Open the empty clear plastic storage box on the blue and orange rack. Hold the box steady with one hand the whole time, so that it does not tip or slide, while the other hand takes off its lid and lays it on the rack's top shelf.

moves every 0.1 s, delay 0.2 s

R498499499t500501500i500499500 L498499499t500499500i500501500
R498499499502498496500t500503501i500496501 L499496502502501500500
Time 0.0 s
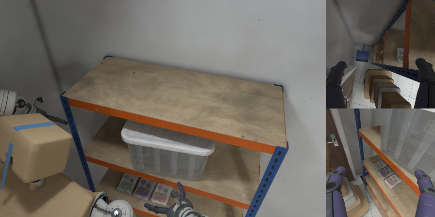C540 R504710371453544577583493555126t500426646i500574647e501698274 L361713474532587539595474481126t500575646i500426647e364626406

R498498499506495491500t500507502i500490503 L501491506504502501500t500499500i500501500
R498498499509492487500t500503501i500496501 L504483512508504502500t500497501i500505502
R499498499510491484500t500506502i500490503 L507475519511506503500t500492503i500512504e501497489
R499499499511490483500t500500499i500499500 L509469524514507504500t500496501i500507502e498496489
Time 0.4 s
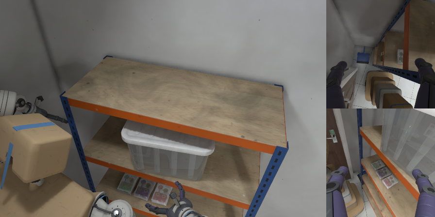C540 R503710371453543577578480560120t500431648i500567649e501698274 L362709477531585543594477477126t500573646i500428647e365626405

R498499499512489481500t500506501i500491502 L510465527516508504500t500487503i500520504e498496490
R498499500513489480500t500499499i500501499 L510465527517509504500t500502499i500497499e501498493
R498498500513488479500t500507501i500490501 L510465528517509505500t500491501i500513501e502500497
R498498499514487477500t500499499i500505498 L510464528518508505500t500503497i500492496
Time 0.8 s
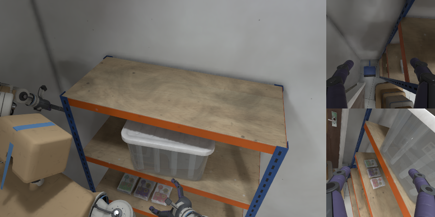C540 R504710371453543577559450564110t500435648i500561650e501698274 L368696489532576556592489462104t500563649i500442651e364625401

R498499499515486476500t500497498i500508497 L510464528518508504500t500494500i500506500
R498499499516486476500i500509497 L510464528517509504500t500485500i500520500
R498498499516485475500t500499499 L510464528517509504500t500496499i500500499
R498498499516485473500i500500499 L511464527517509504500t500496499i500504499
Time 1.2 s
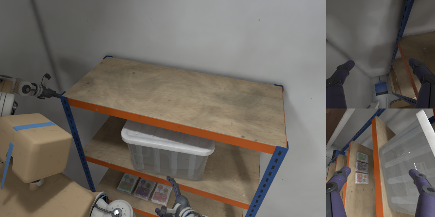C540 R504710371453544577529426560115t500434647i500565648e500698273 L372683500535564568587504452100t500560648i500444650e365625401

R498498500517485473500t500502500i500500499 L513464525517508504500t500510498i500486496
R498499499518484472500t500504501i500498501 L516462523518508504500i500490497e506506509
R499499499518484472500t500509501i500492502 L518460520518509504500t500504499i500493498
R499499499518484472500t500502500i500494501e503502500 L519459519517509504500t500500499i500497499
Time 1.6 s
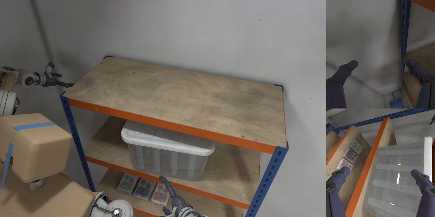C540 R503710371453544577478410538115t500435646i500566647e500697273 L379665513541547578579524444100t500560647i500443648e365627406

R498498499519483471500t500508501i500483502 L519458520517508504500t500498500i500501500e504507513
R498498499519483470500t500499500i500498500 L519460520517508504500t500499500i500501500
R498498499518483470500t500509501i500487501 L519460519517509504500t500498500
R498498499519482469500t500496499i500508498 L519458520518509504500t500497500i500504500
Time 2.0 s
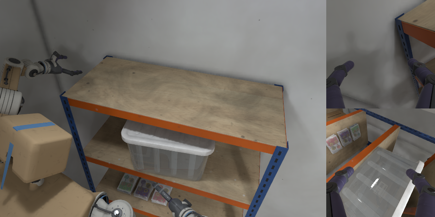C540 R504710371453543577437422505095t500442648i500554649e500698273 L389648521549531582569543442101t500559646i500441647e366629412

R498499499519483470500t500496499i500507498 L518458519518508504500t500491501i500512501
R498499499519483470500 L518460519517508504500t500497501i500506501
R498499499519483470500t500500499i500502499 L517463518516508503500t500490500i500515500e488514529
R498498499519482470500 L514469515514507503500t500503499i500495499e489516529
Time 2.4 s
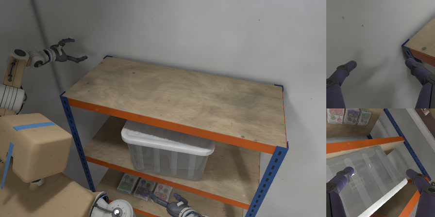C540 R504710371453544577414460469103t500439647i500559647e500697273 L398631530557515581559561447087t500553647i500449648e362632421

R498498500519483471500t500502499i500500499 L509478510510505502500t500505499e491514523
R498499499519483471500t500504500i500498500 L504486505513504510500
R498499498518484471500t500507501i500492501 L500494501522503524500
R499498498518484472500t500499500i500499500 L498498499528502533500
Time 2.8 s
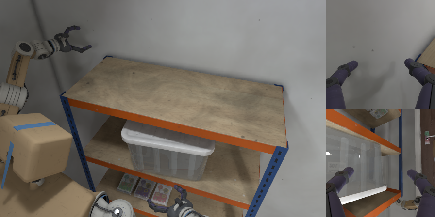C540 R504710372452543577416505445101t500441646i500559647e500697273 L403621535563507578551572453092t500555646i500447647e358637429

R499498499518484472500e503502502 L498499499530502536500
R499499500517484472500 L499499499530503537500
R498499500517485473500t500499500 L498499500530503537500
R497499499517485474500 L497500500530502537500
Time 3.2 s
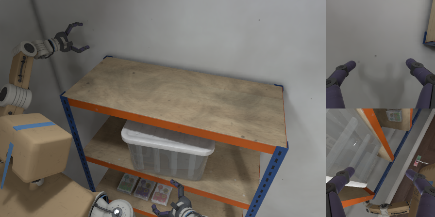C540 R504710371453544576447555436099t500442646i500557647e500696273 L404620535563505577502600492095t500556646i500445647e361640431

R497498499516486475500 L497499499530502537500e505506502
R498498499515487476500 L498498498527502534500
R499499499514487477500 L497498498524502530500
R499499499514487479500 L498499499522502528500
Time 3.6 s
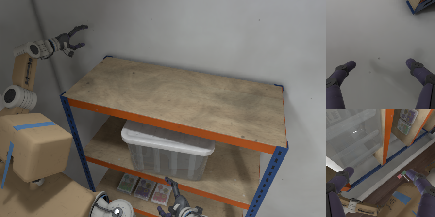C540 R503710371453544577486582444100t500441646i500557647e500697273 L404620535563505577452581533095t500556646i500445647e363643432

R499499499513488480500 L498499500521502526500e510512504
R498498499512489481500 L498500499521502526500
R498498499511490482500 L498499498522502527500e515518506
R498498499510491484500 L497498499522501526500e514521508
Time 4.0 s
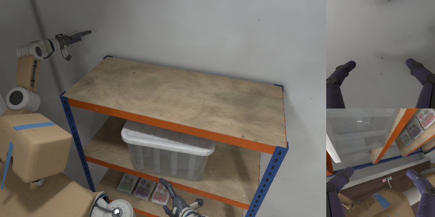C540 R504710371453544576521590461100t500441646i500557647e500696273 L404621535563506577428542556095t500556646i500445647e366646434

R498499499510492486500 L499499499522502526500e512523509
R498499499507494490500 L498499499516501519500
R498498499503497495500 L498499499508501509500
R498498499
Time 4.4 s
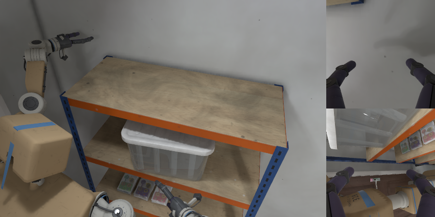C540 R504710371453543577542587477100t500441646i500557647e499696273 L404621535563506577423497563095t500556646i500445647e371654437

hold
hold
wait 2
R497498499 L496498497
hold
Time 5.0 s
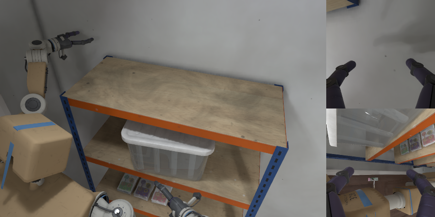C540 R504710371453544576544587477100t500441646i500557647e500696273 L404621535563505577423495564095t500556646i500445647e371654437

R497497498 L496498498
hold
hold
hold
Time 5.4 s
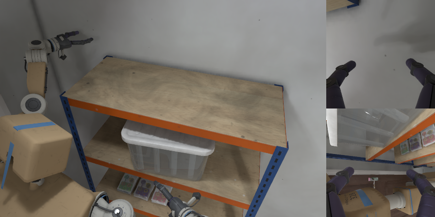C540 R503710371453544576544587477100t500441646i500557647e499696273 L403620535563505577423495564095t500556646i500445647e371654437

Le502509504
Le503518509
Le502522511
R498499500 Le500522512
L497499499e497521512
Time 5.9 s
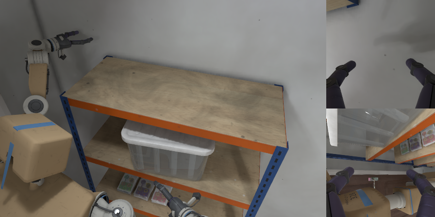C540 R503710371453544576543587477100t500441646i500557647e499696273 L403620535563506577423495563095t500556646i500445647e372660440

Le494519511
Le491516511
Le488512511
Le486509510
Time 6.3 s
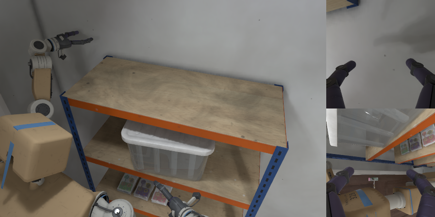C540 R503710371453544576544587477100t500441646i500557647e499696273 L403620535563506578423494563095t500556646i500445647e369668445

Le482506510
R498496500501501499500 L501495498501500499500e486502506
R498492503501502498500 L505489495502499498500t500499500e494497502
R499486506502503496500 L511480491503497497500
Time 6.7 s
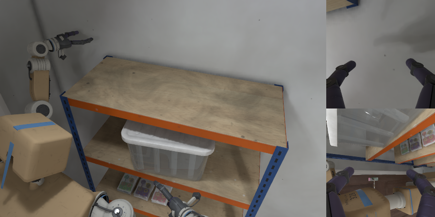C540 R503710371453544577543587477100t500441646i500557647e499696272 L403620535562506578422494563095t500556646i500445647e364670449

R500481509502505494500 L516474489503496496500i500501500
R500477512503506492500 L519471488504495495500
R499474514504506491500 L520469488504494495500t500499500
R498475513504506492500e511499505 L517473490504494496500
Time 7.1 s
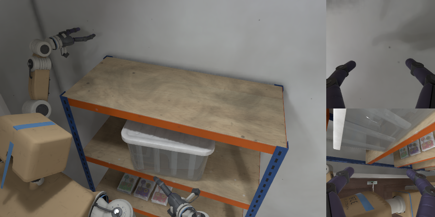C540 R504704375460545580548584476100t500441646i500557647e500696273 L409612532559501581419496559094t500555646i500445647e365667447

R498480509503504494500 L511479492503496497500
R498485506502503495500 L508485493502497498500
R498487505502503496500e486473493 L507486493502498498500
R498485505502503496500e461439483 L508486492502498498500i500502500
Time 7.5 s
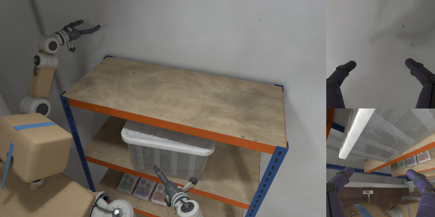C540 R504695380471546584555580476100t500441646i500557647e504694275 L416602528553494585415497553093t500555646i500445647e367660443

R498478507502504493500e460432490 L510484485502498498500i500501500
R498472510503505491500e479456500 L512483478502500498500i500502500
R498470511504505490500 L516487472501502499500i500501500
R498470510504504490500 L517490467500504500500t500499500i500502500
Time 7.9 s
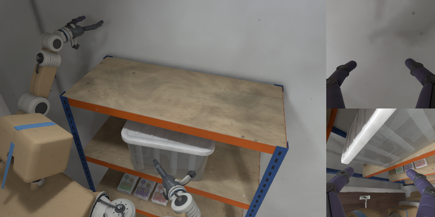C540 R504688383480547586561575474100t500441646i500558647e491672272 L421596524551490586414498551092t500555646i500446646e370656439

R497471508504504489500e505494504 L516493466500505500500i500501500
R496473507504504490500e511498505 L512493469500505500500i500500501
R496482504503502494500e510500504 L506495480i500499500e501500500
R497493501 Le489497506
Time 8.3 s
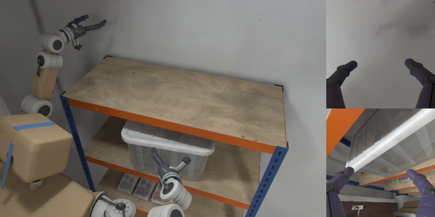C540 R504676388493545589570566473100t500441646i500557647e492668273 L429592511555490583417498556090t500554646i500448646e374658437

Le483495507
L496499500500501500500e482492506
R498498499 Le482489503
L498498498e482486500
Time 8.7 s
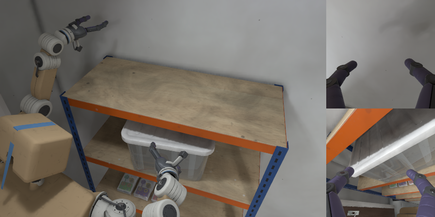C540 R504673389495544590572564473100t500441646i500558647e493668274 L430592508556490582417498556090t500554646i500447647e369656439

R498494499501501498500e503499502 L500499493500502500500i500501500e485487499
R497483502501502494500e508495505 L505497480499504500500e493491497
R496473504502503490500e512491509 L509499466498507502500t500499500
R495469505503502489500e512488511 L511505457496509504500
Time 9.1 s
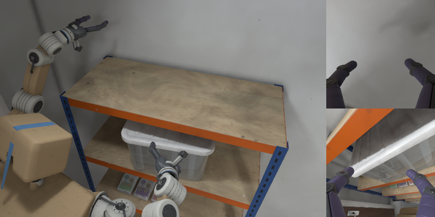C540 R504671389496543590573563473100t500441646i500558647e494667274 L431592506557489581418498557090t500554646i500447647e364651440

R495468504503502489500e511487511 L509512453494510506500t500498500i500504500
R494467502503502488500e509486511 L508515450492510507500t500499500i500501500
R494471501503501490500e507488509 L505514457493509507500e515494486
R496483500e504494506 L502507474e500488490
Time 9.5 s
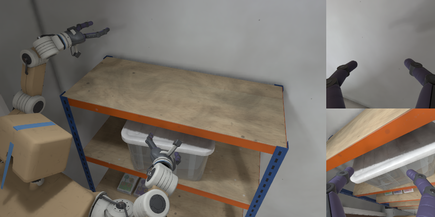C540 R503660391505541591580553472100t500441646i500557647e498663277 L435594490566496575425498566088t500553646i500448646e367652438

R498494499501500498500e502499502 Le486483495
Le480482497
R497499500500500500500 Le481483497
Le481484496
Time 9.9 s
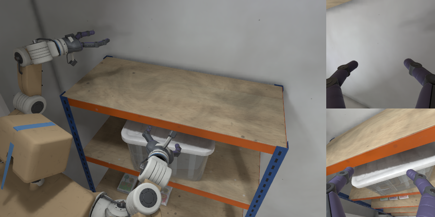C540 R503653391510538592584546472100t500441646i500558647e499660280 L438598479571504570430497571087t500552646i500449647e366647435

Le483485494
Le483485493
Le484486493
Le485487493
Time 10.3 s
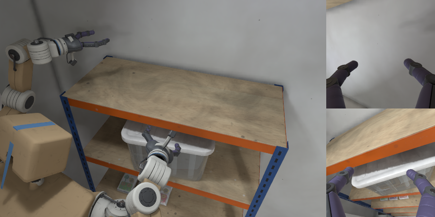C540 R502653392509538592584546472100t500441646i500558647e499660280 L438598479571504570430497571087t500552646i500449647e359641433

Le486488492
Le487488491
Le488488490
Le488488489
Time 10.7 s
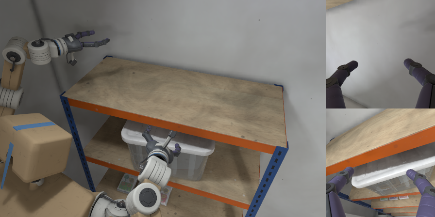C540 R502653391509538592584546472100t500441646i500558647e500660280 L437598479571504570430497571087t500552646i500449647e353635430

Le489489488
R497491498501500497500e501498502 L499503488498503502500e490490488
R495479498502500493500e502492506 L503510468496507505500e493492489
R493470498502500489500e503488509 L506515453494510507500t500499500i500501500e495492490
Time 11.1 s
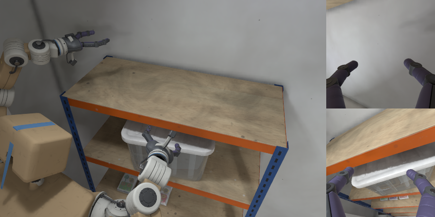C540 R502653391509538592584546472100t500441646i500558647e500660280 L438599479572505570430497572087t500552646i500449647e348631425

R493467497503499488500e504487509 L506518450493510508500e498494490
R493467496503499488500e504489509 L506521451493511509500t500498500i500504500
R492468494503498489500e501490507 L506523452494511509500t500499500i500501500e499495492
R492468493504497489500e499491505 L506524453494511510500e495493489
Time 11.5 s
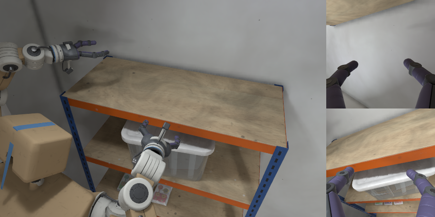C540 R501641391514533593591533474100t500441646i500558647e501654284 L441606460579518559441498581086t500551646i500449647e346628422

R491468492504497489500e499493504 L505524453494511510500e493491486
R491468491504497489500e496493502 L504525452494512510500t500499500e495492487
R491470490504497490500e494494501 L504525453495512510500
R491471489504496490500e495496500 L505524453495512510500t500498500i500504500
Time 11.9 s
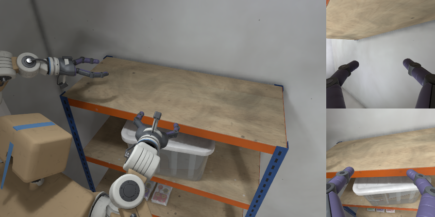C540 R498628388515527595596519479100t500441646i500558647e499651286 L444617439584533544455497589084t500551646i500450647e343625417

R492473490504496491500e495497500 L506525453494512510500t500499500i500501500e506496490
R493477491504496492500e496497500 L505522459495510510500e505496490
R494483493503497494500e499498501 L503517468496508507500i500499500e506498493
R495489496e500498502 L501510479497506505500e506500497
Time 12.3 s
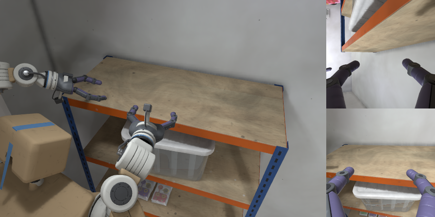C540 R495616384513520597599507485100t500441646i500557647e497649286 L447629419584547527470499595081t500549646i500452647e345624413

R496495499 L499504492
R497498500500500499500
hold
hold
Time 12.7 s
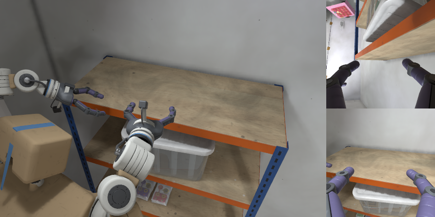C540 R494613382512518598599503487100t500441646i500558647e497648286 L447633412582553520476500597081t500549646i500452647e346624413

hold
hold
L499499500
hold
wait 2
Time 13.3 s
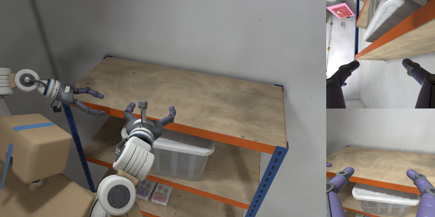C540 R494613382512518598599502487100t500441646i500558647e497648286 L448633412582553520476500597081t500549646i500452647e347624413

R498499500 L498500499
R498502500e500504499 L498502499e502504501
R498506500e498509498 L498506499e503509501
R498511499e497514497 L498511499e503514501
R498514499e497518497 L498515500e503517501
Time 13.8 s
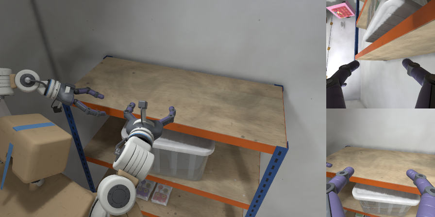C540 R494614383512518598599502487100t500441646i500558647e497650286 L448634412582553520476500597081t500549646i500452647e347625413

R498518500e497520497 L498518500e503520501
R498522500e498524497 L498522499e503523503
R498524499e500526497 L499525499e502524505
R498523499e500525497 L499524500e502523504
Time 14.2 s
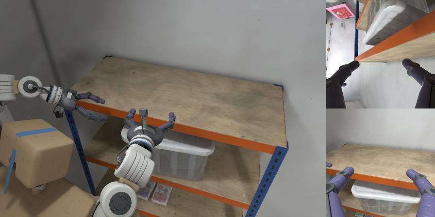C540 R494621383512518598599502487100t500441646i500558647e495658284 L448641412582553520476500597081t500549646i500452647e348634414

R498521500e499522498 L498520500e501521502
R498519500e499521499 L498519500e501520501
R498518499e499521499 L498518500e502521500
R498518499e499521499 L498519499e502521500
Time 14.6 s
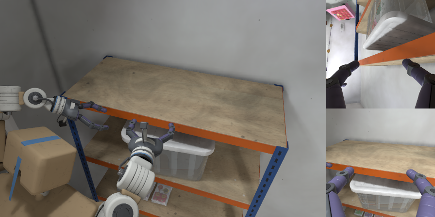C540 R494631383512518598599502487100t500441646i500558647e495668284 L448651412582553520476500597081t500549646i500452647e348643416

R498517500e498520499 L498518499e502520500
R498518500e498520499 L498518500e501520500
R498519499e499522499 L498519500e501521501
R498520499e500522499 L498520499e501521501
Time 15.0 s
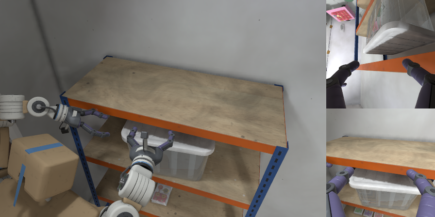C540 R494640383512518598599502487100t500441646i500558647e494676283 L448660412582553520476500597081t500549646i500452647e349652416

R498519500e499521500 L498519499e502521500
R498518500e498521500 L498519500e502521499
R498520500e499522499 L498520500e502522501
R498520500e499522499 L498521499e502522501
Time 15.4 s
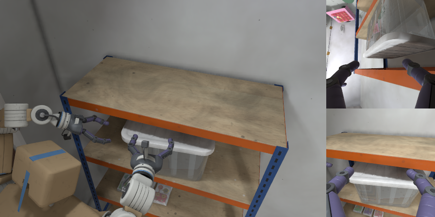C540 R494648383512517598599502487100t500441646i500558647e494685283 L448668412582553520476500597081t500549646i500452647e349661416

R499519500e499522500 L499520499e501521500
R498519499e499522499 L499520500e501521500
R498520499e499523499 L498520500e502522501
R498520500e499522499 L498520499e502522501
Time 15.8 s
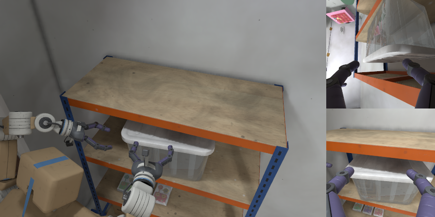C540 R494657383512518598599502487100t500441646i500558647e493695283 L448677412582553520476500597081t500549646i500452647e350670417

R498520500e499522500 L498520499e502521500
R498519499e499522500 L498520500e501521500
R499519499e499522500 L498519500e501521500
R499520500e499522500 L499520499e502522500
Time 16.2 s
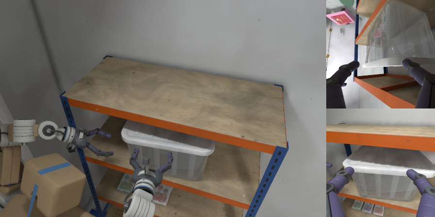C540 R494666383512517598599502487100t500441646i500558647e493704283 L448686412582553520476500597081t500549646i500452647e350679417

R498521500e499523500 L499521499e502522501
R498520499e499522499 L498520500e502522502
R498520499e498522500 L498520500e502522502
R498519500e498522500 L498520499e502521500
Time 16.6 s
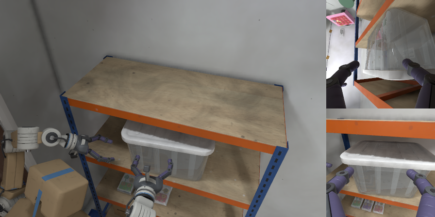C540 R494675383512518598599502487100t500441646i500557647e492713283 L448695412582553520476500597081t500549646i500452647e351688418

R498519500e498522500 L498519499e502521500
R498519499e498522500 L498519499e502522500
R498517499e497521501 L499517500e502521499
R498513499e495518501 L499513500e502518496
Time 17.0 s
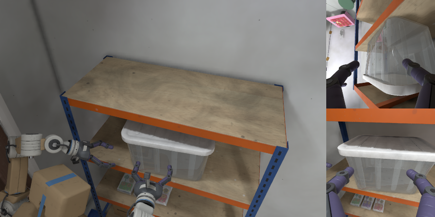C540 R494684383512518598599502487100t500441646i500558647e491722283 L448704412582553520476500597081t500549646i500452647e352698418

R498509499e496513500 L498509499e502513497
R498505499e498508500 L498505498e502508499
Re499504499
hold
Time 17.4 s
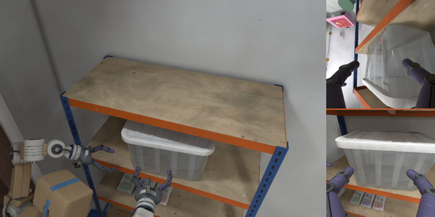C540 R494689383512518598599502487100t500441646i500558647e489727283 L448709412582553520476500597081t500549646i500452647e352703417

hold
R499499503 L501502503500499499500
R499500508500499500500e510498505 L504505507500497499500
R500501515500498499500e517496510 L509510512501495498500e501501502
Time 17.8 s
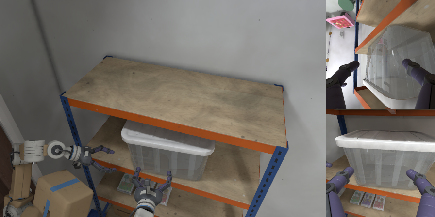C540 R494690383512517598599502487100t500441646i500558647e489728283 L448710412582553520476500597081t500549646i500452647e353704417

R502502521500497498500e521494514 L514513515501494498500e500500501
R502503525500496498500e523493518 L516515518501492497500e502501500
R502503527500496498500e524493520 L517516520501492497500e505501500
R502502526501497498500e519494518 L516516520501492497500e508503501
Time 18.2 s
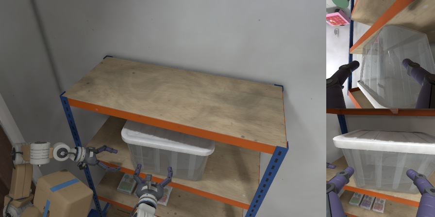C540 R495691390509518598600501490100t500441646i500558647e497725289 L453715418582551527469500595081t500549646i500452647e354704418

R501501523501497498500 L514515517501493497500e511504502
R500501516 L510511513501494498500
R499500510500498499500 L506507508501496498500
R499499504 L502502503
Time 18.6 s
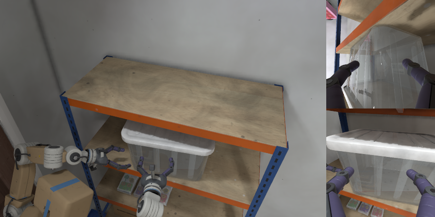C540 R496692401505517598600498495100t500441646i500558647e503722295 L460722426580548536459500591081t500549646i500452647e357705418

R498499501
hold
hold
L503502502
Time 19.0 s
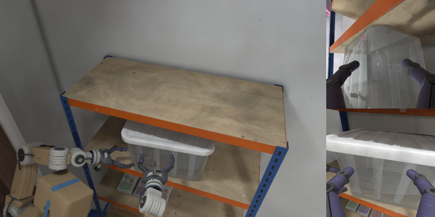C540 R496693403504517598600498496100t500441646i500558647e503722296 L462723428580546539456500590081t500549646i500452647e358706418

L508505504i500501500
L511507506t500496500i500507500
L511506506i500504500
L508504504500500500500i500504500
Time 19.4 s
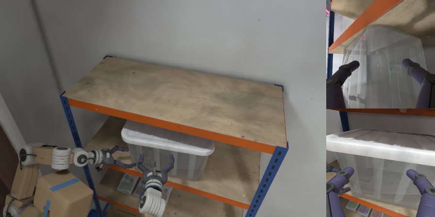C540 R497693403504517598600498496100t500441646i500558647e503722296 L465725430580547539456500590078t500548646i500453647e361707419

L503502502i500499500
L500500500i500505500
Li500500501
L499499500i500500501
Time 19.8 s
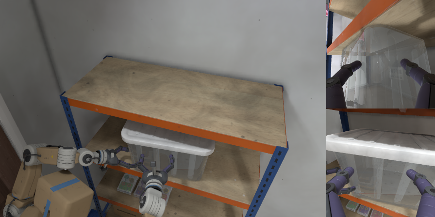C540 R496693402504517598600498496100t500441646i500558647e503722296 L468727431580547539456500590073t500545646i500456646e363708419

Li500501500
Lt500496500i500507499
Lt500493500i500511499
hold
Li500511500
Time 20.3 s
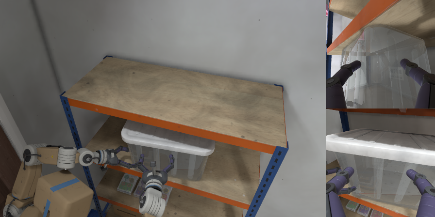C540 R497693403504517598600498496100t500441646i500558647e503722296 L468727431580547538457500590072t500544646i500456647e363708419

hold
Lt500495499i500510499
Lt500494499i500509499
Lt500493500i500509499
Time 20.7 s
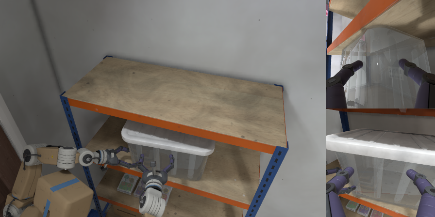C540 R496693403504517598600498496100t500441646i500558647e503722296 L468727431579547539456500590065t500541646i500459647e363708419

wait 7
R498499504
R498499508500501499500
R499498511500502499500
R499498511500503499500
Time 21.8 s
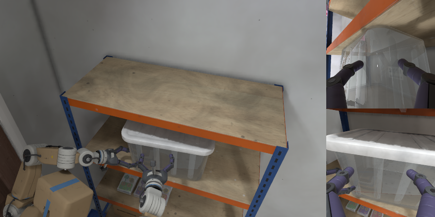C540 R497693404505517598600497496100t500441646i500558647e503721296 L468727431579547539456500590065t500541646i500460647e363708419

R498495508500503499500 L499499499
R498491505500502499500e498492507
R498489502501502499500e500494507
R499489501502503499500e499495505 Lt500494499i500510499
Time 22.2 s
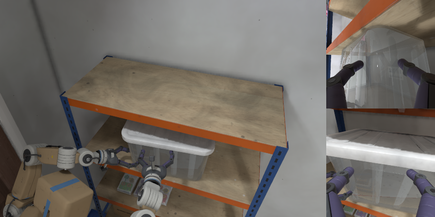C540 R497691408509518598600496492100t500441646i500558647e501717299 L468727431579547539456500590064t500540646i500460646e363708419

R498490500503503499500e498497504
R497490500504503499500i500501500e500498503 Lt500493499i500509499
R498491500504503498500e502499503 Lt500493499i500508499
R498492501504503498500e503499503 Lt500493500i500507500
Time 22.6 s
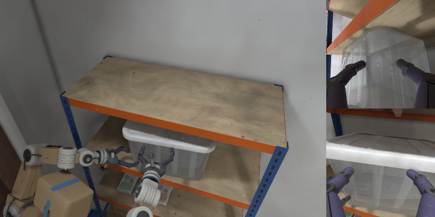C540 R497688409513514598599496487100t500441646i500558647e501716301 L468727431579547539456500590053t500536645i500467646e363708419

R498493501505502499500
R498494501505502499500 Lt500494499i500507499
R499494500505502499500 Lt500494499i500508499
R499494500505502499500 Lt500494499i500509499
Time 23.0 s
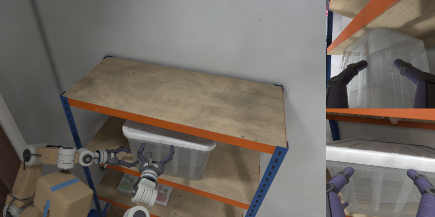C540 R497685410517508598599496484100t500441646i500558647e501715302 L468727431580547539456500590050t500534646i500467646e363708419

R498493501505502499500
R498492501505502498500e503499503
R498492502505502498500e504499505
R498493502504503498500e502498505 Lt500494499i500508498
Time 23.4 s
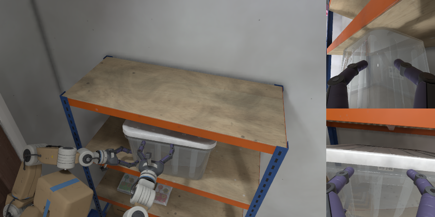C540 R497682410520500598598495480100t500441646i500558647e502715302 L468727431580547539456500590047t500532646i500469647e363708419

R498495502504504499500e499497505
R498497502503505499500e499496504 Lt500494500i500507499
R498498501503503501500 Lt500494499i500507499
R498498500503502503500e503499504 Li500508499
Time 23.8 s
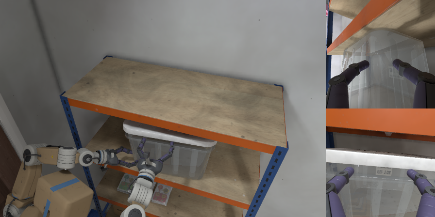C540 R497681412525495597597495475100t500441646i500558647e502714304 L468727431580547539456500590043t500530646i500471646e363708419

R499498499503501504500 Lt500495499i500509498
R499498499503500504500
R498498499502500504500 Lt500496500i500507499
R498498499502500504500 Lt500498500i500505499
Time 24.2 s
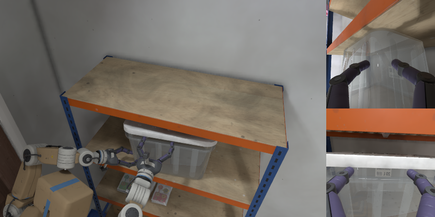C540 R498681412527492596596501473100t500441646i500558647e503714305 L468727431580547539456500590040t500528645i500472646e363708419

Li500503500
Lt500499500i500502500
Li500501500
Lt500500499
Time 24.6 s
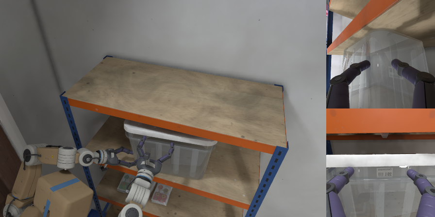C540 R497680412527491596596505473100t500442646i500558647e502714305 L468727431580547539456500590040t500529646i500473647e363708419

Lt500499500i500502500
Li500503500
Lt500498500
Li500503499
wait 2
R498498500500498500500
R499498501500495500500
R501499503499493501500
R501499504499491501500t500499500
R501498504499490500500 L499499500
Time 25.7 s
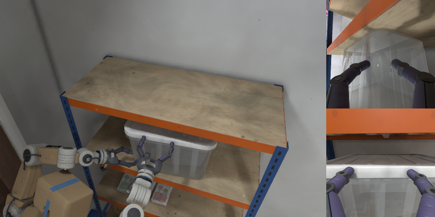C540 R498680412523492597597505478100t500442646i500558647e506716306 L468727431580547539456500590039t500528646i500473646e363708419

R501498505499488500500t500498500i500502500
R501498506500486500500
R502499507501485499500t500497500i500504500
R503498507502485499500
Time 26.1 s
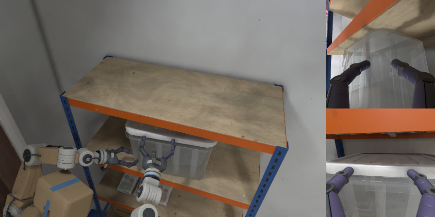C540 R498680415507493600600505493103t500440646i500560647e514721308 L468727431580547539456500590039t500529646i500473646e363708419

R502499507501485499500t500496500i500504500
R501498507501486498500
R501498506502487496500
R501499504502491494500
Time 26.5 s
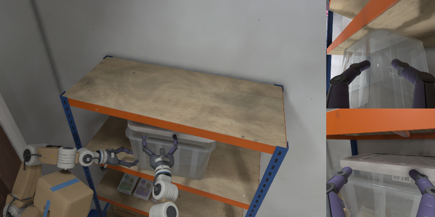C540 R499680418486492599599504515111t500436646i500564647e522727313 L468727431580547539456500590039t500529646i500473646e363708419

R501499501502494494500t500502500
R501497499502495497500t500507501i500493502
R502497498500494500500t500513501i500483502
R503496497499493503500t500522501i500467501
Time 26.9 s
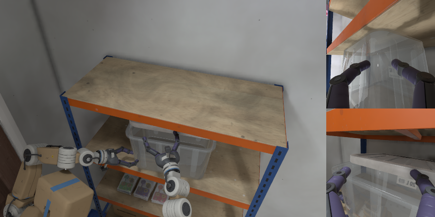C540 R500680419473491596596496527112t500436646i500564647e525729315 L468727431580547539456500590039t500528646i500473646e363708419

R503495497498493505500t500523500i500464499
R503494497497495508500t500523497i500467494
R503493498496496510500t500486498i500520498
R502492499496497513500
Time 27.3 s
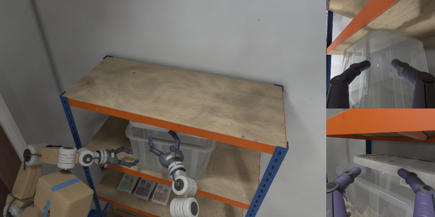C540 R502679419465492593594502535051t500462647i500529648e526730317 L468727431580547539456500590039t500528646i500473646e363708419

R502491500495498515500t500501500i500508500
R502490500494498516500t500503500i500503499
R501491500494499515500t500498500i500505499
R501492500496500514500
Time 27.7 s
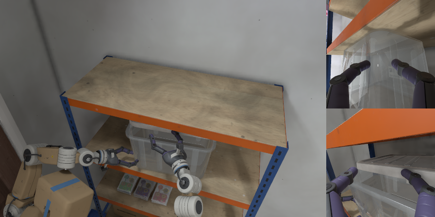C540 R504676419463491592590522538071t500456646i500543647e526729319 L468727431580547539456500590039t500528646i500473646e363708419

R501493500498502511500t500498500i500503500
R502496501499503507500 Lt500498500i500503500
R501498501500505504500t500504500i500496500
R501499501501506503500t500508500i500489500
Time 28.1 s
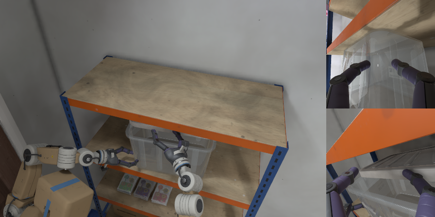C540 R505674419465489593584539537083t500450646i500550647e526728319 L468727431580547539456500590039t500528646i500473646e363708419

R501498501501506503500t500504500i500496500
R501498501501506503500i500498500
R501499502501506502500t500501500i500498500
R501499501501506502500t500503499i500494499
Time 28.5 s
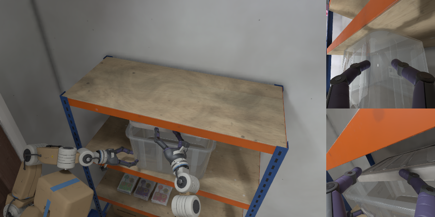C540 R507673420474486595585544530069t500457646i500542647e525728318 L468727431580547539456500590039t500528646i500473646e363708419

R501499501501506503500t500512498i500481497
R501498501501505504500t500501500i500498500
R501498501501505504500t500511499i500486498
R501498501500504505500t500501501i500503502e501500502
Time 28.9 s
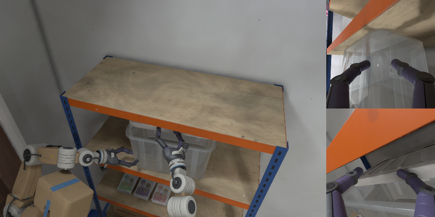C540 R508674421482484597585548523051t500464645i500531645e525728317 L468727431580547539456500590039t500528646i500473646e363708419

R500498501500503505500t500504500i500500501
R500498500500502506500
R500497499500502506500t500504500i500498500
R500497499500503506500t500505499i500490498
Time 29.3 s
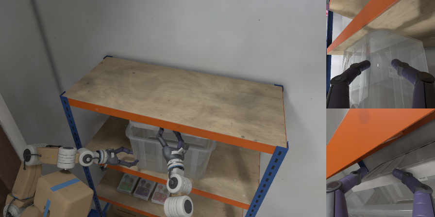C540 R509673422488483598582554519048t500467646i500531647e525727317 L468727431580547539456500590039t500528646i500473646e363708419

R500497500501503506500t500504500i500495500
R500498500501503507500t500505499i500492498
R501498500500502507500t500514497i500482495
R501498500500502506500t500500501i500499500
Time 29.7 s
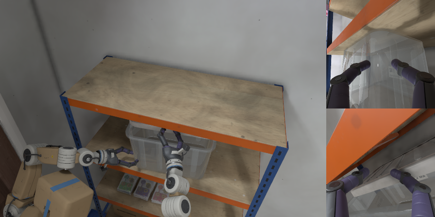C540 R510673422494481598577561517036t500472645i500525646e524727317 L468727431580547539456500590039t500528646i500473646e363708419

R501498500500503506500t500507499i500490498
R499498499499503507500t500499502i500506503
R499498497499502508500t500505499i500494499
R499498496499502508500t500501501i500503502
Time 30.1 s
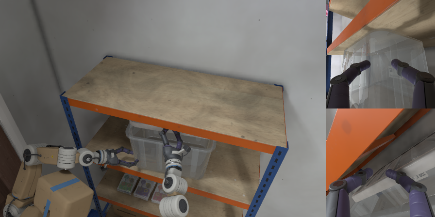C540 R512673422499481598572568514018t500480645i500515644e523725317 L468727431580547539456500590039t500528646i500473646e363708419

R499498496499502508500t500505499i500492498 Lt500497499i500504499
R498498496499501508500t500502501i500501502
R498498496499501509500t500505499i500493498
R498497497502500512500t500513495i500482492
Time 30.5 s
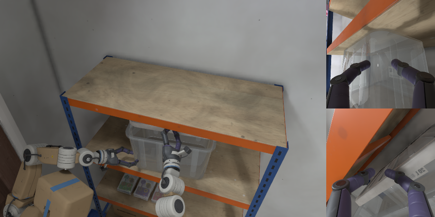C540 R512673421504482598563577511013t500484645i500513645e522724316 L468727431580547539456500590038t500528646i500473646e363708419

R499497498505498514500t500501500i500499500
R499497499507497516500t500502500i500496500
R499496498508497517500t500494503i500508504
R499496498508497517500t500499501i500501501
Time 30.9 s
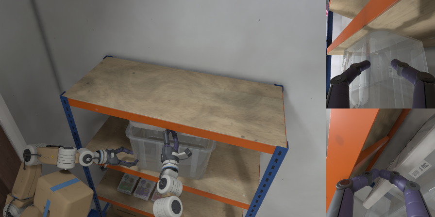C540 R512672420506479598548586516000t500489644i500506643e523726316 L468727431580547539456500590038t500527646i500473646e363708419

R499496498508496517500t500497501i500505502
R499496499508496517500t500498501i500506502
R499496500508497516500t500497502i500507503
R500497500505498510500t500495503i500508503
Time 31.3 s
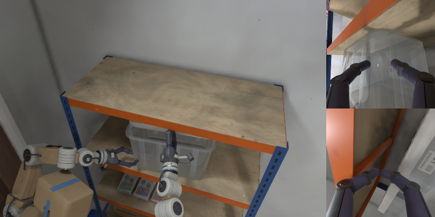C540 R512671419507469595525593528001t500490644i500507645e525729317 L468727431580547539456500590038t500527646i500473646e363708419

R500498500502499504500i500508502
Rt500494502
Rt500493502i500508501
R499499501500500501500t500495502i500506501
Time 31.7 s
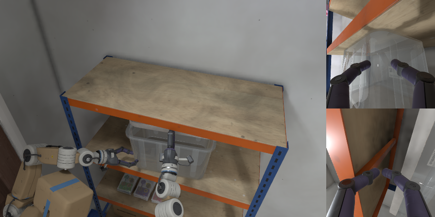C540 R512670419509464593514593535003t500490646i500510647e526730317 L468727431580547539456500590037t500527645i500474646e363708419

R500498501501500504500t500494502
R500498501502499506500t500502501i500498501
Rt500504500i500496500
R499498501502499502500t500505500i500494500
R498497500504500501500t500504498i500493497
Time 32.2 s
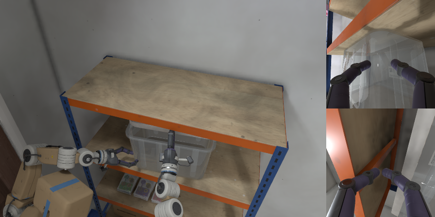C540 R513670419510463592509593537003t500491646i500510647e527730317 L468727431580547539456500590037t500527645i500474646e363708419

R497497498507500501500t500514493i500479489
R497497495508500501500t500509496i500486494
R497497492507499501500t500504499i500495498 Li500503500
R495498485505499501500t500502499
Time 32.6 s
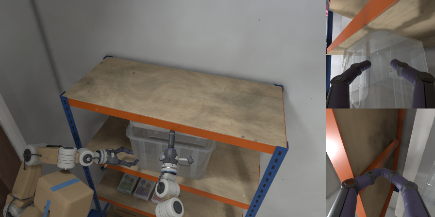C540 R513669419510456589507590543000t500495646i500506646e528732318 L468727431580547539456500590036t500527645i500475646e363708419

R494500480504500500500i500495498
R494502479503500500500i500495498
R494502483502500500500 Lt500498500i500503500
R495500490
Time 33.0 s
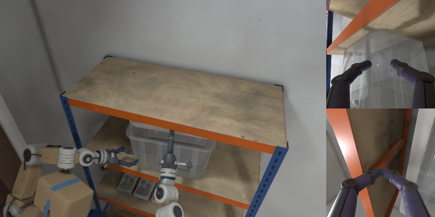C540 R511669413510450586506587549000t500494646i500507647e530737316 L468727431580547539456500590034t500526645i500476646e363708419

R497499496i500496498
Lt500498500i500503499
hold
Lt500498500
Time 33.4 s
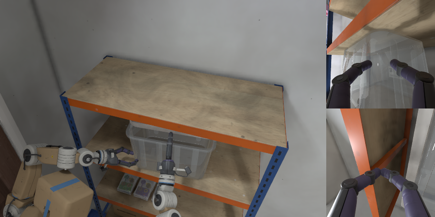C540 R510670409510449585506586550000t500494646i500507647e530738315 L468727431580547539456500590033t500525646i500476646e363708419

R498499498t500502498
R498499497499499502500
R497500495498499504500t500500499i500499499e500500501
R497500493497499505500t500495500i500505500e499499499
R497501492497499505500t500491500i500509500
R496500491497499506500t500492501
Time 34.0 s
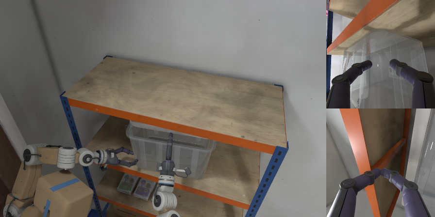C540 R510671408511451587502587549000t500492645i500507646e530738315 L468727431580547539456500590033t500525646i500476646e363708419

R496501492496499507500t500493501i500508501
R496501492496499507500t500494500i500507500
R497501494496498507500
R498500495497498509500t500495500i500506500
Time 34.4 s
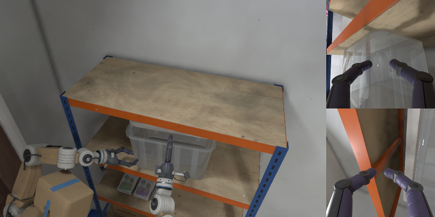C540 R509672405514457589493589545017t500483646i500516647e528736312 L468727431580547539456500590032t500525646i500476646e363708419

R498500498497498510500
R497499499498499510500t500495500i500505500
R497500500498499510500t500497500
R498500499498498510500t500495500i500505500
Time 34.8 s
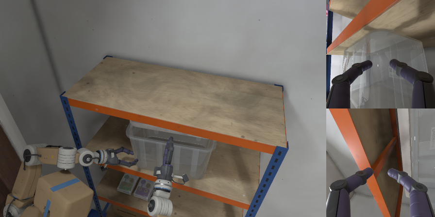C540 R509673404517462591480589540029t500477646i500523647e525733311 L468727431580547539456500590032t500525646i500477646e363708419

R498499499498498510500
R498499500497498511500t500495500i500505500
R498500500497498511500
R498500500498498511500t500495500i500505500
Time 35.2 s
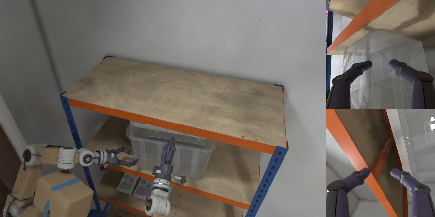C540 R509673404520468593466586538040t500471646i500528647e523730310 L468727431580547539456500590032t500525646i500477646e363708419

R498500500498499510500i500504500
R498499500498498510500t500495500i500506500
R498499500498498510500
R498500500498498511500t500495500i500506500 Lt500498500i500503500
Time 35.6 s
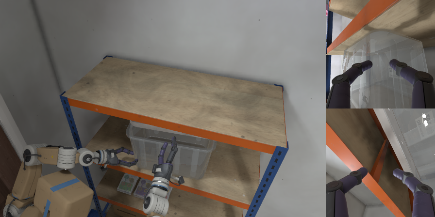C540 R509674404522474594451581534050t500466646i500533647e521727310 L468727431580547539456500590032t500525646i500477646e363708419

R498500500498498511500i500504500
R498500500498498510500t500495500i500505500
R498500500497499510500t500496500i500504500
R498499500497499510500t500495500i500505500 Li500502500
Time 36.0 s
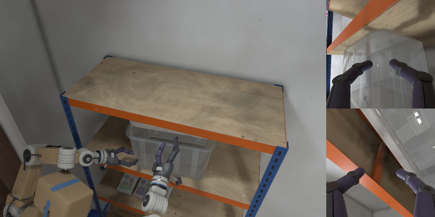C540 R509675405522479595440574530060t500461646i500538647e519725310 L468727431580547539456500590031t500525646i500477646e363708419

R498499501498499509500t500496500i500504500 Lt500499500i500501500
R498499501498499509500t500495500i500505500
R498498501497500508500t500496500i500504500 Li500501500
R498498502497501507500t500495500i500506500 Li500499500
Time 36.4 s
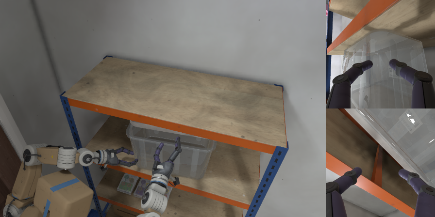C540 R509675405523486596428564526072t500455646i500544647e516722310 L468727431580547539456500590031t500525646i500477646e363708419

R498498503497501506500 Lt500500499
R498498503497501506500t500495500i500505500
R499498502497501506500i500504500 Li500501500
R499498502497501507500t500495500i500505500 Lt500498500i500503500
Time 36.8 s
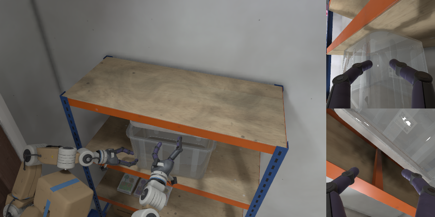C540 R509675407525493597422557524083t500450646i500549647e513718311 L468727431580547539456500590032t500525646i500477646e363708419

R498497502498501507500t500496500i500504500 Lt500497500
R498497503498501506500t500496500i500504500 Li500504499
R498498503497501506500t500496500i500504500
R499498503497501506500t500496500i500505500 Lt500498500
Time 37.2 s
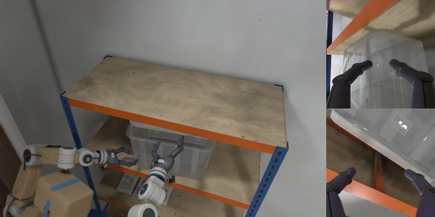C540 R509675408527499596416550523094t500444646i500555647e510715312 L468727431580547539456500590031t500524646i500477646e363708419

R499498502497501506500t500496500i500505500 Lt500499500i500502500
R498498502497501507500t500496500i500505500 Li500501500
R498498503497501507500t500496500i500505500
R499498504497500505500t500495500i500504500
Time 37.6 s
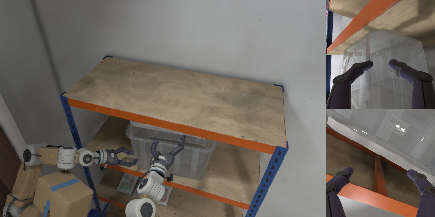C540 R509675409528506596412543522105t500439646i500560647e506711314 L468727431580547539456500590030t500524646i500478646e363708419

R501498507496500504500t500496500i500504500 Li500500501
R502498510496500503500t500496500i500505500 Lt500500499
R503498513496500502500t500496500 Lt500500499
R504498514495500500500i500503500 Lt500500501
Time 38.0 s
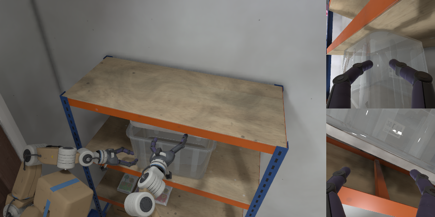C540 R510675412527512595410537521115t500434646i500565647e504709316 L468727431580547539456500590030t500524646i500478646e363708419

R502499511496500500500t500498500 Lt500500501i500499500
R501499507498500500500 Li500501500
R500498503 Li500501500
Lt500499500
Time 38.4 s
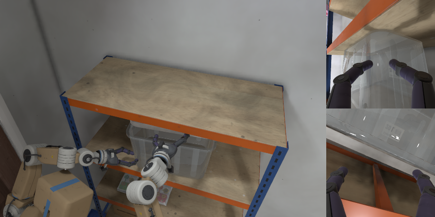C540 R512675418527520594409537518124t500429646i500570647e500705322 L468727431580547538456500590030t500524646i500477647e363708419

hold
hold
Li500502499
Lt500498499
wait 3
R499499502498499499500t500498500i500502500
R500500505497498499500t500496500i500504500e502498509
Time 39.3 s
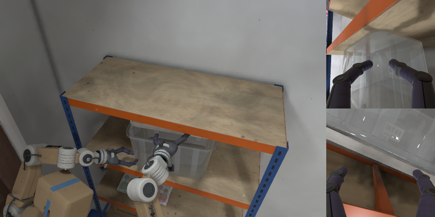C540 R512675418527520594409537518125t500429646i500570647e500705322 L468727431580547539456500590030t500524646i500478646e363708419

R502501509497497499500t500497500
R502501510497497498500
R502498510497497497500e503497523
R502500510496497498500e507499533
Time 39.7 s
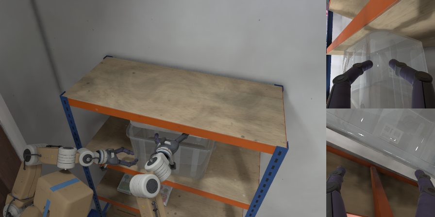C540 R513676422524524594409540513126t500425646i500574647e501704326 L468727431580547539456500590029t500524646i500478646e363708419

R503505512496497498500e507500530 Li500502500
R502506512497498498500e505501519
R502505512498499497500e504501514
R501504512498500497500e504501512
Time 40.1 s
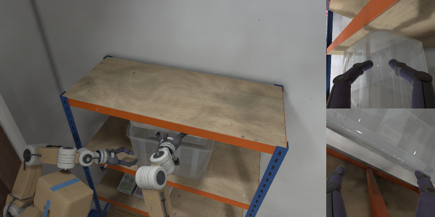C540 R515678427521528594410543507126t500425646i500574647e503704337 L468727431580547539456500590029t500523645i500478646e363708419

R500503511499500496500e504501510
R500502510500501496500e503502509
R500502509500502495500
R499502508500502495500
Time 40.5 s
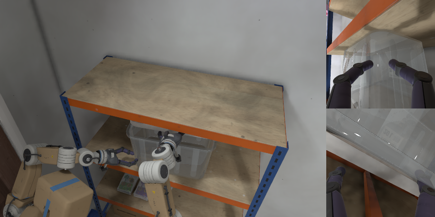C540 R516680432522529593412548506126t500425646i500574647e505704341 L468727431580547539456500590029t500523646i500478646e363708419

R499501508500502495500
R499500507501503495500t500501500i500499500e504502508
R498499506501503496500t500505502i500493502
R499499504501502498500t500504500i500496500
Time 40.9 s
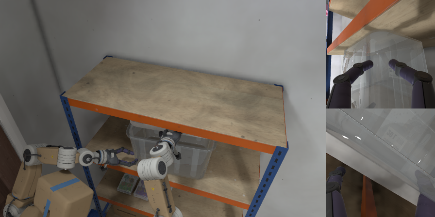C540 R517681436528527592416554509126t500426646i500574647e505705343 L468727431580547539456500590028t500523646i500478646e363708419

R498498501502501499500t500510503i500486504
R498496499503501500500t500502499i500499499
R498495498503501500500t500501500i500498500e500500494
R498496499503501500500t500510502i500484502e500500493
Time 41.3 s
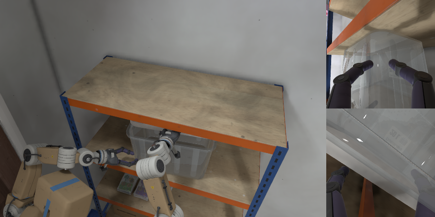C540 R517681437530524592417555513113t500434648i500564649e506705344 L468727431580547539456500590028t500523646i500479646e363708419

R498496499503501501500t500502499i500500498e501500495
R498496499503501501500t500501498i500508497e501500497
R498495498t500499498i500512497e500500496
R498496498502501500500t500504501i500493501e500500496
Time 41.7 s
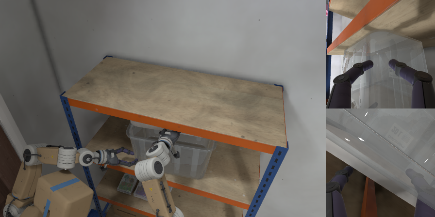C540 R517680437532520593417554516109t500437647i500562648e506705341 L468727431580547539456500590028t500523646i500479646e363708419

R498496498503501501500t500515503i500471503e500500496
R498496498503501501500t500519502i500465502e501501496
R498495498503501500500t500524500i500460497e501500496
R497496499503501499500t500518499i500471496e501500496
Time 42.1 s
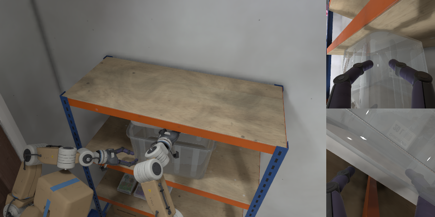C540 R517678436533517593417552519076t500451649i500543650e506705339 L468727431580547539456500590028t500523645i500479646e363708419

R497497499t500483498i500519497
R497497498502500500500t500489498i500528498
R497496498503501500500t500489497i500536496
R497496498503501500500t500502498i500520496
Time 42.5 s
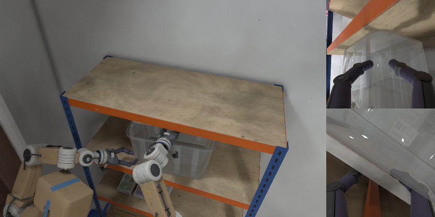C540 R516677436534514593418552522073t500451648i500540647e506705338 L468727431580547539456500590028t500523645i500479646e363708419

R497497498503501500500i500512497
R497497498503501500500t500501500i500502500
R497497499t500509500i500482503
R496496499502500499500t500519499i500465501
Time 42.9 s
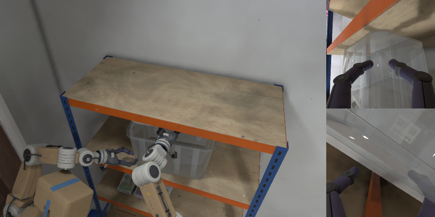C540 R516677436535510593418551526091t500452646i500560644e507706337 L468727431580547539456500590028t500523645i500479646e363708419

R497497499502501499500t500527495i500453494
R497497498t500522495i500461491 Lt500499500
R497498498501501499500t500489502i500511502
R496498498t500488503i500518505
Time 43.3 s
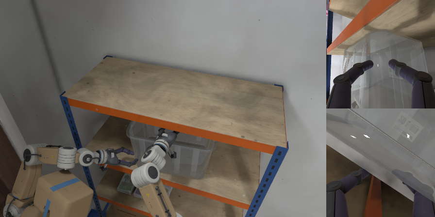C540 R515676436536507593419552528031t500473644i500521643e507706336 L468727431580547539456500590028t500523645i500479646e363708419

R497498499501500500500t500486502i500523504
R497497499501500500500t500496500i500514501
Rt500501500
hold
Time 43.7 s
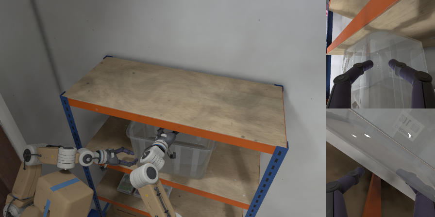C540 R515676435537506593420552529063t500460646i500540647e508706336 L468727431580547539456500590028t500523646i500479646e363708419

Rt500502500i500500499
Ri500498500
Ri500496500
Ri500495500
Ri500494499
Ri500494499
hold
R498499500499499501500i500496500
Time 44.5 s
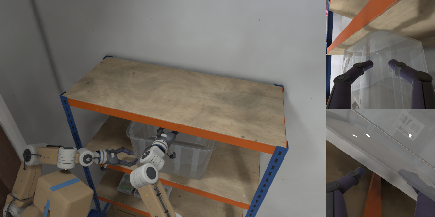C540 R515675435537506593420552529061t500462646i500540647e507706336 L468727431580547539456500590028t500523646i500479646e363708419

R499499501499497501500i500496500
R499499501498496501500
R499500500498496501500
R498500500498496501500
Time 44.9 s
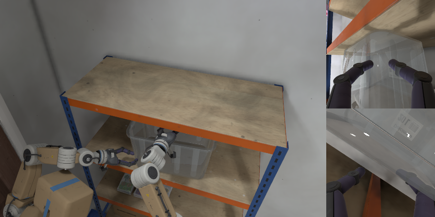C540 R515676436534508594418552525058t500462646i500536646e508706336 L468727431580547539456500590028t500523646i500479646e363708419

R498500501498496501500t500502500i500497500
R499499501498496501500t500505499i500493499
R499499500498496501500t500507499i500490499
Rt500501500i500501500
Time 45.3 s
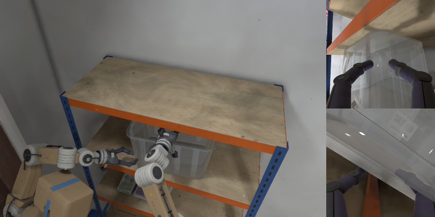C540 R515676437528511595416551519053t500465646i500534646e509707337 L468727431580547539456500590028t500523646i500479646e363708419

R498498499t500498501i500504501
Rt500502501i500499501
Rt500505500i500496500
Rt500506500i500495500
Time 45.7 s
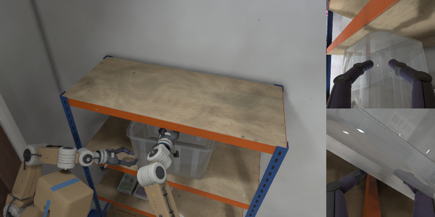C540 R515677437526512596415551517050t500467646i500533647e509707337 L468727431580547539456500590028t500523646i500479646e363708419

Rt500506500i500495500
Rt500500499i500495500
Rt500502499i500497499
Rt500506498i500492498
Rt500509498i500490497
Ri500491498
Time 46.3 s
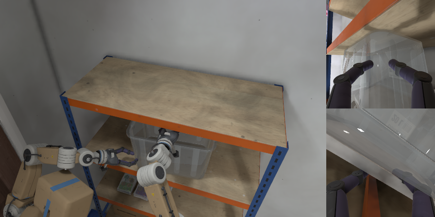C540 R515677437526512596416551517038t500473646i500527646e509707337 L468727431580547539456500590028t500523646i500479646e363708419

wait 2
R498498497
R497499495
R497499493
R496498491
R495498489
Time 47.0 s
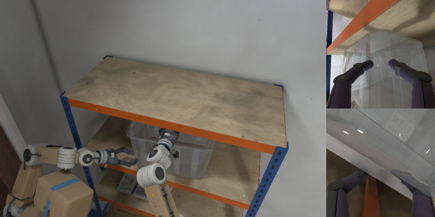C540 R515677436526512596416551517038t500473646i500527646e509707336 L468727431580547539456500590028t500523646i500479646e363708419

R495498487 L499499499
R495498487
R494498487e497499490
R495498488
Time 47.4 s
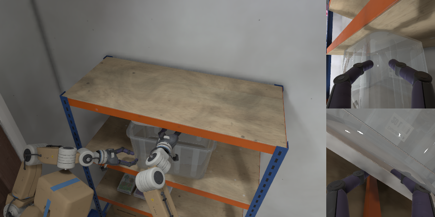C540 R514677431526512596416552517037t500473646i500526646e510708333 L468727431580547539456500590028t500523646i500479646e363708419

R495498488
R496499488
R495498488
R495498488e497500490
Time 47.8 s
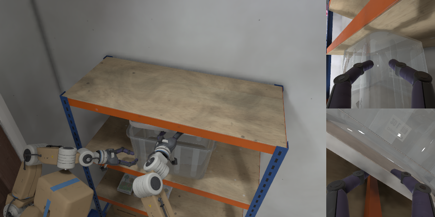C540 R512677427527512596416552517037t500473646i500526646e509708329 L468727431580547539456500590028t500523646i500479646e363708419

R495498488e496500489
R496499489
R496499490
R496498492
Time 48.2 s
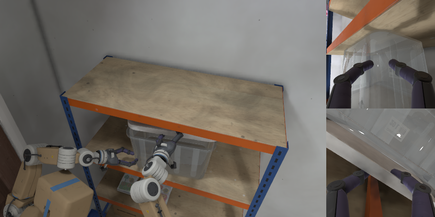C540 R511677422527512596416552517036t500473646i500526646e508708325 L468727431580547539456500590028t500523646i500479646e363708419

R497498494
hold
R498499498
hold
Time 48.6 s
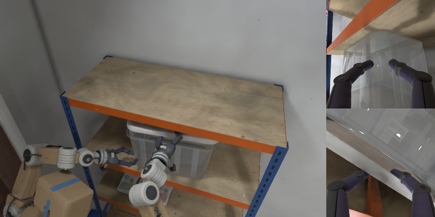C540 R511677420527512596416551517036t500474645i500526646e508709323 L468727431580547539456500590028t500523646i500479646e363708419

hold
R497497499500500498500
R496497499500499495500
R495497499501499491500
R495497499501499489500t500507499i500493499
R495496499501499488500i500493499
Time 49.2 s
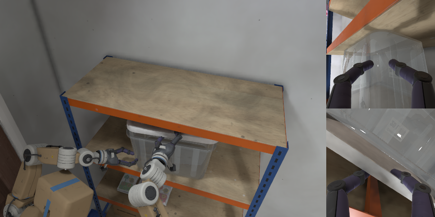C540 R510676420527510596419556517034t500475645i500526646e508709323 L468727431580547539456500590028t500523646i500479646e363708419

R495497499501499488500t500505499i500493499
R495497499502499487500i500493499
R496497499502499487500t500504500i500493499
R496496498501499487500t500503500i500494499
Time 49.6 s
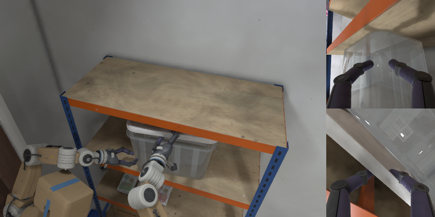C540 R509675420527504596430570517023t500481644i500521645e510711321 L468727431580547539456500590028t500523646i500479646e363708419

R496497499501500487500t500503500i500494499
R496497499501500487500t500503500i500494499
R496497499501500487500t500501500i500496499
R496497499501501487500t500502500i500496499
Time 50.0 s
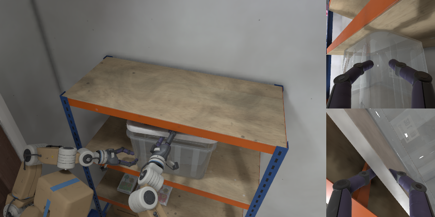C540 R508675420527497596445582518014t500485644i500516645e511712320 L468727431580547539456500590028t500523646i500479646e363708419

R496497499500501487500t500501500i500497499
R497498500500501487500t500501500i500497499
R497498500500501487500i500499500e506504502
R498498500500501486500t500501500i500498500
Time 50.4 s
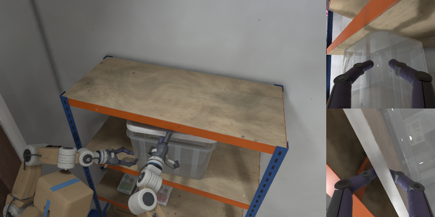C540 R507674420527492596461590518009t500487644i500513644e512713319 L468727431580547539456500590028t500523646i500479646e363708419

R498498500500501486500t500502500i500498500
R498498500500502486500t500503499i500497499
R498498501500502487500i500497499
R497498501500502487500t500504499i500495498
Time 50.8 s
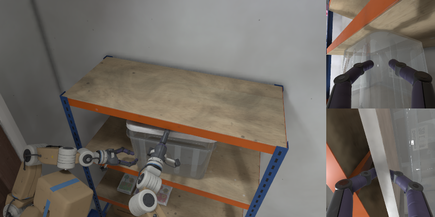C540 R506673420526488596480596518007t500488644i500511645e513714319 L468727431580547539456500590027t500523646i500479646e363708419

R498499501500502487500i500496499
R498499500501501488500i500496499
R499499500501501491500t500504499i500496499 Lt500499500
Rt500505499i500495498
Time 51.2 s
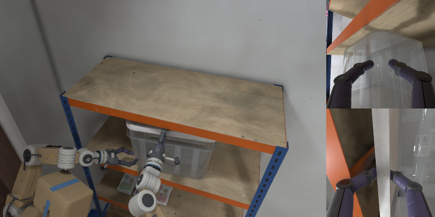C540 R505672420526484595498598517005t500489645i500510645e513714319 L468727431580547539456500590027t500523646i500480646e363708419

R499499501500500498500
Lt500499500
Li500501500
hold
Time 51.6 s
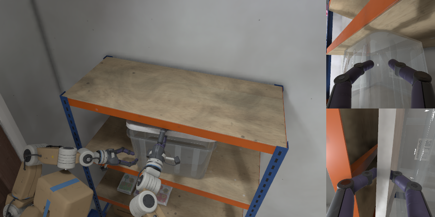C540 R506672420526483595504598517005t500489645i500510645e513715319 L468727431580547539456500590026t500522646i500480646e363708419

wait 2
Rt500507497i500490496
R499499500501500499500t500517491i500478488
R498498500503500499500t500526484i500465476
R498497500505500499500t500527483i500463474
R498496500508500498500t500528483i500463474
R498496500510500497500
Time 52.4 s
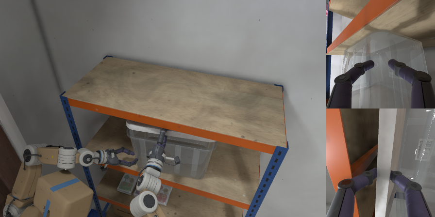C540 R506672420526480595505598519003t500490645i500510644e514715318 L468727431580547539456500590025t500522646i500480646e363708419

R498495499511500497500 Lt500498500i500501500
R498495499511500498500t500528482
R498495498511500498500 Li500501500
R497496497511500497500 Lt500499500i500501500
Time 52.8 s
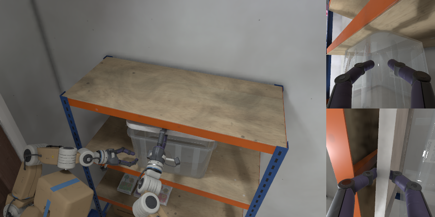C540 R506671420525469592508595530003t500490645i500510644e516717319 L468727431580547539456500590024t500521646i500481646e363708419

R497497497510499497500 Li500501500
R497497498508499498500 Lt500499500i500501500
Lt500499500i500501500
R498498499503500499500 Lt500501500i500499500
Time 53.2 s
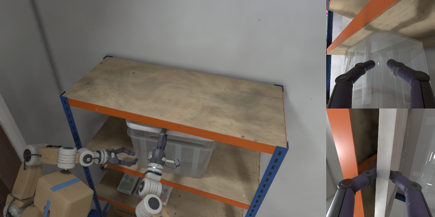C540 R505670419524457587511590541003t500490645i500510644e520721319 L468727431580547539456500590021t500520646i500482646e363708419

Lt500499500i500501500
R498498500
R498498499500500500500
hold
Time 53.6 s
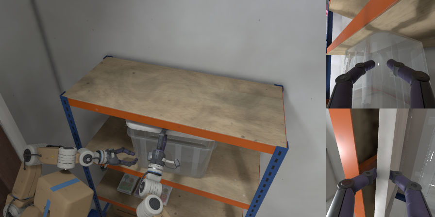C540 R505670419523456587512590542003t500490645i500510644e520721319 L468727431580547539456500590020t500519646i500483646e363708419

R498498499 L499498501t500502500i500497500
L499498502t500504500i500495500
L499499503i500495501
Lt500504501
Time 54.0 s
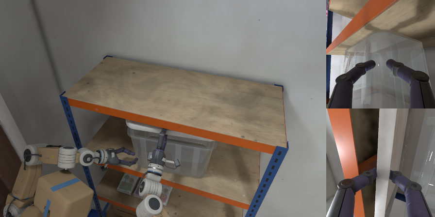C540 R505670419524457587511590541003t500490645i500510644e520721319 L468727432580547539456500590023t500520646i500481646e363708419

hold
L499498499t500501500
hold
Lt500497500i500503500
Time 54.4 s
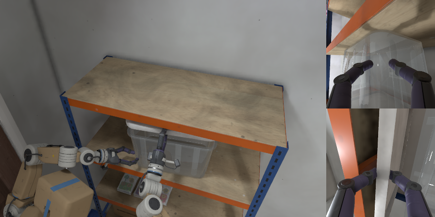C540 R505670419524457587511590541003t500490645i500510644e520721319 L469727432580547539456500590029t500524646i500478647e363709420

Lt500495500i500505500
Lt500499500i500506500
L499499499t500500499i500506499
Lt500497499i500504499
Lt500496499
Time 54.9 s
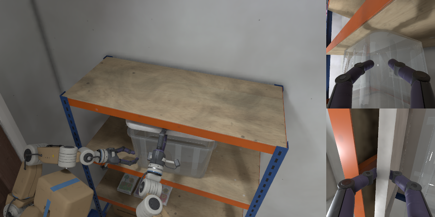C540 R505670419524457587511590541003t500490645i500510644e520721319 L468727432580547539456500590025t500522647i500481647e363709419

Li500502499
hold
hold
R497499495i500463476
R495500492
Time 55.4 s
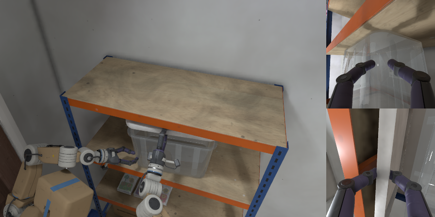C540 R505670419524457587511590541003t500490645i500510644e520721319 L469727432580547539456500590022t500521646i500482647e363709420

R493501487502499499500
R492502484
R491504480502499499500
R489504477502499499500
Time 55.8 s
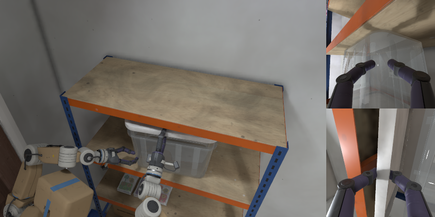C540 R504671415523456587511590542003t500491645i500510644e521723316 L469727432580547539456500590022t500521646i500483646e363709419

R487503472503498499500
R485503467503498499500
R484503463503499499500 Lt500498500
R484503459503499499500
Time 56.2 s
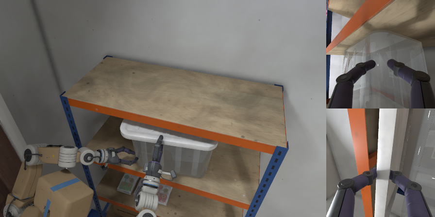C540 R500674405521454587511589544003t500490645i500510644e521727310 L469727432580547539456500590021t500520646i500483646e363709420

R486504456503499499500
R490505454503500499500 Li500501500
R495504452502501499500
R498503452501503500500e496523477
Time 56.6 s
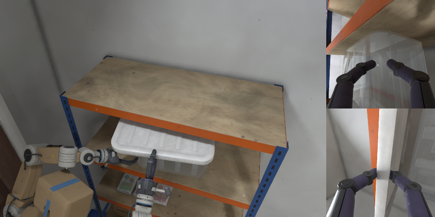C540 R494676387518451585511587547003t500490645i500510644e520734301 L468727432580547539456500590020t500520646i500484646e363709420

R500501452501504500500e489523473 Lt500498500i500501500
R500500450500505501500e485523471
R499498450499505501500e480522471 Li500501500
R498496451499505501500e476521471 Lt500498499i500502499
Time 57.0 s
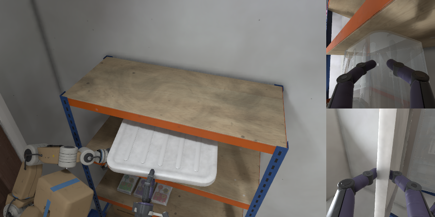C540 R494678367522451584513587548003t500490645i500510644e516744290 L469727432580547539456500590018t500519646i500484646e363709420

R498493451499505501500e470519471
R498488453500505501500e467515474 Li500501500
R500480457501504500500e471507481
R502472463503503499500
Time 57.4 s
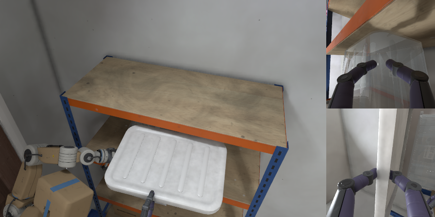C540 R494677346529454584514589544003t500490645i500510644e503751278 L469727432580547539456500590016t500517645i500485646e363709420

R507465474505502497500
R511460486506502496500
R515458501506500496500e507480510
R516459514506499497500e513479514
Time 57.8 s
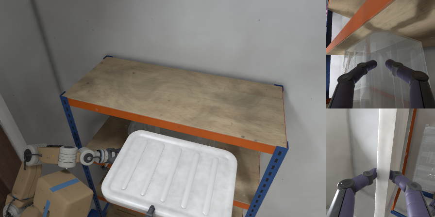C540 R495667333531452582516588545003t500490645i500510644e496749276 L469727432580547539456500590015t500517645i500486646e364709420

R516465527505497498500e517482516
R514472535504497498500e519485517
R512479540503497499500
R509483544502497499500
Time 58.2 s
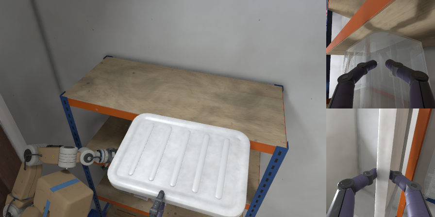C540 R503650339527447580518585550003t500491645i500510644e500738282 L469727432580547539456500590015t500517645i500485646e363709420

R504486546501498500500
R501487548500499500500t500529481i500464476
R497489546499499500500
R494490546498500501500
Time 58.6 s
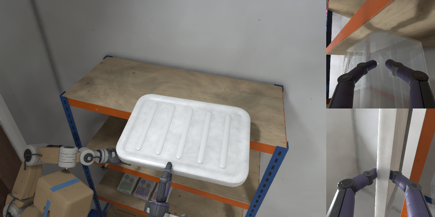C540 R507644359525447581516585550003t500490645i500510644e503730289 L469727432580547539456500590015t500517645i500485646e363709420

R490492546498501501500
R487493546498502501500
R484496544498503501500e492476522
R483499542497503501500e496477527
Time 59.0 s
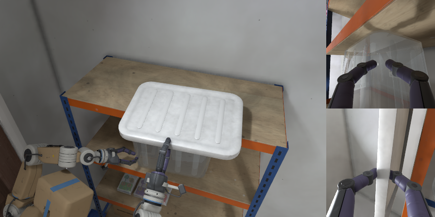C540 R505641379527451583515587546003t500491645i500510644e499719296 L469727432580547539456500590016t500517645i500485646e363709420

R483502538497503501500e498480528
R484504532497503501500e498483525
R486506524498502500500e500488520
R490508517499502500500e503493515
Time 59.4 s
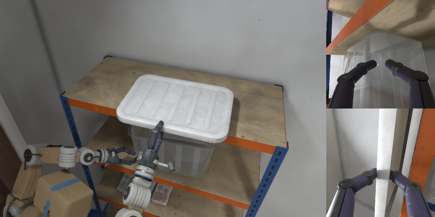C540 R500642397532457585515590540003t500491645i500510644e497709307 L469727432580547539456500590016t500517645i500485646e364709420

R493509509e505498510
R496508503500500500500e507502505
R498506499e507503503
R498504499e507502503
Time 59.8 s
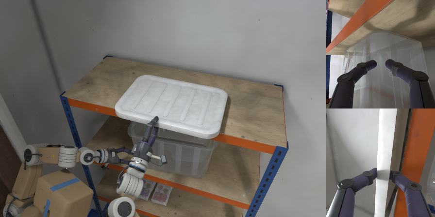C540 R497646403534460585515592537003t500491645i500510644e498708311 L469727432580547539456500590016t500517645i500485646e364709419

Re505501502
hold
hold
hold
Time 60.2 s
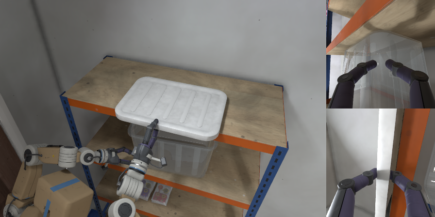C540 R497648403534460585514592537002t500491645i500510644e499708312 L469727432580547539456500590015t500517645i500485646e364709420

hold
hold
hold
hold
hold
hold
hold
hold
hold
hold
hold
hold
hold
hold
hold
hold
hold
hold
hold
Ri500464477
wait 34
Rt500529480i500465478
hold
R498499499500500500500t500522487i500474486
R498499498t500506497i500492497
R498499498t500498500i500501500
R498500498t500498500i500502500
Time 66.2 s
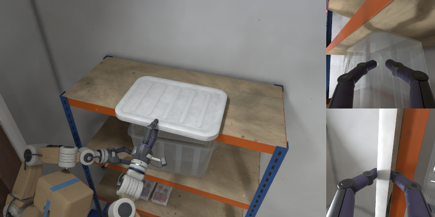C540 R496648403534461586514592536003t500491645i500510645e499708312 L469727432580547539456500590015t500517645i500485646e364709420

R498501498i500501500
R498501498499500500500t500499499i500503500
R497501498t500494500i500507501
R497500497t500493499i500507501
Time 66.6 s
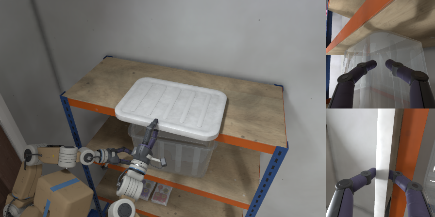C540 R496648403534461585514592537009t500486646i500511645e499708311 L469727432580547539456500590015t500517645i500485646e364709420

R497500497t500491500i500509501
Rt500494500i500507501
R497500498t500495501i500508501
R497500498499500500500
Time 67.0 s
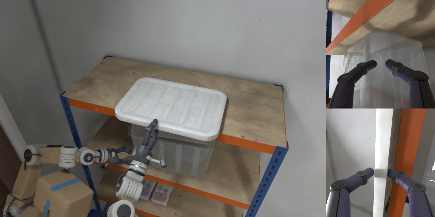C540 R496649402534462586514592536027t500477645i500520646e499709311 L469727432580547539456500590015t500517645i500485646e364709420

R497500496t500497500i500504500
R495500489t500498500
R494499480500498500500i500502500
R495495473499497500500
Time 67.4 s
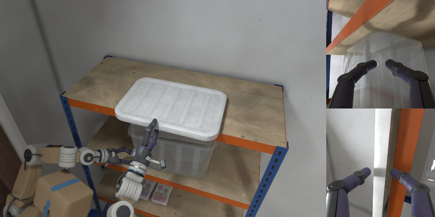C540 R496650401534463586514593535037t500473646i500526646e499709310 L469727432580547539456500590015t500517645i500485646e364709420

R497490473499497500500
R503484483500497500500
R509480496500497500500
R510486510500498500500
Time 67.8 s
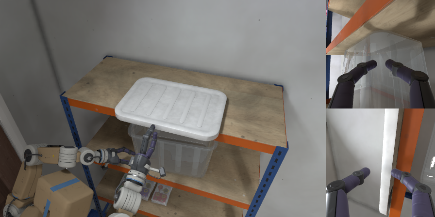C540 R495648391531463588512593535039t500472646i500527646e499712306 L469727432580547539456500590015t500517645i500486646e364709420

R507493518500499500500
R506497522e507496515
R506498522500500500500
R506499522
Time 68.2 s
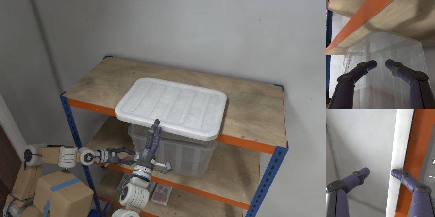C540 R499643396529464589511593534039t500472646i500527646e501710310 L469727432580547539456500590015t500517645i500485646e364709420

R505499521499500500500
R504499518
R503498513
R501499506
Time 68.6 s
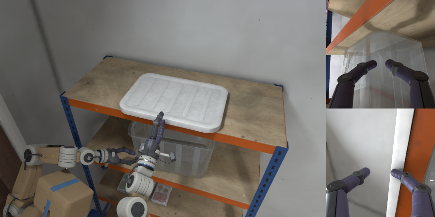C540 R502643406529465589511594533039t500472646i500527646e502708315 L469727432580547539456500590015t500517645i500485646e364709420

hold
R498498499
R498498499
hold
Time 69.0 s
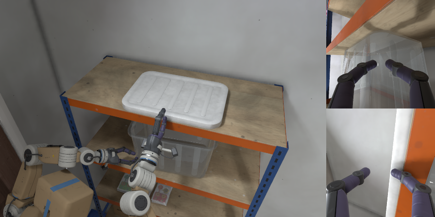C540 R503643408529465589511594533039t500472646i500527646e502708316 L469727432580547539456500590015t500517645i500485646e364709420

hold
hold
R497498499
hold
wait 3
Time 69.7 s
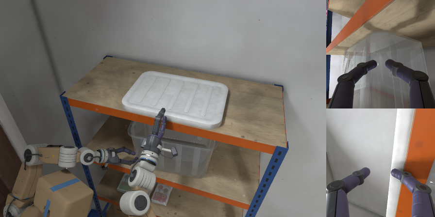C540 R503643408529465589511594533039t500472646i500527646e502708316 L469727432580547539456500590015t500517645i500485646e364709420

hold
R497499494 L496497498
R495499488 L493495497t500501500i500498500
R492499480 L488493494t500503501i500496501
R489500475 L483491492500502500500t500506501i500493501
R487503470 L475488489500504501500
R487506467 L468484486499507502500t500505500i500494500
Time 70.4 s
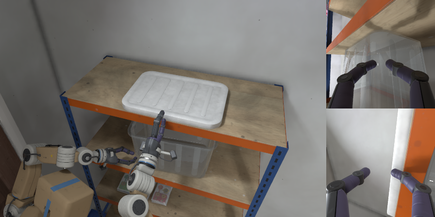C540 R501643403529465589511594534039t500472646i500527646e501709312 L466725431580547538457500590020t500519646i500483647e360707420

R487508464e502511482 L463482484499509502500
R487510465 L462482483499509502500t500503500i500496500
R490509473 L469486486499507502500
R492506482 L477490490499506502500
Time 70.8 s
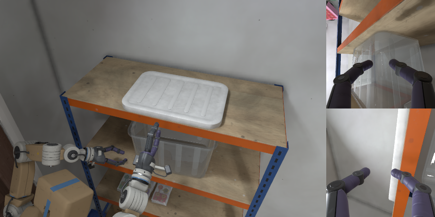C540 R496647389529464589511593534039t500472646i500528646e501713304 L452719425582548530466500594032t500525646i500477647e348705423

R496502491 L487494495
hold
hold
hold
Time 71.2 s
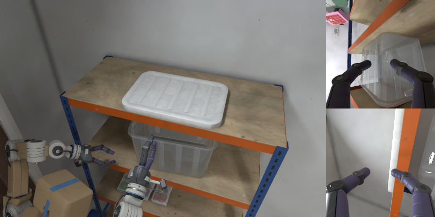C540 R494649382529465589511594534039t500472646i500528646e501715301 L445715422583550524473500596035t500526646i500475647e343705424

hold
hold
hold
hold
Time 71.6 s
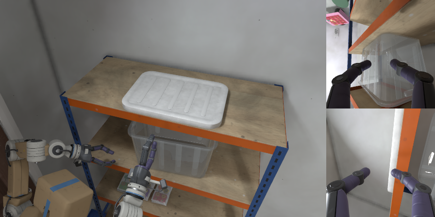C540 R494649382529465589511594533039t500472646i500528646e500715301 L445715422583550524473500596035t500526646i500475647e343705424

hold
hold
hold
hold
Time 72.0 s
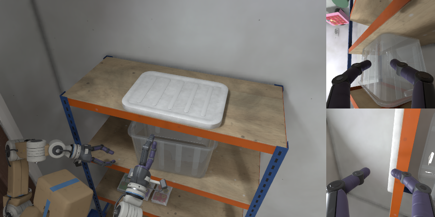C540 R494649382529465589511594533039t500472646i500528646e500715301 L445715422583550524473500596035t500526646i500475647e343705424

hold
hold
hold
hold
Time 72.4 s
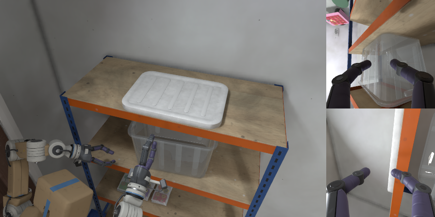C540 R494649383529465589511594533039t500472646i500528646e500715301 L445715422583550524473500596035t500526646i500475647e343705424

done
